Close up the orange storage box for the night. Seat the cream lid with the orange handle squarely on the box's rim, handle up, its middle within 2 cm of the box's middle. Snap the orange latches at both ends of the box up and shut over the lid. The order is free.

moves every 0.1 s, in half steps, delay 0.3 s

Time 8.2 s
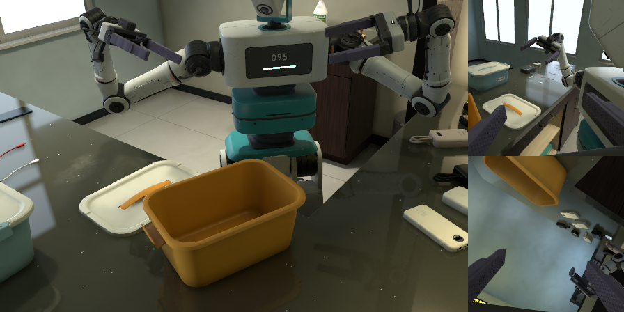C530 R452586533578526444546536581128e397639599 L557584535403521513509478597128e641635558

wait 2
R502504498500500502500
R503508493501498504500
R506512489501498506500e499500492
R507518484499498508500e500502488
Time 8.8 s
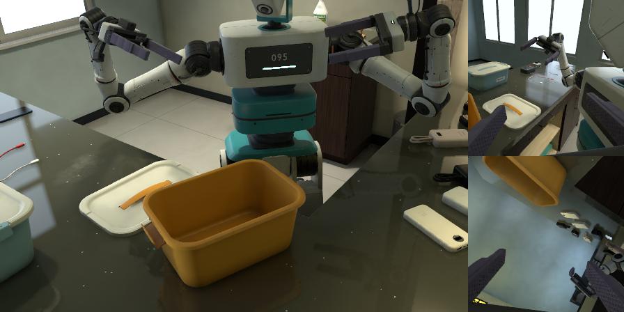C530 R452586532578526444546536581128e397639599 L557584535403521513509478597128e641635558

R509524482500496510500e501502484
R511528480500496512500e500500480
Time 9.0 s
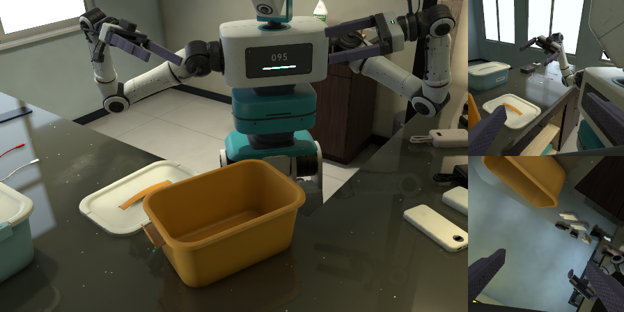C530 R452588532578528444545537582128e396638599 L557584535403521513509478597128e641635558

R514532477500496514500e500498478
R515538473501494518500e498496476
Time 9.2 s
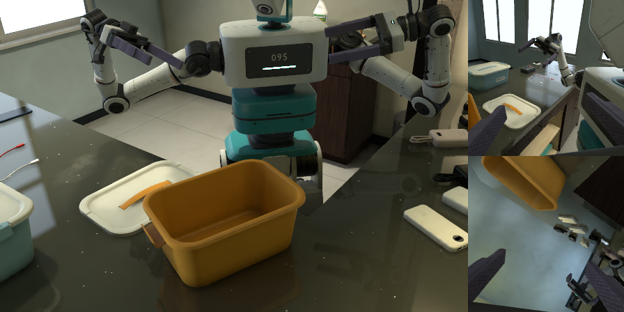C530 R453590530578530445543538582128e396638597 L557584535403521513509478597128e641635558

R517542473500494520500e499494474
R517544473500494522500e499496474
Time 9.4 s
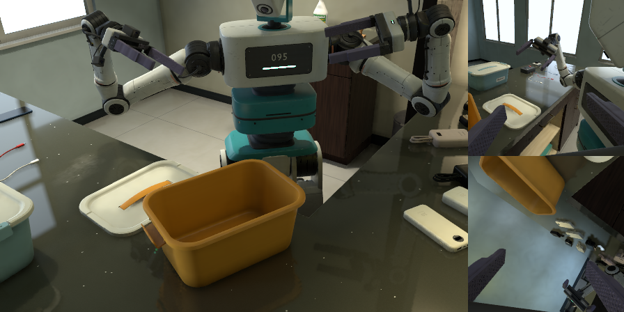C530 R455593527577534446540540583128e397638595 L557584535403521513509478597128e641635558

R519548472498492525500e499490474
R519552470499490529500e499490470
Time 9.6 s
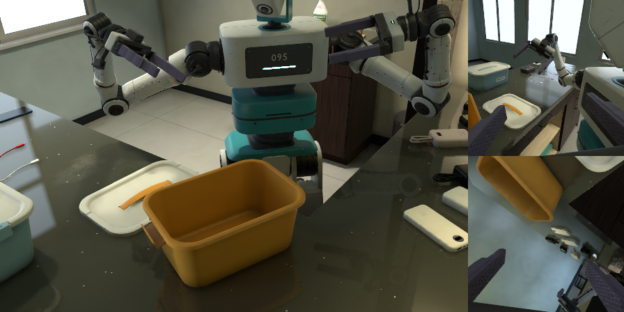C530 R456598524576540449534543584128e396638592 L557584535403521513509478597128e641635558

R517556471499490531500e500490467
R515556473497490531500e501490469
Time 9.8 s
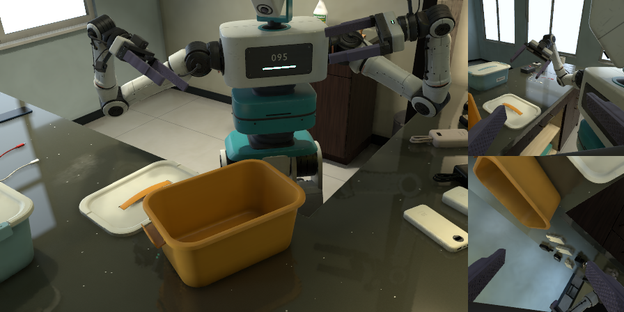C530 R459602521573546450528546584128e396637590 L557584535403521513509478597128e641635558

R512558476498490533500e501488469
R508558476498488537500e499484470
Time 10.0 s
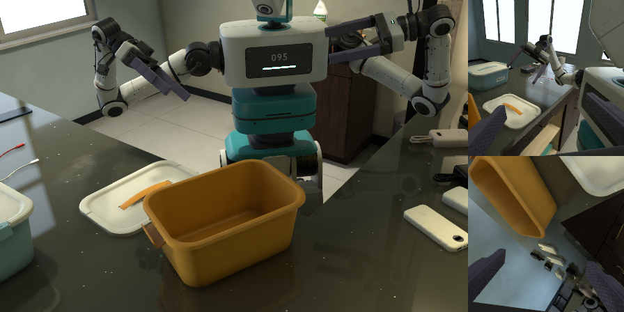C530 R461608518570554453520549585128e396636586 L557584535403521513509478597128e641635558

R504558477496488537500e501480471
R500558480497488539500e501482471
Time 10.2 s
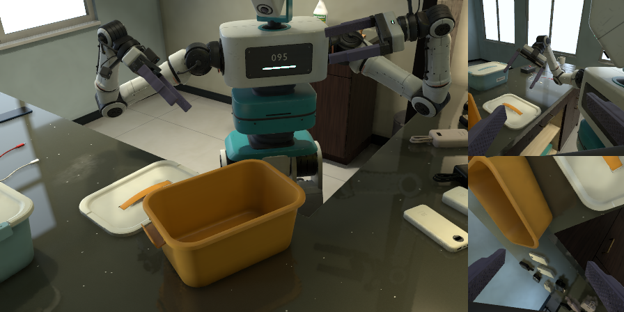C530 R462615515564562455510551585128e396635583 L557584535403521513509478597128e641635558

R495558483497486539500e500480476
R489556484497486539500e500478480
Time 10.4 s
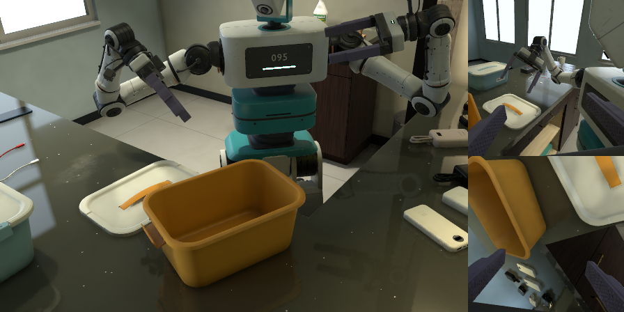C530 R463621512557571458498552585128e396633579 L557584535403521513509478597128e641635558

R483552485497488541500e500478480
R479548487497488541500e500478480
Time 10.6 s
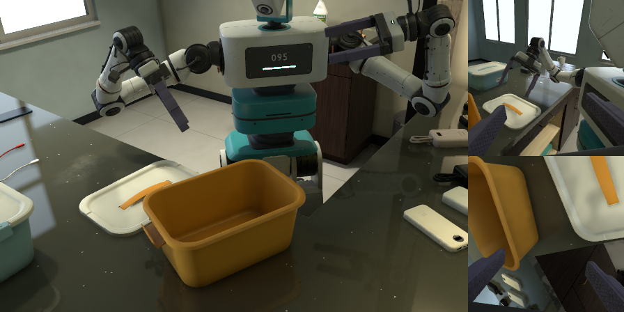C530 R463628510548578460486552584128e396631576 L557584535403521513509478597128e641635558

R476544488497488539500
R470542489499488539500
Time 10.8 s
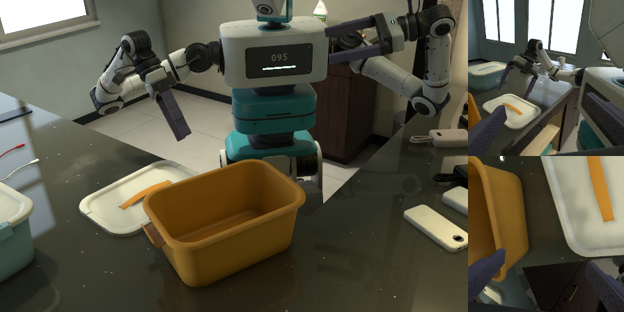C530 R461634508538584461474550583128e396629574 L557584535403521513509478597128e641635558

R466536492499488539500e496478491
R464532494498488537500e497476494
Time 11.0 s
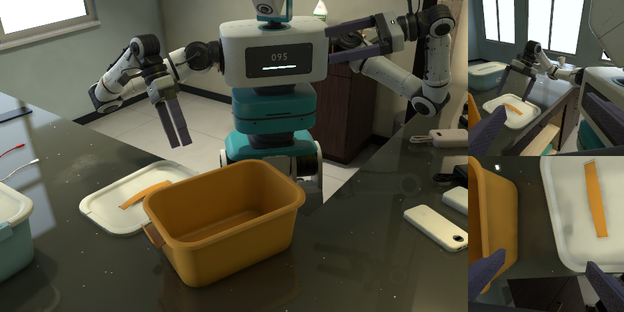C530 R459639507526589462463546581128e396626572 L557584535403521513509478597128e641635558

R460528495500490535500e497478496
R461524497500490535500e497480496
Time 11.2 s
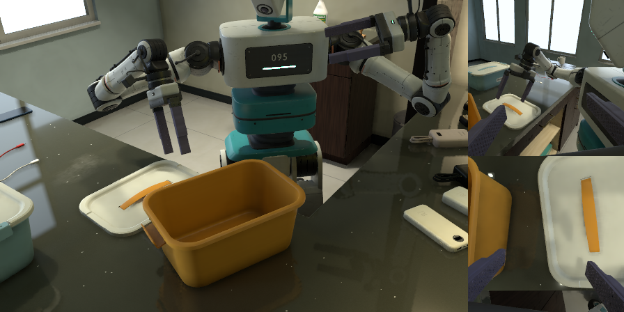C530 R455644506514592463452540579128e396624570 L557584535403521513509478597128e641635558

R461520497502490532500e496480499
R463516498501492528500e500482498
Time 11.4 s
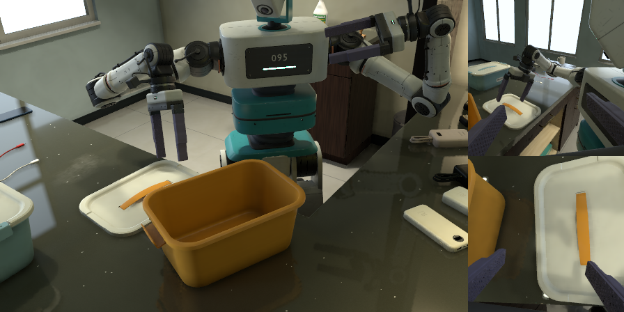C530 R451647505503593462444533576128e396621569 L557584535403521513509478597128e641635558

R464514500501494526500e496486503
R466512502502494524500e498488500
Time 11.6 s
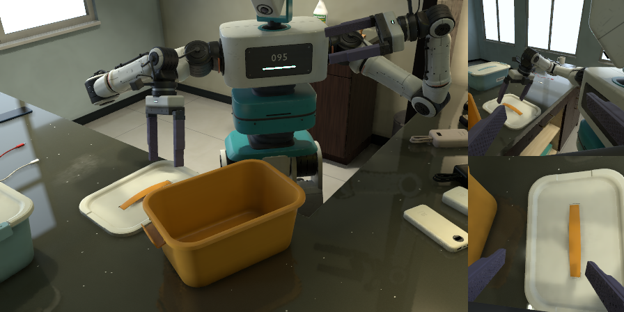C530 R447650505493592463437525574128e396619569 L557584535403521513509478597128e641635558

R469508499502494522500e500488498
R474506501501496518500e502492498
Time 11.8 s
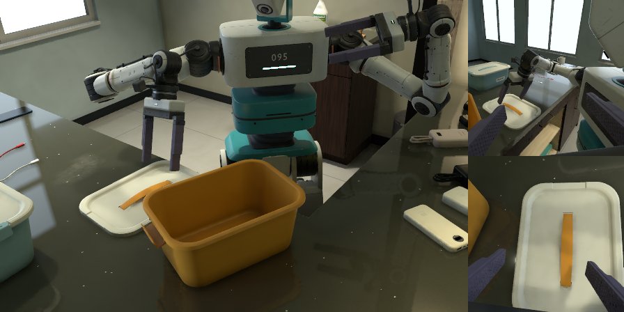C530 R443651505484591463433518572128e396617569 L557584535403521513509478597128e641635558

R476504502501496516500e498494502
R480504502502496512500e497494505
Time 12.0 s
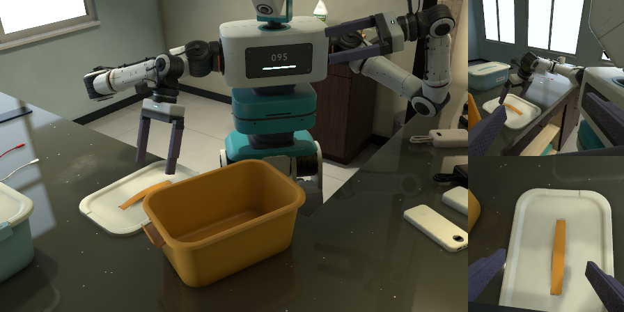C530 R439652505477590463430511571128e395616569 L557584535403521513509478597128e641635558

R486502500502498510500e498494500
R490502502501500508500
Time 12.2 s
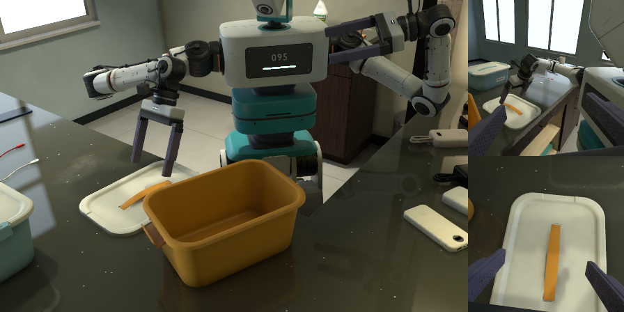C530 R436653505471588463429506570128e395615569 L557584535403521513509478597128e641635558

hold
R498500500
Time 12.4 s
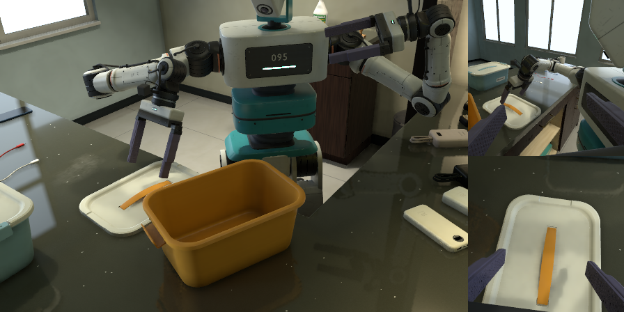C530 R434653505468587463427502569128e395614569 L557584535403521513509478597128e641635558

hold
hold
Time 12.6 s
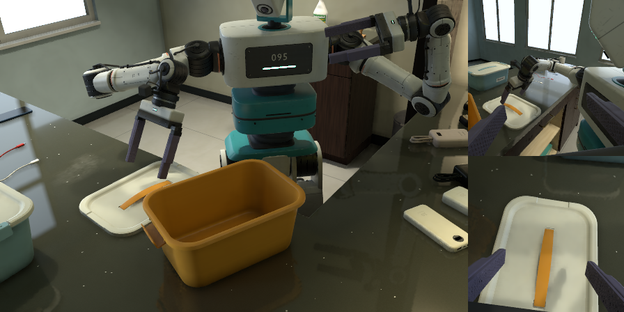C530 R433654505466587464427500569128e395614569 L557584535403521513509478597128e641635558

R498522498500500500460 L497506494502496500497
R495544497500500500460 L492512489504490497490
R495556495500500500460 L487520484506484497500
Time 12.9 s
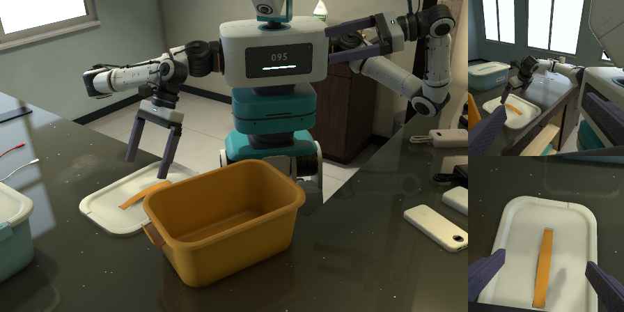C530 R433653505466587464427500569128e395614569 L557584535403521513509478597128e641635558

R495556495 L484524480506480497480
R495552497 L481532475508474497500
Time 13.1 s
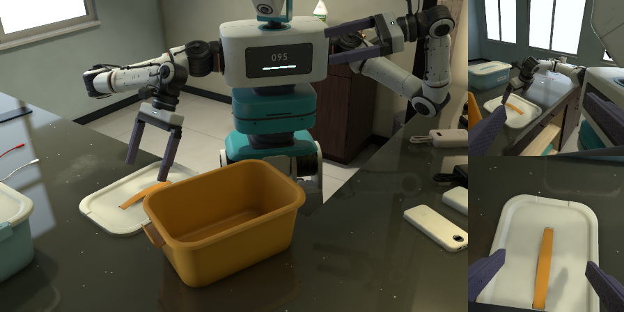C530 R433657505466587464427500569128e395614569 L556585534403521512507477597128e641635558

R497544496500500500460 L479536471509470494500
R498526498500500500460 L487524482508480497500
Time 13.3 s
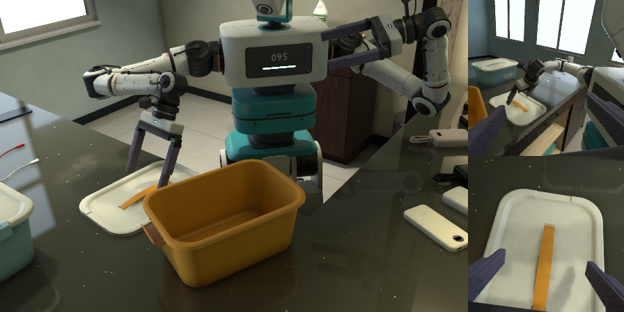C530 R432663504465587464427500569119e395615571 L555587532403522506500475597128e642636560

R500508500500500498474 L497508492
L500500498500498500500
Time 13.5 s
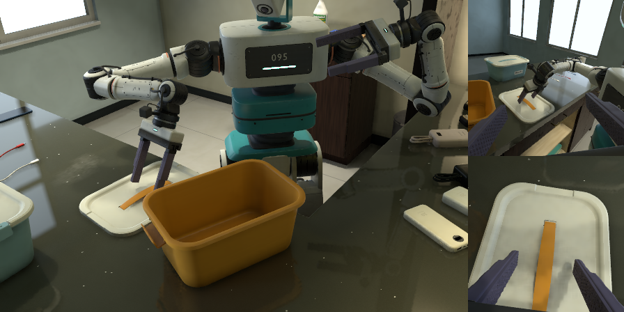C530 R432669504465587464428499569078e394615572 L552591529403524496489472595114e644637563

R500498500498500500460 L500500500
R500500500500500500460
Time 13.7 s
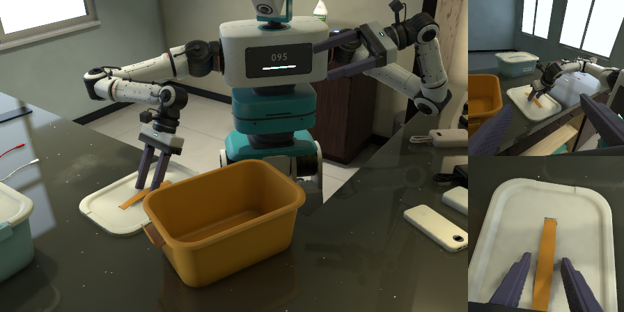C530 R431671504465587464428499569042e394616572 L551593527404525491483470594108e645638565

R500500500500500500475
hold
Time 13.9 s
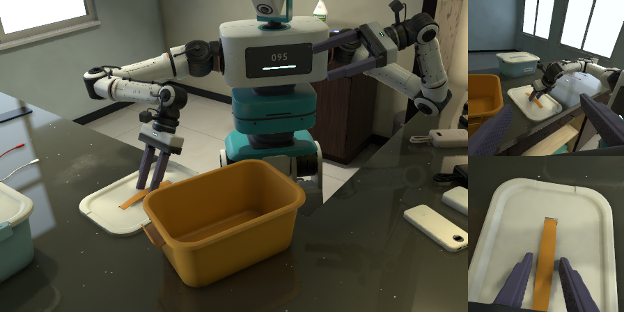C530 R432671504466587464428500569033e394616572 L551593527404525490483470594108e645638565

hold
hold
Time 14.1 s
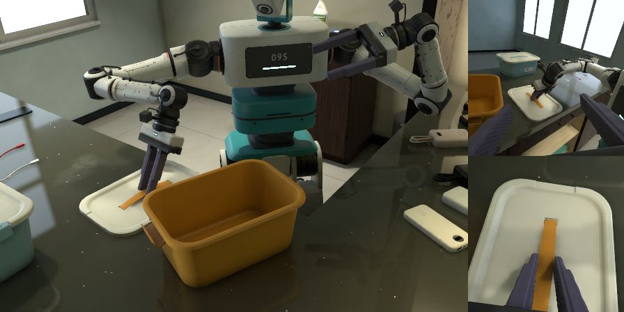C530 R431670504466587464428500569025e394616573 L551593527404525490483471594108e646638565

R500478500 L497506496502496500497
R500452498 L492512491504490497500
R503430495500502500500 L489520484506484497500
R509420492500504500500 L486526478506478497482
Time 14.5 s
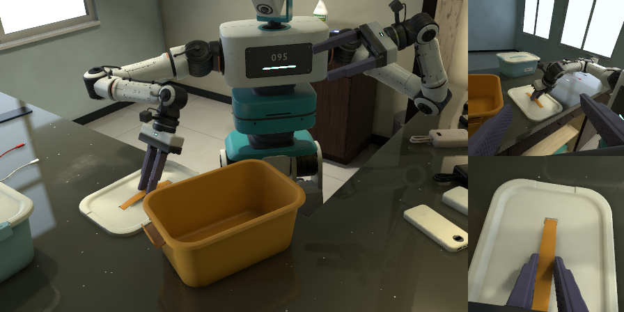C530 R431670504466587464428500569025e394616573 L551593527404525490483470594108e646638565

R510426490500506502500 L486528476508476497500
R508438490500506502500e515500459 L486528478507478495500
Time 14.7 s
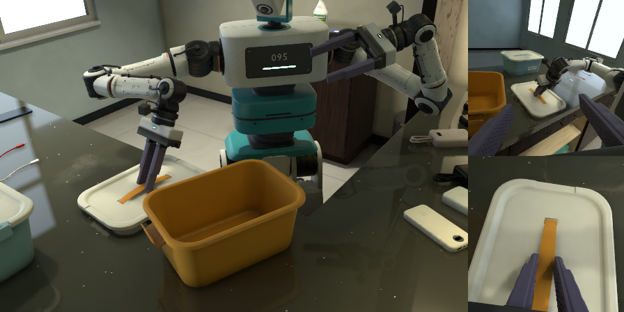C530 R432664504466587464428500569025e394615572 L550595526405527486478469592105e646638566

R506446491e509476472 L486526480507478495490
R508446490500504500500e506450477 L486526480506478497500
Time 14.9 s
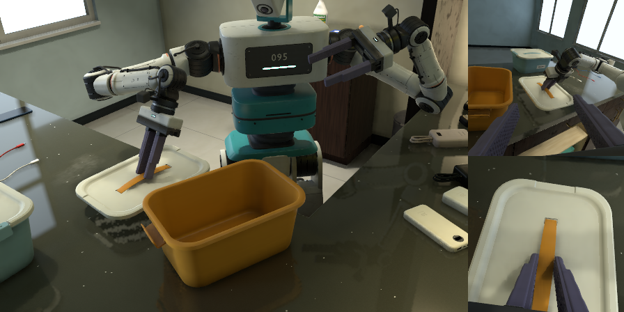C530 R433655503465587464429501570025e395615569 L548598523407528478469467589087e647637568

R510444490500506500500e509440480 L488526480506478497500e505498505
R512444488498504500500e509440484 L488528480508478497490e502492498
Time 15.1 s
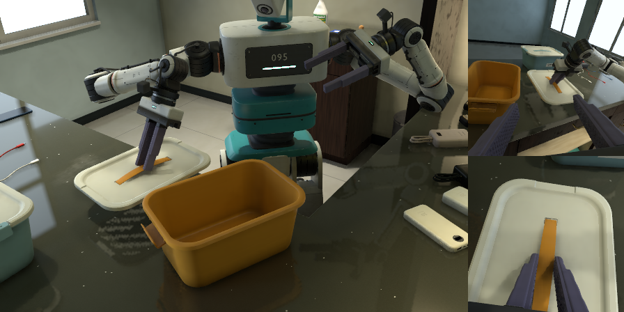C530 R434649502464587465430500572025e397615564 L547601521409531472462465585078e648637569

R519440480498504500500e518434476 L484532476509474494500
R529436470498508500500e530426464 L481538473509470494490
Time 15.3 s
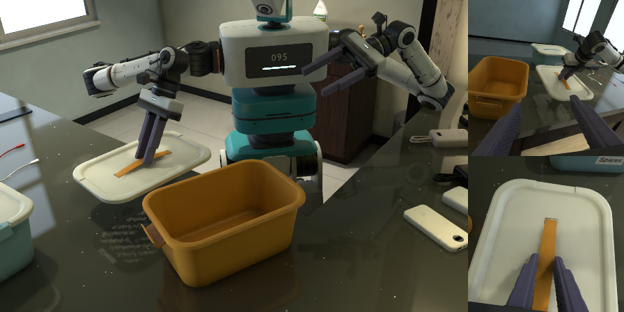C530 R434643501464587466432500573025e398610561 L545604519412533465454464581077e649636570

R543444458498508500500e544432452 L483542471509466494500
R554460448498508500500e554438448 L483542471511466494490
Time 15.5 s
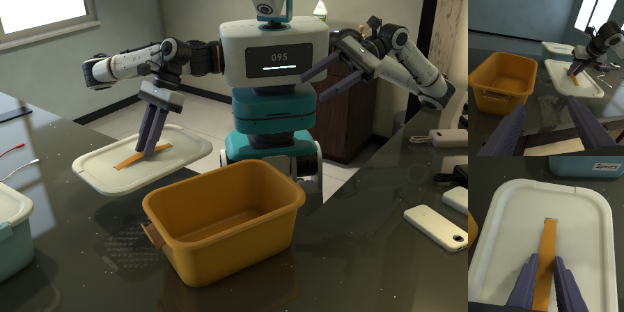C530 R436637499463587467433500574025e399603559 L544607516416535458447462575067e649635570

R557480441500508500500e558440451 L482542469511466494500
R558492439498506500500e563440456 L482542469511466494490
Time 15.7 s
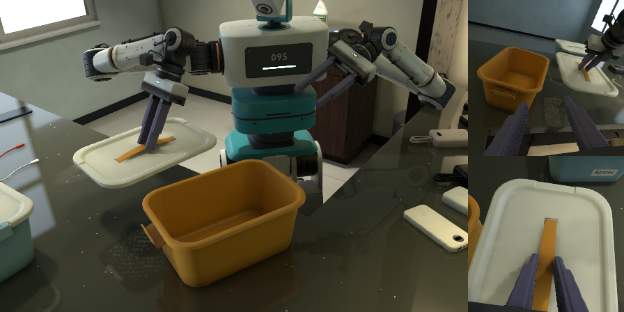C530 R440630496462587468436500576025e403595555 L542612513422539450437461567057e649634567

R562500438498506500500e567440464 L483542471511466494500
R563502440498506498500e573442467 L483540473511466494489
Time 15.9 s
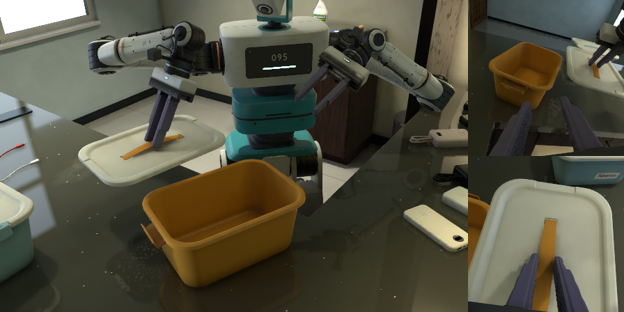C530 R446626490460587469438500579025e409589549 L540616510430543442428460557047e646634563

R562502438498504498500e575460464 L485542472511464494500
R562502438498504498500e576484458 L485542472511464494490
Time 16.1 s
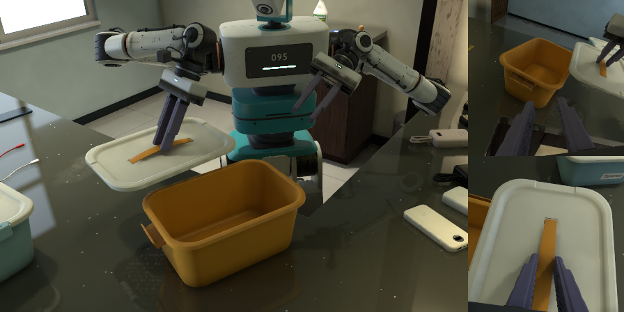C530 R452626483459587471440499580025e416582544 L538621507439547436421459545037e641634557

R562504438498506498500e579498455 L483542475511466494500
R562506438498506500500e584504459 L483542475511468494492e434486459
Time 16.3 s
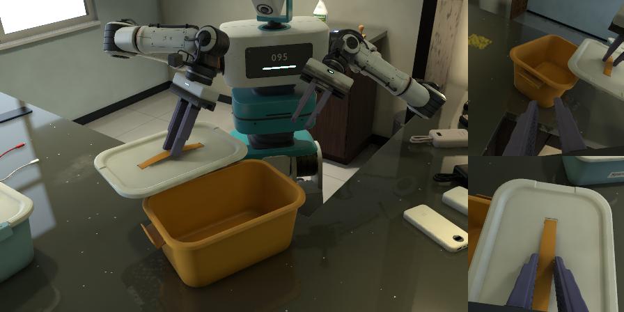C530 R459626476459587472443499582025e424575540 L536625503449551431415459533026e634634551

R562506438498504500500e589510462 L484540476509468494500e441472464
R563506440498504500500e591514465 L486540478509468494500e443466465
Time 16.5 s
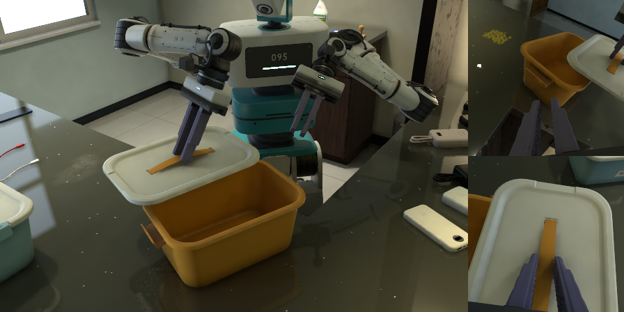C530 R465626469458587473445500583025e433573536 L534630500460555427410460519016e626633546

R559508443500504498500e592518471 L487532482507474495500e453470474
R554514448500504498500 L492520489506482497494e467478484
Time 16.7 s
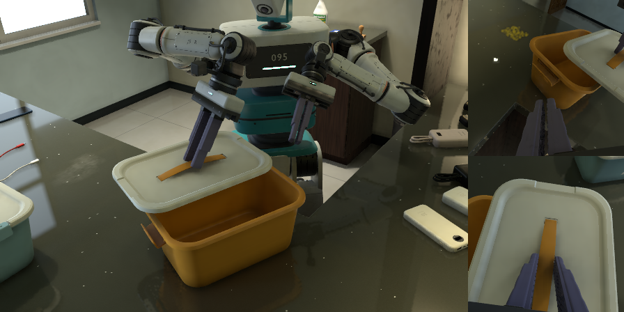C530 R472627463457586474447500585025e442573531 L532635498470559425408462507006e619632541

R543522458498502500500 L495512493504488497500e480482489
R531528470 L495512495504492499500e484482493
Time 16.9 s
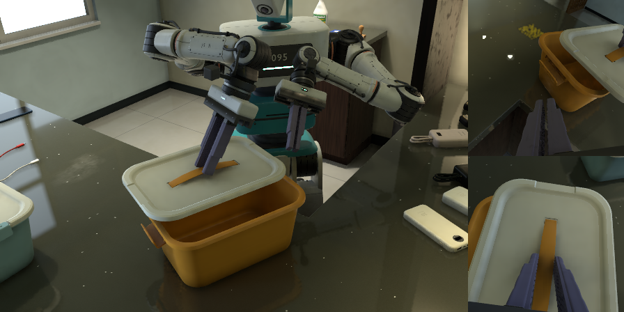C530 R479627456457587475449500586025e453575527 L530639495481562424407464494006e613629537

R516522485 L497508496502496500500
R503510495
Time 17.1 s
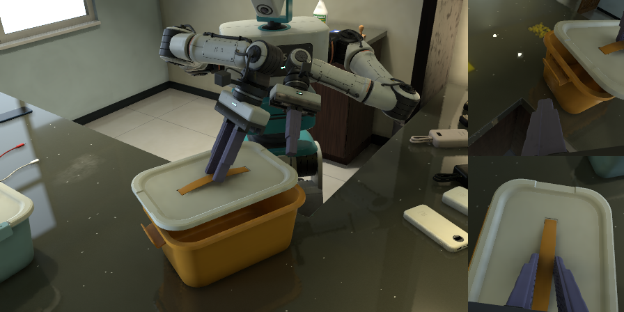C530 R484629451457587476451500587025e463577525 L530641494486563424407465488000e609626535

hold
hold
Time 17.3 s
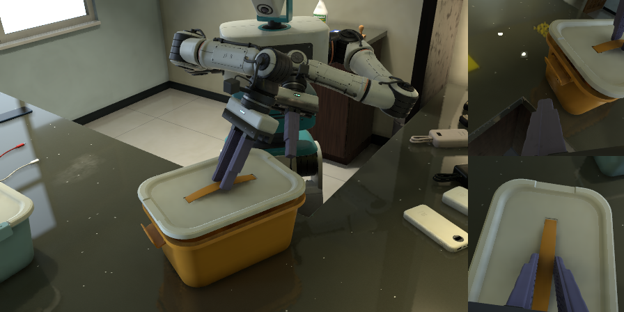C530 R487632448456586475451500587025e469580523 L529642493488564424407465485000e607624534

R502508500 L495504493e496492499
R504516499 L491510483e502486498
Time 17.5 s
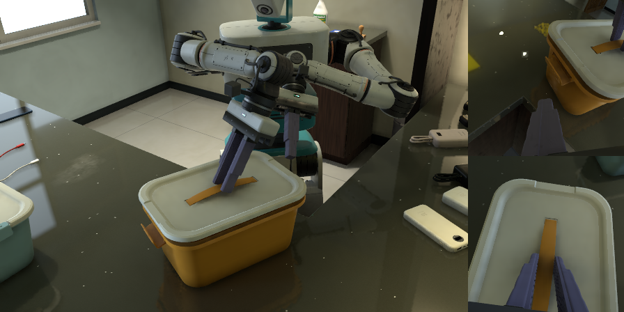C530 R487632448456586475451500587025e469581523 L529642493489564424407466485000e607624534

R502518500 L488516476e497478496
R500516500 L485518472e501478496
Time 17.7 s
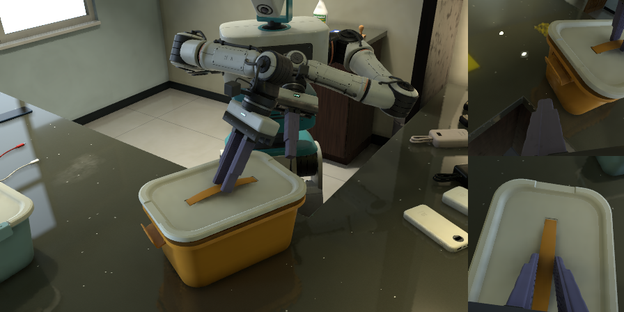C530 R487632448456586475450500587025e469581523 L529642493488564424407465485000e607624534

R500516500 L485518472e499476496
R500516500 L485516474e495486497
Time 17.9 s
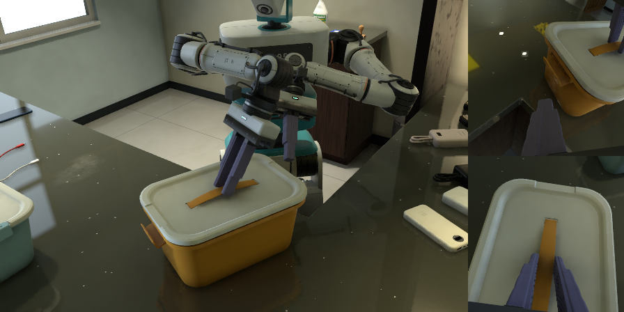C530 R487635448456586475450500587025e469581523 L528644491488564424407466485000e607622534

L488512480
R500510502 L491510485
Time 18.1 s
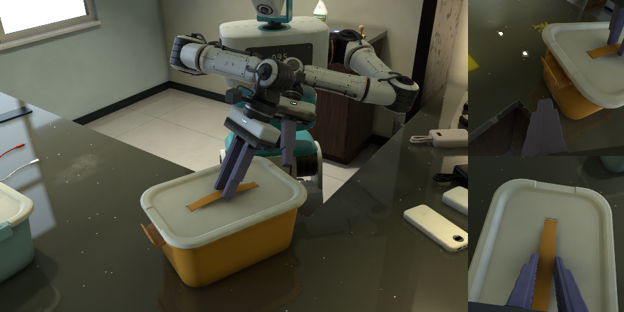C530 R487636448456586475451500587025e469582522 L526646488489564424407466485000e607620534

L496506491
hold
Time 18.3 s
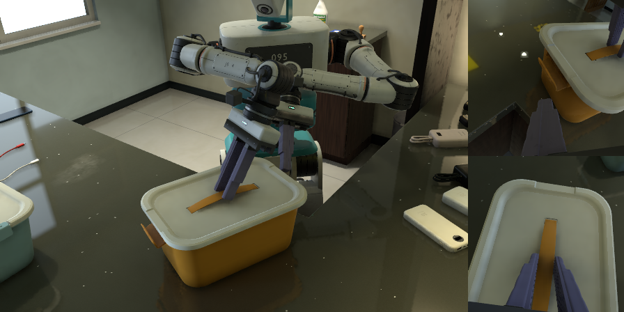C530 R487637448456586475451501587025e469582522 L525647485489564424407466485000e607618533

hold
R500516500 L489518473
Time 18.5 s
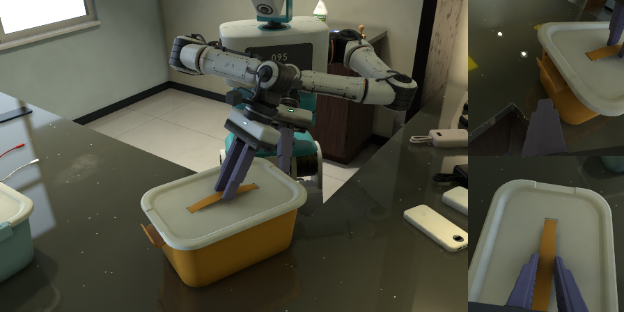C530 R487637448456586474451501587025e469582522 L524648484489564424407466485000e606618533

R500522500 L479534451
R500524500 L479534453
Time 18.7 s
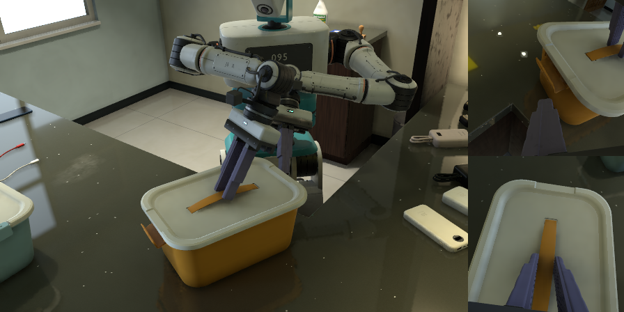C530 R487637448456586474450501587025e469582522 L524648484488564424407466485000e606619533

L486520468500500500500
L498502488
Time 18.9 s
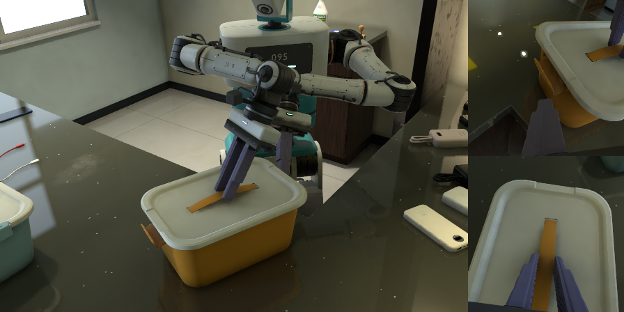C530 R487637448456586474450501587025e469583522 L523651480488564424407466485000e605619533

L510486500
L517474505
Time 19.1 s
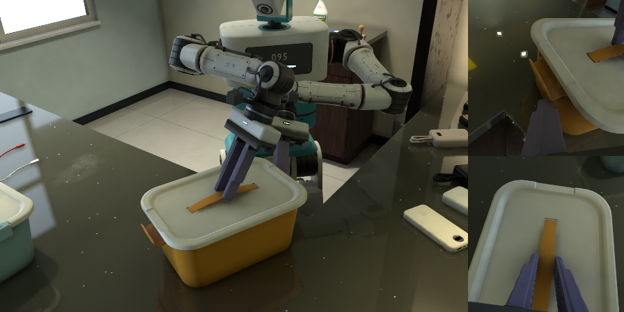C530 R487637448456586474451501587025e469583522 L521654476489564424407466485000e603621533

L517468505
L510468500
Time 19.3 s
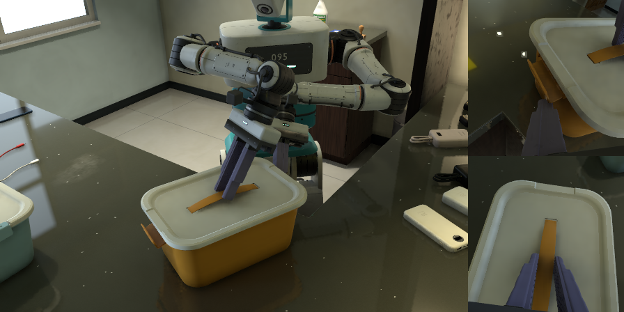C530 R487637448456586473451501587025e469583522 L521653475489564424407466485000e602621533

L503470495
L511468480
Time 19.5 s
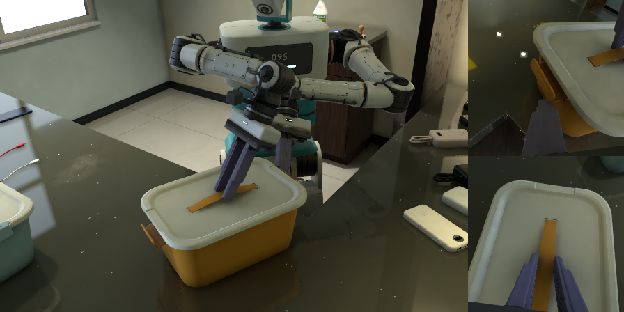C530 R487637448456586473451501587025e468583522 L523650477488564424407466485000e604620533

L520468466
L511476468
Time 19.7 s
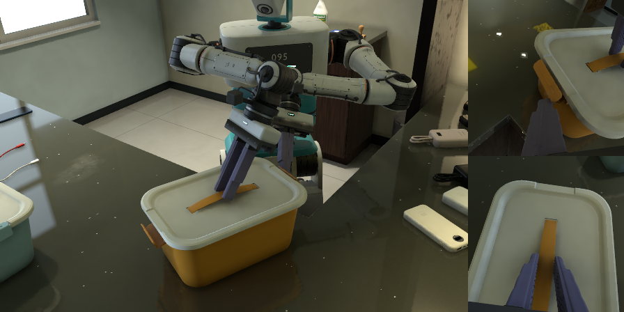C530 R487637448456586473451501587025e468583522 L524647477488564424407465485000e605618533

L492486477
R500524502506500497500 L483490483
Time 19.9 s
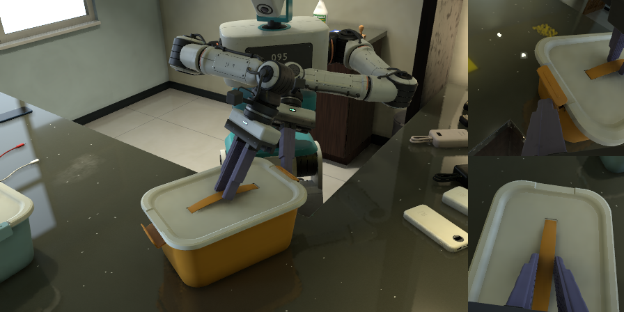C530 R487637448456586473451502587025e469583522 L525643475489564424407466485000e606616533

L485496486
L488496490
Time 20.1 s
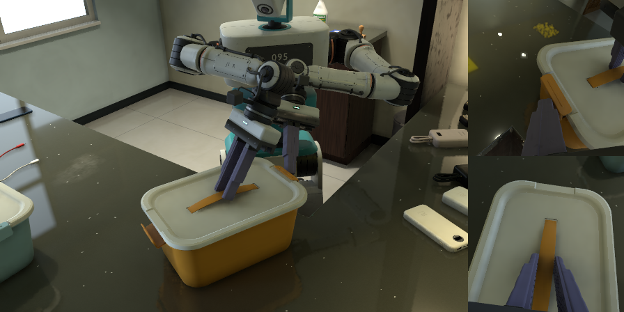C530 R487637448456586473451502587025e469583522 L526641472489565425407466485000e607615533

R500522502 L491496494
R500512502 L504494501
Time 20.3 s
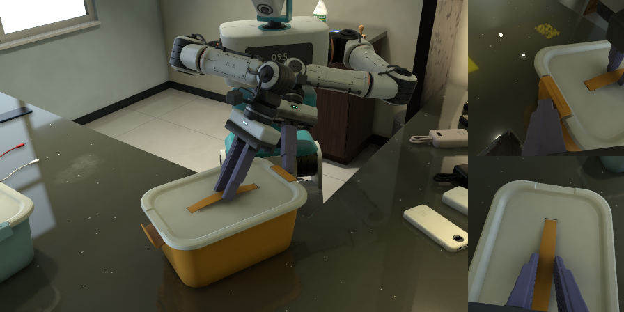C530 R487637448456586474451502587025e469583522 L525640471489565425407466484000e605614532

R502504502506498497520 L518492509
R502500502 L518486509
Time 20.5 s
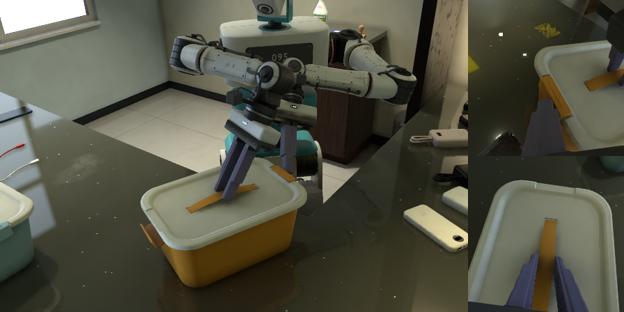C530 R487637447455586474451502587025e469583522 L525640471490565425407467484000e604614532

R502500502502500500500 L509480505
R500500502 L500484500
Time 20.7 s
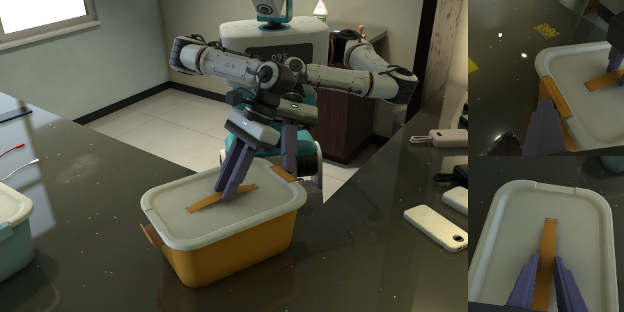C530 R487637447456586474451501587025e469583522 L526639471489564424407466485000e605614532

L498496500
hold
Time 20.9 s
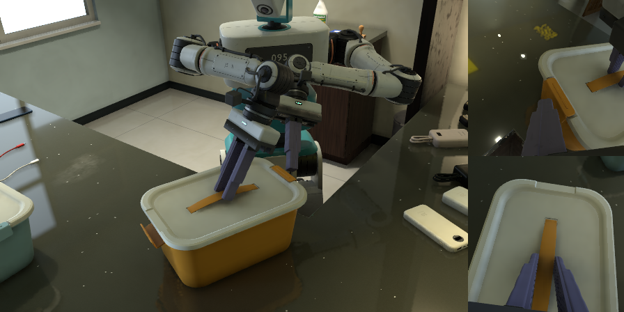C530 R487637448456586475451501587025e469583522 L528638472488564424407466485000e608614533

hold
hold
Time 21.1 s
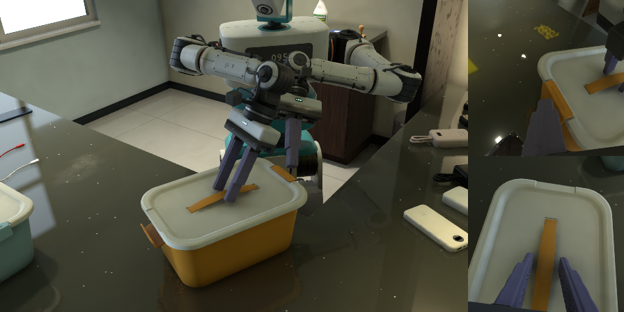C530 R487637448456586475451500587045e469583522 L528636472489564424407466485000e608613533

hold
R502482498500490500500 L500492500502504498500e506488501
R501462496498478498500 L500482502501508496500e506482501
R493454495495472497500 L500474502501510494500e506482501
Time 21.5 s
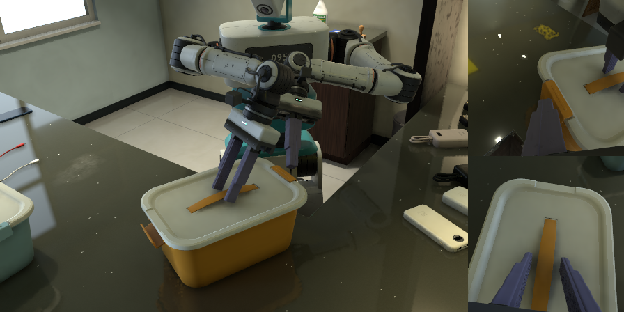C530 R487637448456587475451500587045e469583522 L528636472489564424407466485000e607613533

R484458493495466497494 L498472500501514494500e506478501
R469472487494464499500 L493476495503516491500e506478501
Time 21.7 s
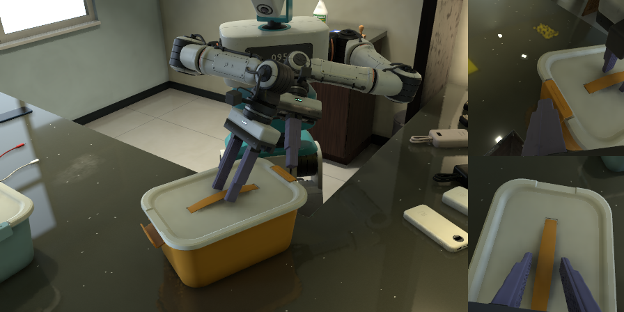C530 R487636448457587474448500586045e468582522 L528636472488565425407466486000e608612533

R452490484494464499488 L486480490503516491500
R442502484495464497500 L475488484503516491500
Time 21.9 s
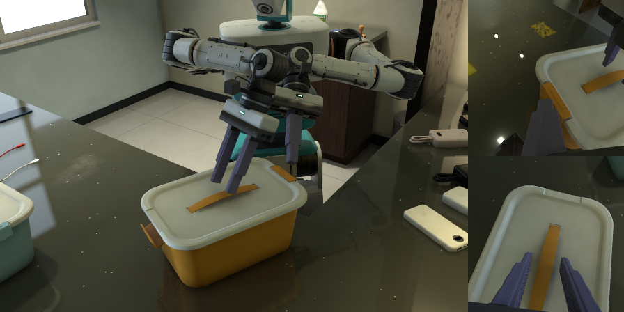C530 R487631447461586468440502580045e463578524 L528633473487565425406468490000e608610533

R440506484495466497494 L468494479501516492500
R442504484495466497500 L468498477501516492500
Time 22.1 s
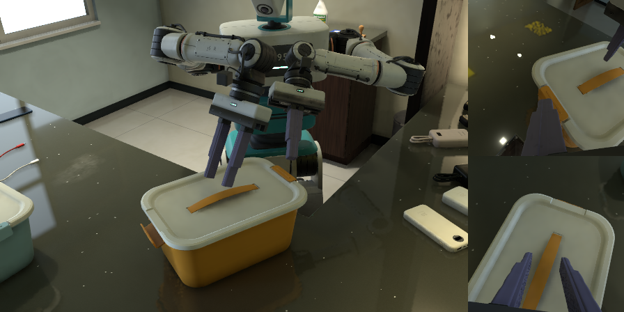C530 R484627446466586461429504570040e455576526 L527630472484566427404471495000e609607533

R442502484496464499495 L468500477503518491500
R440504484496464499500e429518535 L466500478503518491500
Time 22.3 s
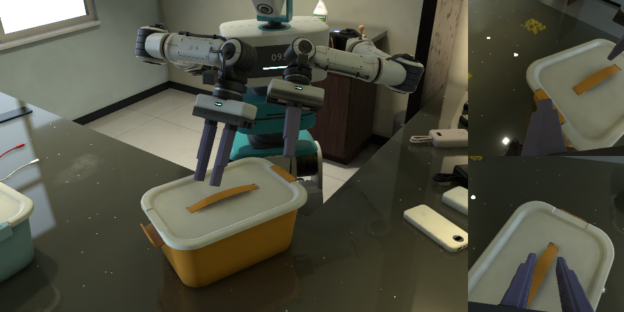C530 R478627444473585455420506560033e444577528 L525629471482567428403475500000e607605533

R440506484495464497494e435520536 L466498478501516492500
R442504484495464497500 L468498477501516494500
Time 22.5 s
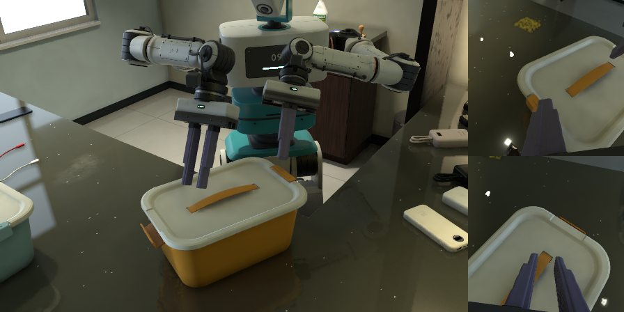C530 R471628442480584450413508549027e435579531 L521629468480568430403478506000e605605532

R443502486494464499495 L466500478501518494500
R443504486494466499500 L466500478501518492500
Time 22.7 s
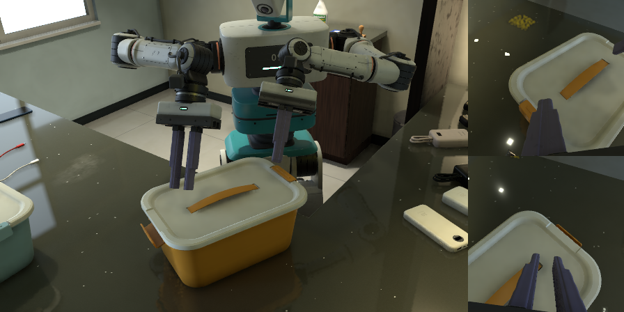C530 R465628440487584446407509536022e427581535 L517629466478570432403481513000e601604531

R443504486495466497497 L466500478501516492500
R443504488495464497500 L468500477501516492500
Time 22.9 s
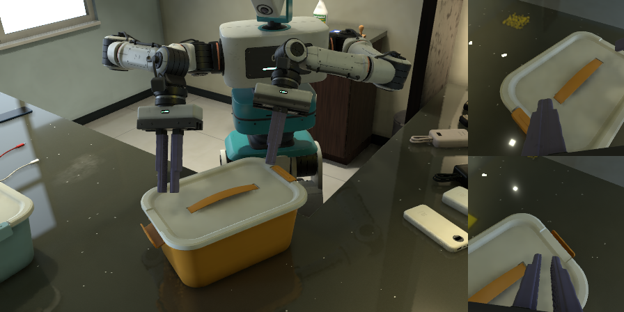C530 R458628439496583444403511523016e421584539 L514628463476571434403484518000e598603531

R445506489494464499494 L468500477501516492500
R454514490494464499500 L466500478501516492500
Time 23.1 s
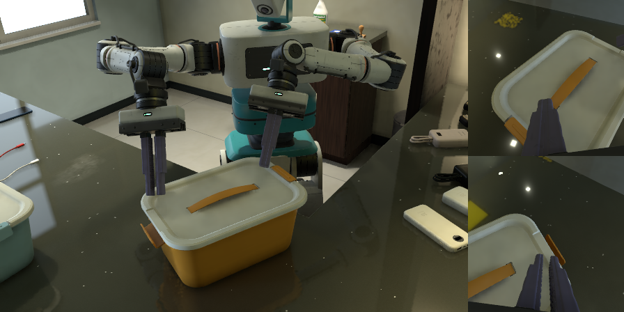C530 R452629437504581442401512510011e415587542 L510628461473572436404487525000e594602531

R464522492494464499500 L466500478501516492500
R479536498494464499500 L470502479503518491500
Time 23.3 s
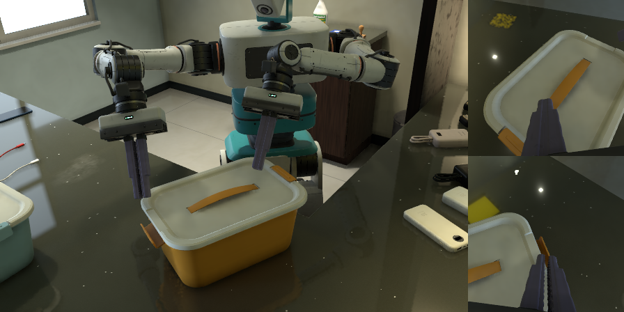C530 R446629436513580442401513496006e412591544 L506628458472573438405490531000e590601530

R492546501494464499500 L472506481503518491500
R505554505495464497500e501524494 L475514484501514494500
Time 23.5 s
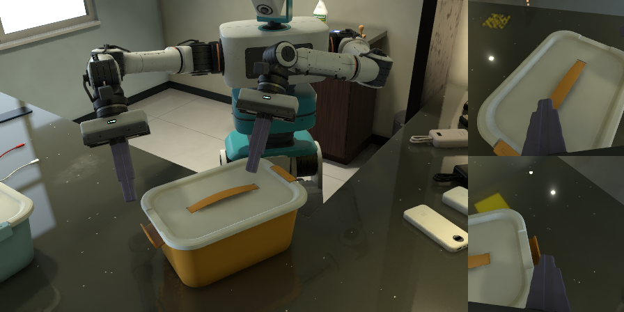C530 R441630435522579442403514482000e410593545 L502629456471575440407493536000e585600530

R511558506495466497500 L482520489499512494500
R511550506494472499500 L489520494499510496500
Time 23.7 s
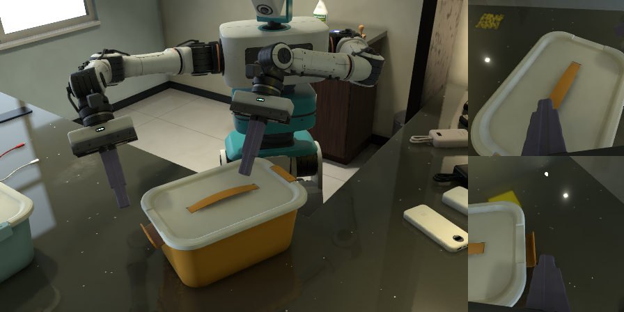C530 R438634435530577444406514469000e410597545 L499629453469576443410496543000e580599531

R509538505496478501500 L493516497501508496500
R505518503498488500500 L496508499
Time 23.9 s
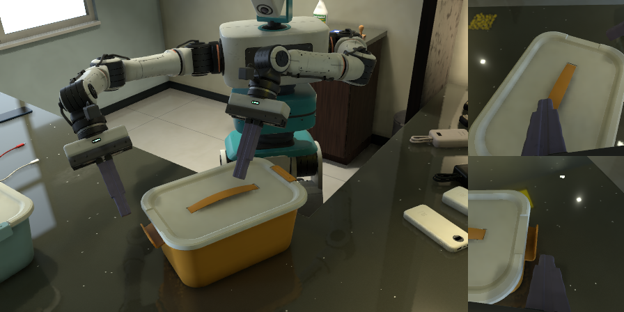C530 R438640435538576447411514456000e410600545 L496630451468578446412498548000e575598532

hold
L500500500
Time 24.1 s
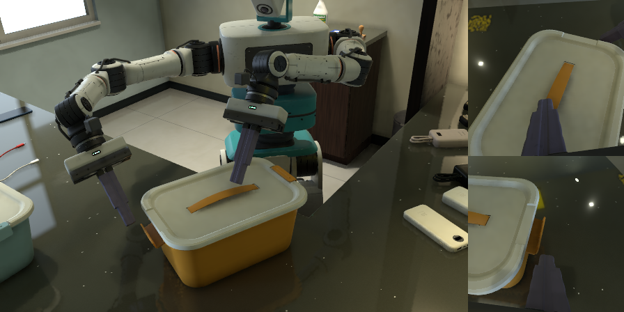C530 R439646436544575450417513446000e410603544 L495632451468578447414499551000e573599532

R500500500
R504504497 L500502500
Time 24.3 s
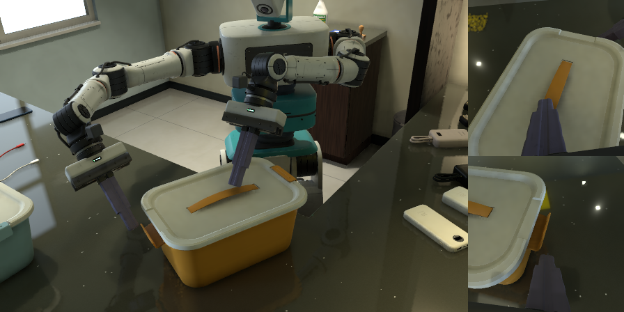C530 R440648436547574452420513442000e411604543 L494634451468579448415500553000e572599532

R521520490 L502510498
R538536483 L503520495
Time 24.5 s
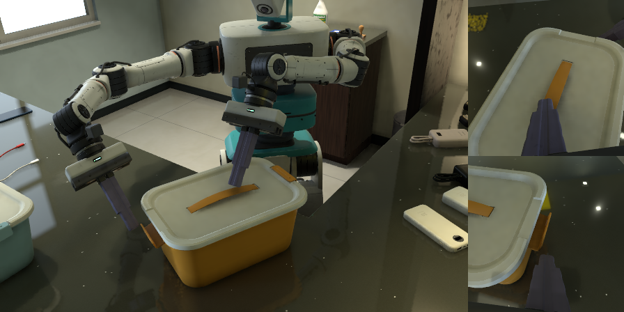C530 R440648436547574452420513442000e411604543 L494633451468579448415500553000e572599532

R538536483 L503528495
R525522490 L502532498
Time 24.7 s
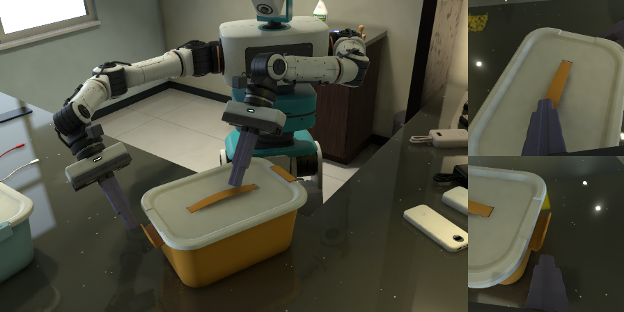C530 R440648436547574452420513442000e411604543 L494634451468579448415500553000e572599532

R507504493 L502534498
R496490491
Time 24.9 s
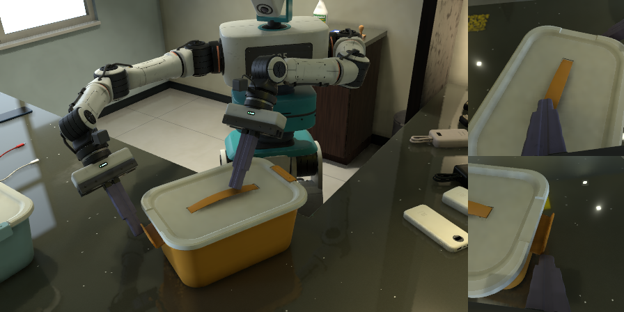C530 R444652434547574452420513442000e412605541 L494635450468579448415500553000e572600532

R492480489
R494476489
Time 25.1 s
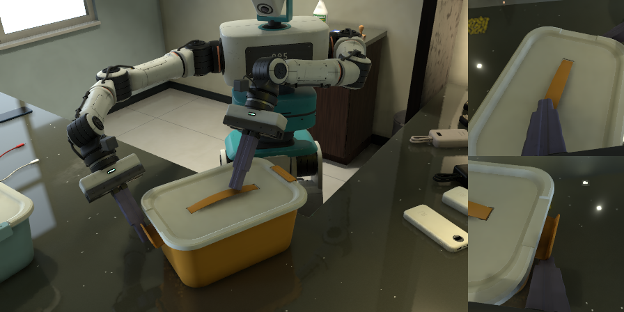C530 R447654433547574452420513442000e413606540 L494635450467577446415500553000e573601532

R498474490
R502472489
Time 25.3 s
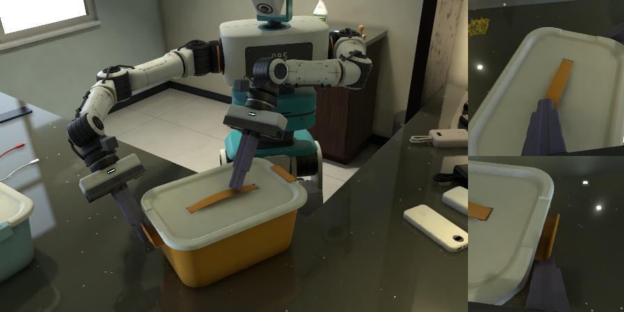C530 R446654433546574452420513442000e414606540 L494635450467577446415500553000e574601532

R512462476
R518456462
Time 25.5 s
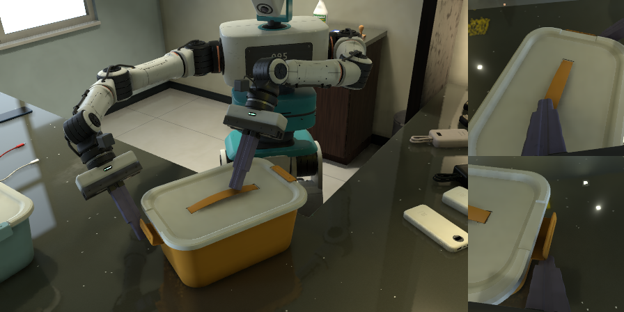C530 R445651433546575452420513442000e415605539 L494635450466577446415500553000e574601532

R519466472
R523478492
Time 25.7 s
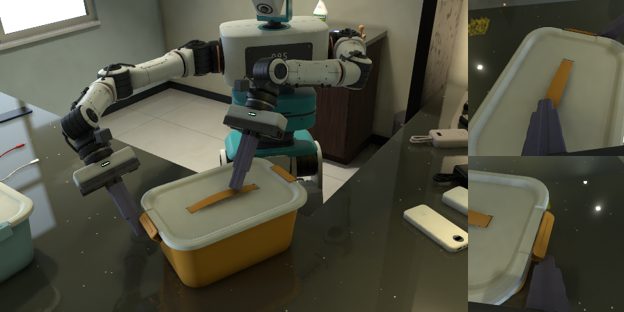C530 R445648432547574452420513442000e415604539 L494635450466577446415500553000e574601532

R521486502
R519492507e488486512
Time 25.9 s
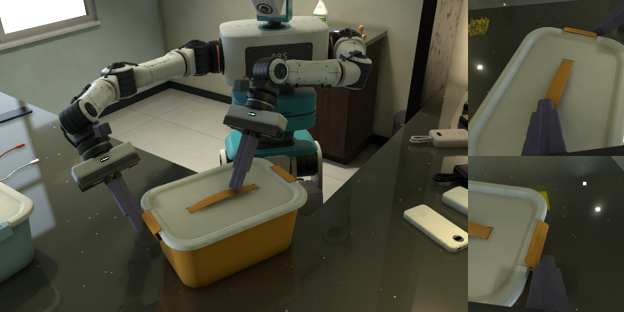C530 R446644429546575452420513442000e420602535 L494635450467577446415500553000e574601532

Re493490507
R517492503
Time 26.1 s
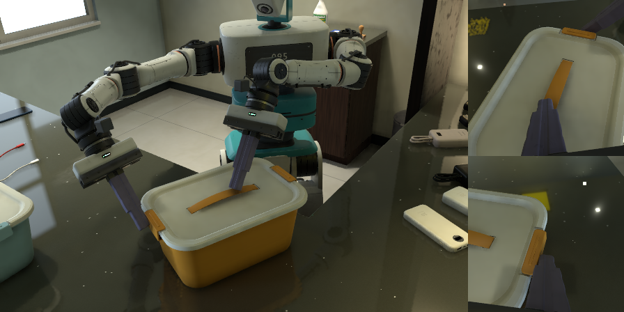C530 R448641428546575452419512442000e421601534 L494635450467577446415500553000e574601532

R503490491
R491488483
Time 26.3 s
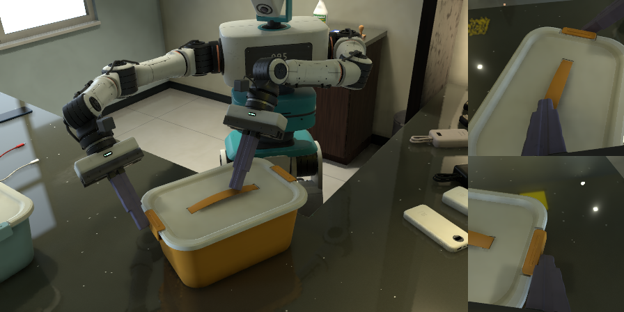C530 R448641428545575451419511443000e420600535 L494635450467577446415500553000e574601532

R487494486
R489506494
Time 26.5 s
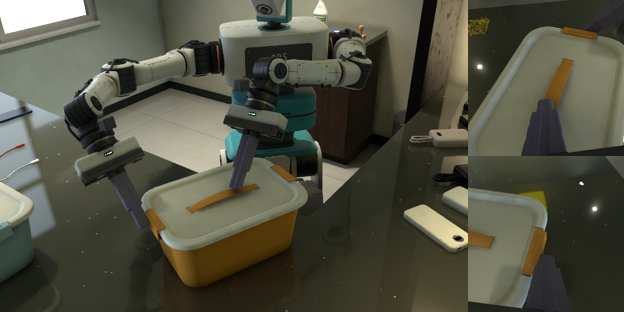C530 R448641428544575451418511443000e419600536 L494635450467577446415500553000e574601532

hold
hold
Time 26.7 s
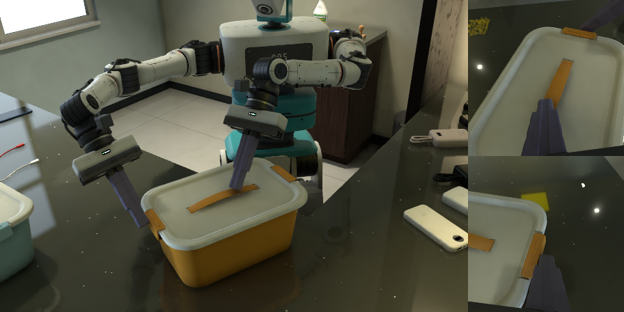C530 R448639427546574452420512442000e423600533 L494635450466577446415500553000e574601532

hold
hold
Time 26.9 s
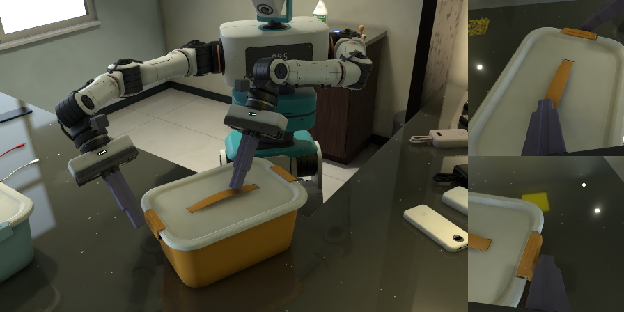C530 R446639427547574452420513442000e424600532 L494635450466577446415500553000e574601532

R499506494
R497508492
R499508492
hold
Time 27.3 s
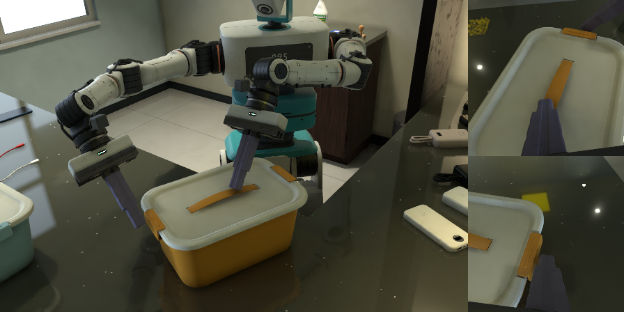C530 R446639427547574452420513442000e423600532 L494635450466577446415500553000e574601532

R499506494
hold
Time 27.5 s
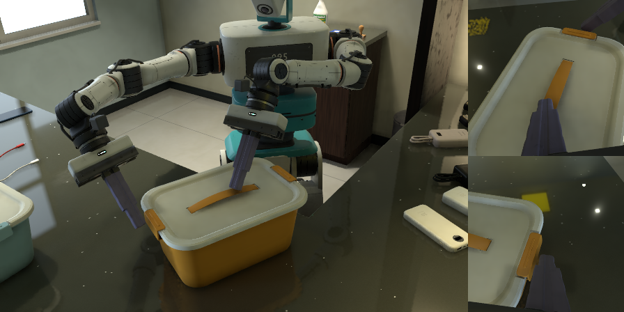C530 R446640427547574452420513442000e424600532 L494635450466577446415500553000e574601532

R499504496
R486488500 L500518498
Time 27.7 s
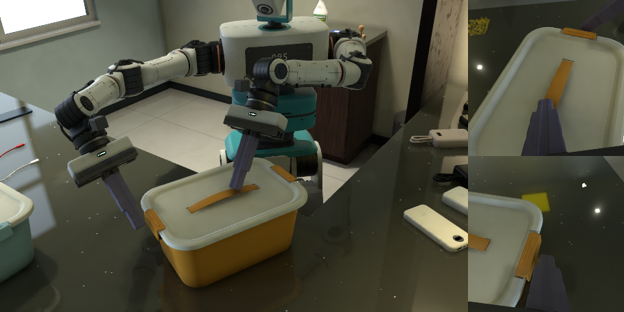C530 R446640426547574452420513442000e424600532 L494635450466577446415500553000e574601532

R467468506500502500510 L502494498506500497521
R460446517500502500509 L508466509
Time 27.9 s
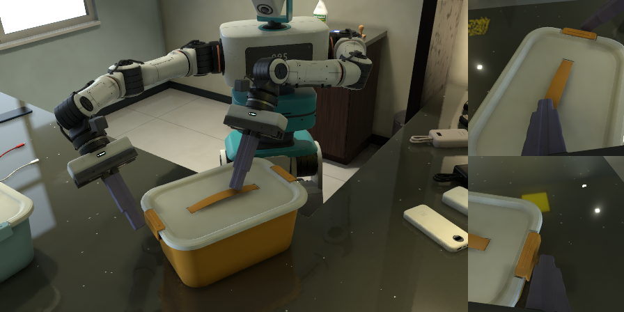C530 R446640426547574452420513442000e425600532 L494635450466577446415500553000e574601532

R462426529500500500540 L515438526500500500540
R470416540500500500540 L526434544500500500540
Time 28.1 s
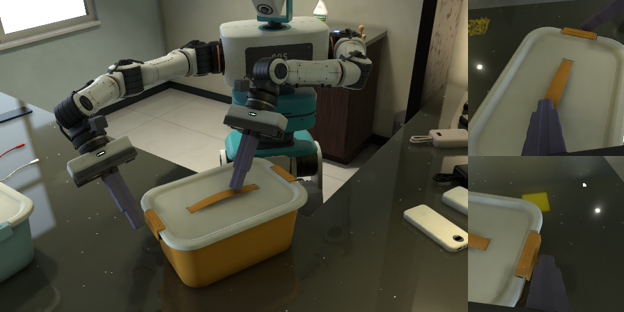C530 R445639426547574452420513442000e424600532 L494635450467578446415500553000e573601532

R479422544500500500540 L531446551500500500540
R485436539502500500540 L526462544500500500537
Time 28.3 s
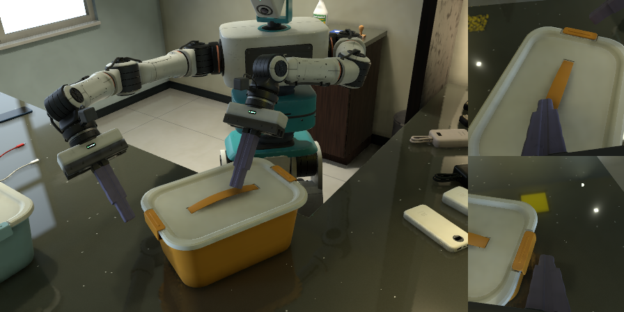C530 R441634428546574452419513442000e423597533 L495633450467579448415500553000e573599532

R489452532502498500537e485474521 L520472535
R495472519 L512486520
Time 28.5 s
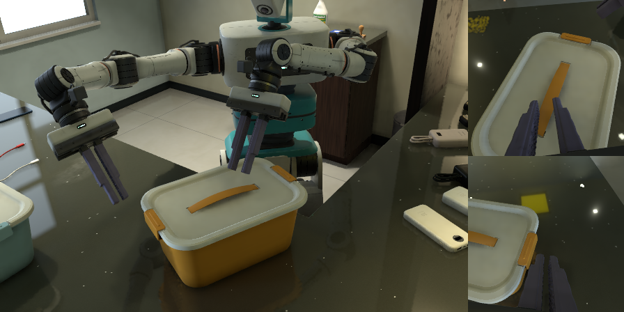C530 R437624432547574451419513442011e420594536 L498625455467578447415500553033e578596532

R497492507500500500500
L498502500
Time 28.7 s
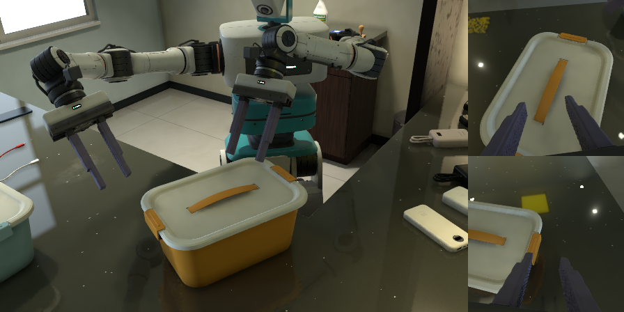C530 R435617437547574452419513442051e417591539 L501620460467578447415500553071e584594531

R500502498
hold
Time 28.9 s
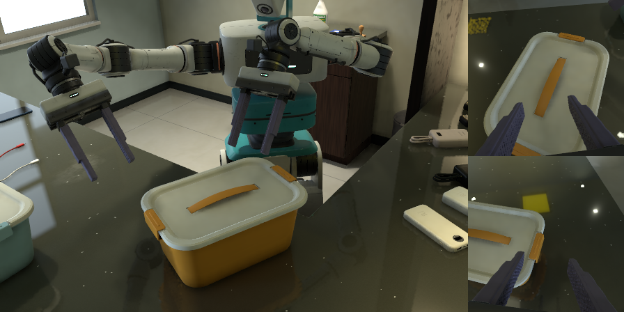C530 R435613439547574452420513442070e416588541 L502618463467578447415500553070e586593531

hold
hold
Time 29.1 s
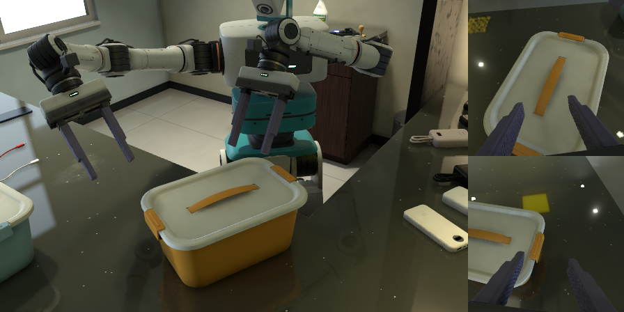C530 R435613439547574452419513442070e416589541 L502618463467578447415500553070e586593531

hold
hold
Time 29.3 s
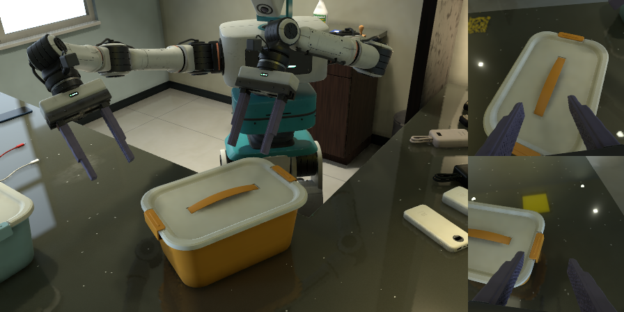C530 R435613439547574452420513442070e416589541 L502618463467578447415500553070e586593531

hold
hold
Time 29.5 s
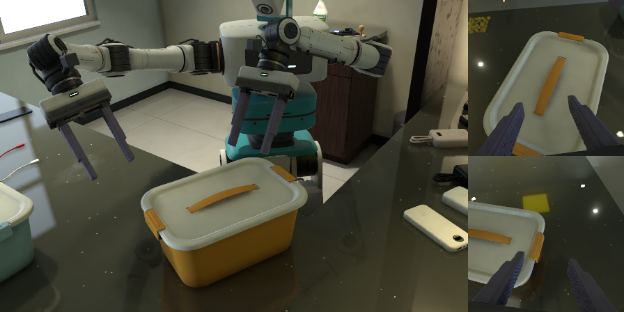C530 R435613439547574452420513442070e416589541 L502618463467578447415500553070e586593531

hold
hold
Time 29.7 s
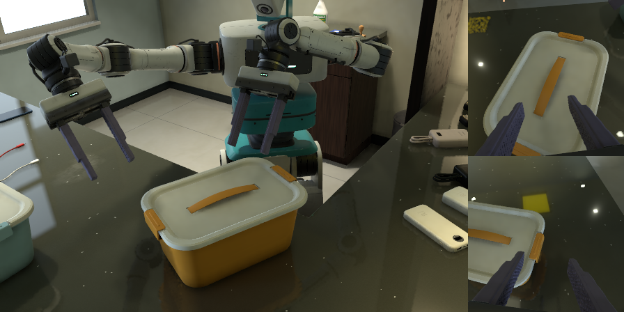C530 R435613439547574452420513442070e416589541 L502618463467578447415500553070e586593531

hold
hold
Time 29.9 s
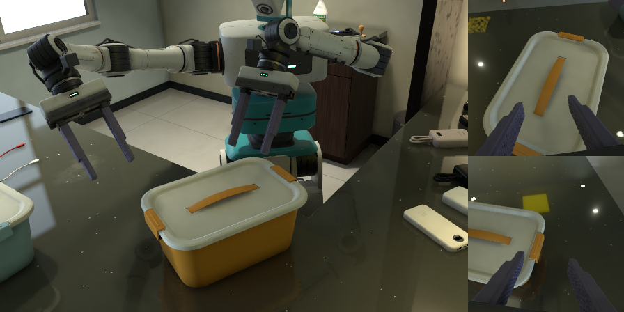C530 R435613439547574452420513442070e416589541 L502618463467578447415500553070e586593531

hold
hold
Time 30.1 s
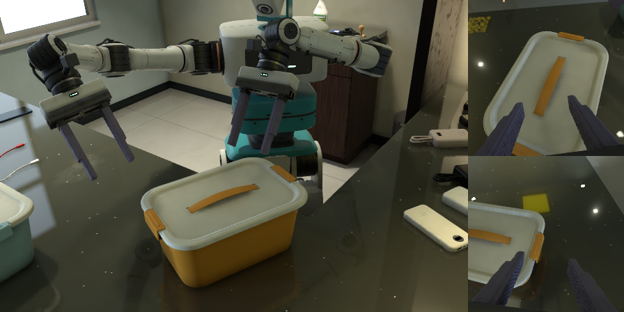C530 R435613439547574452420513442070e416589541 L502618463467578447415500553070e586593531

done
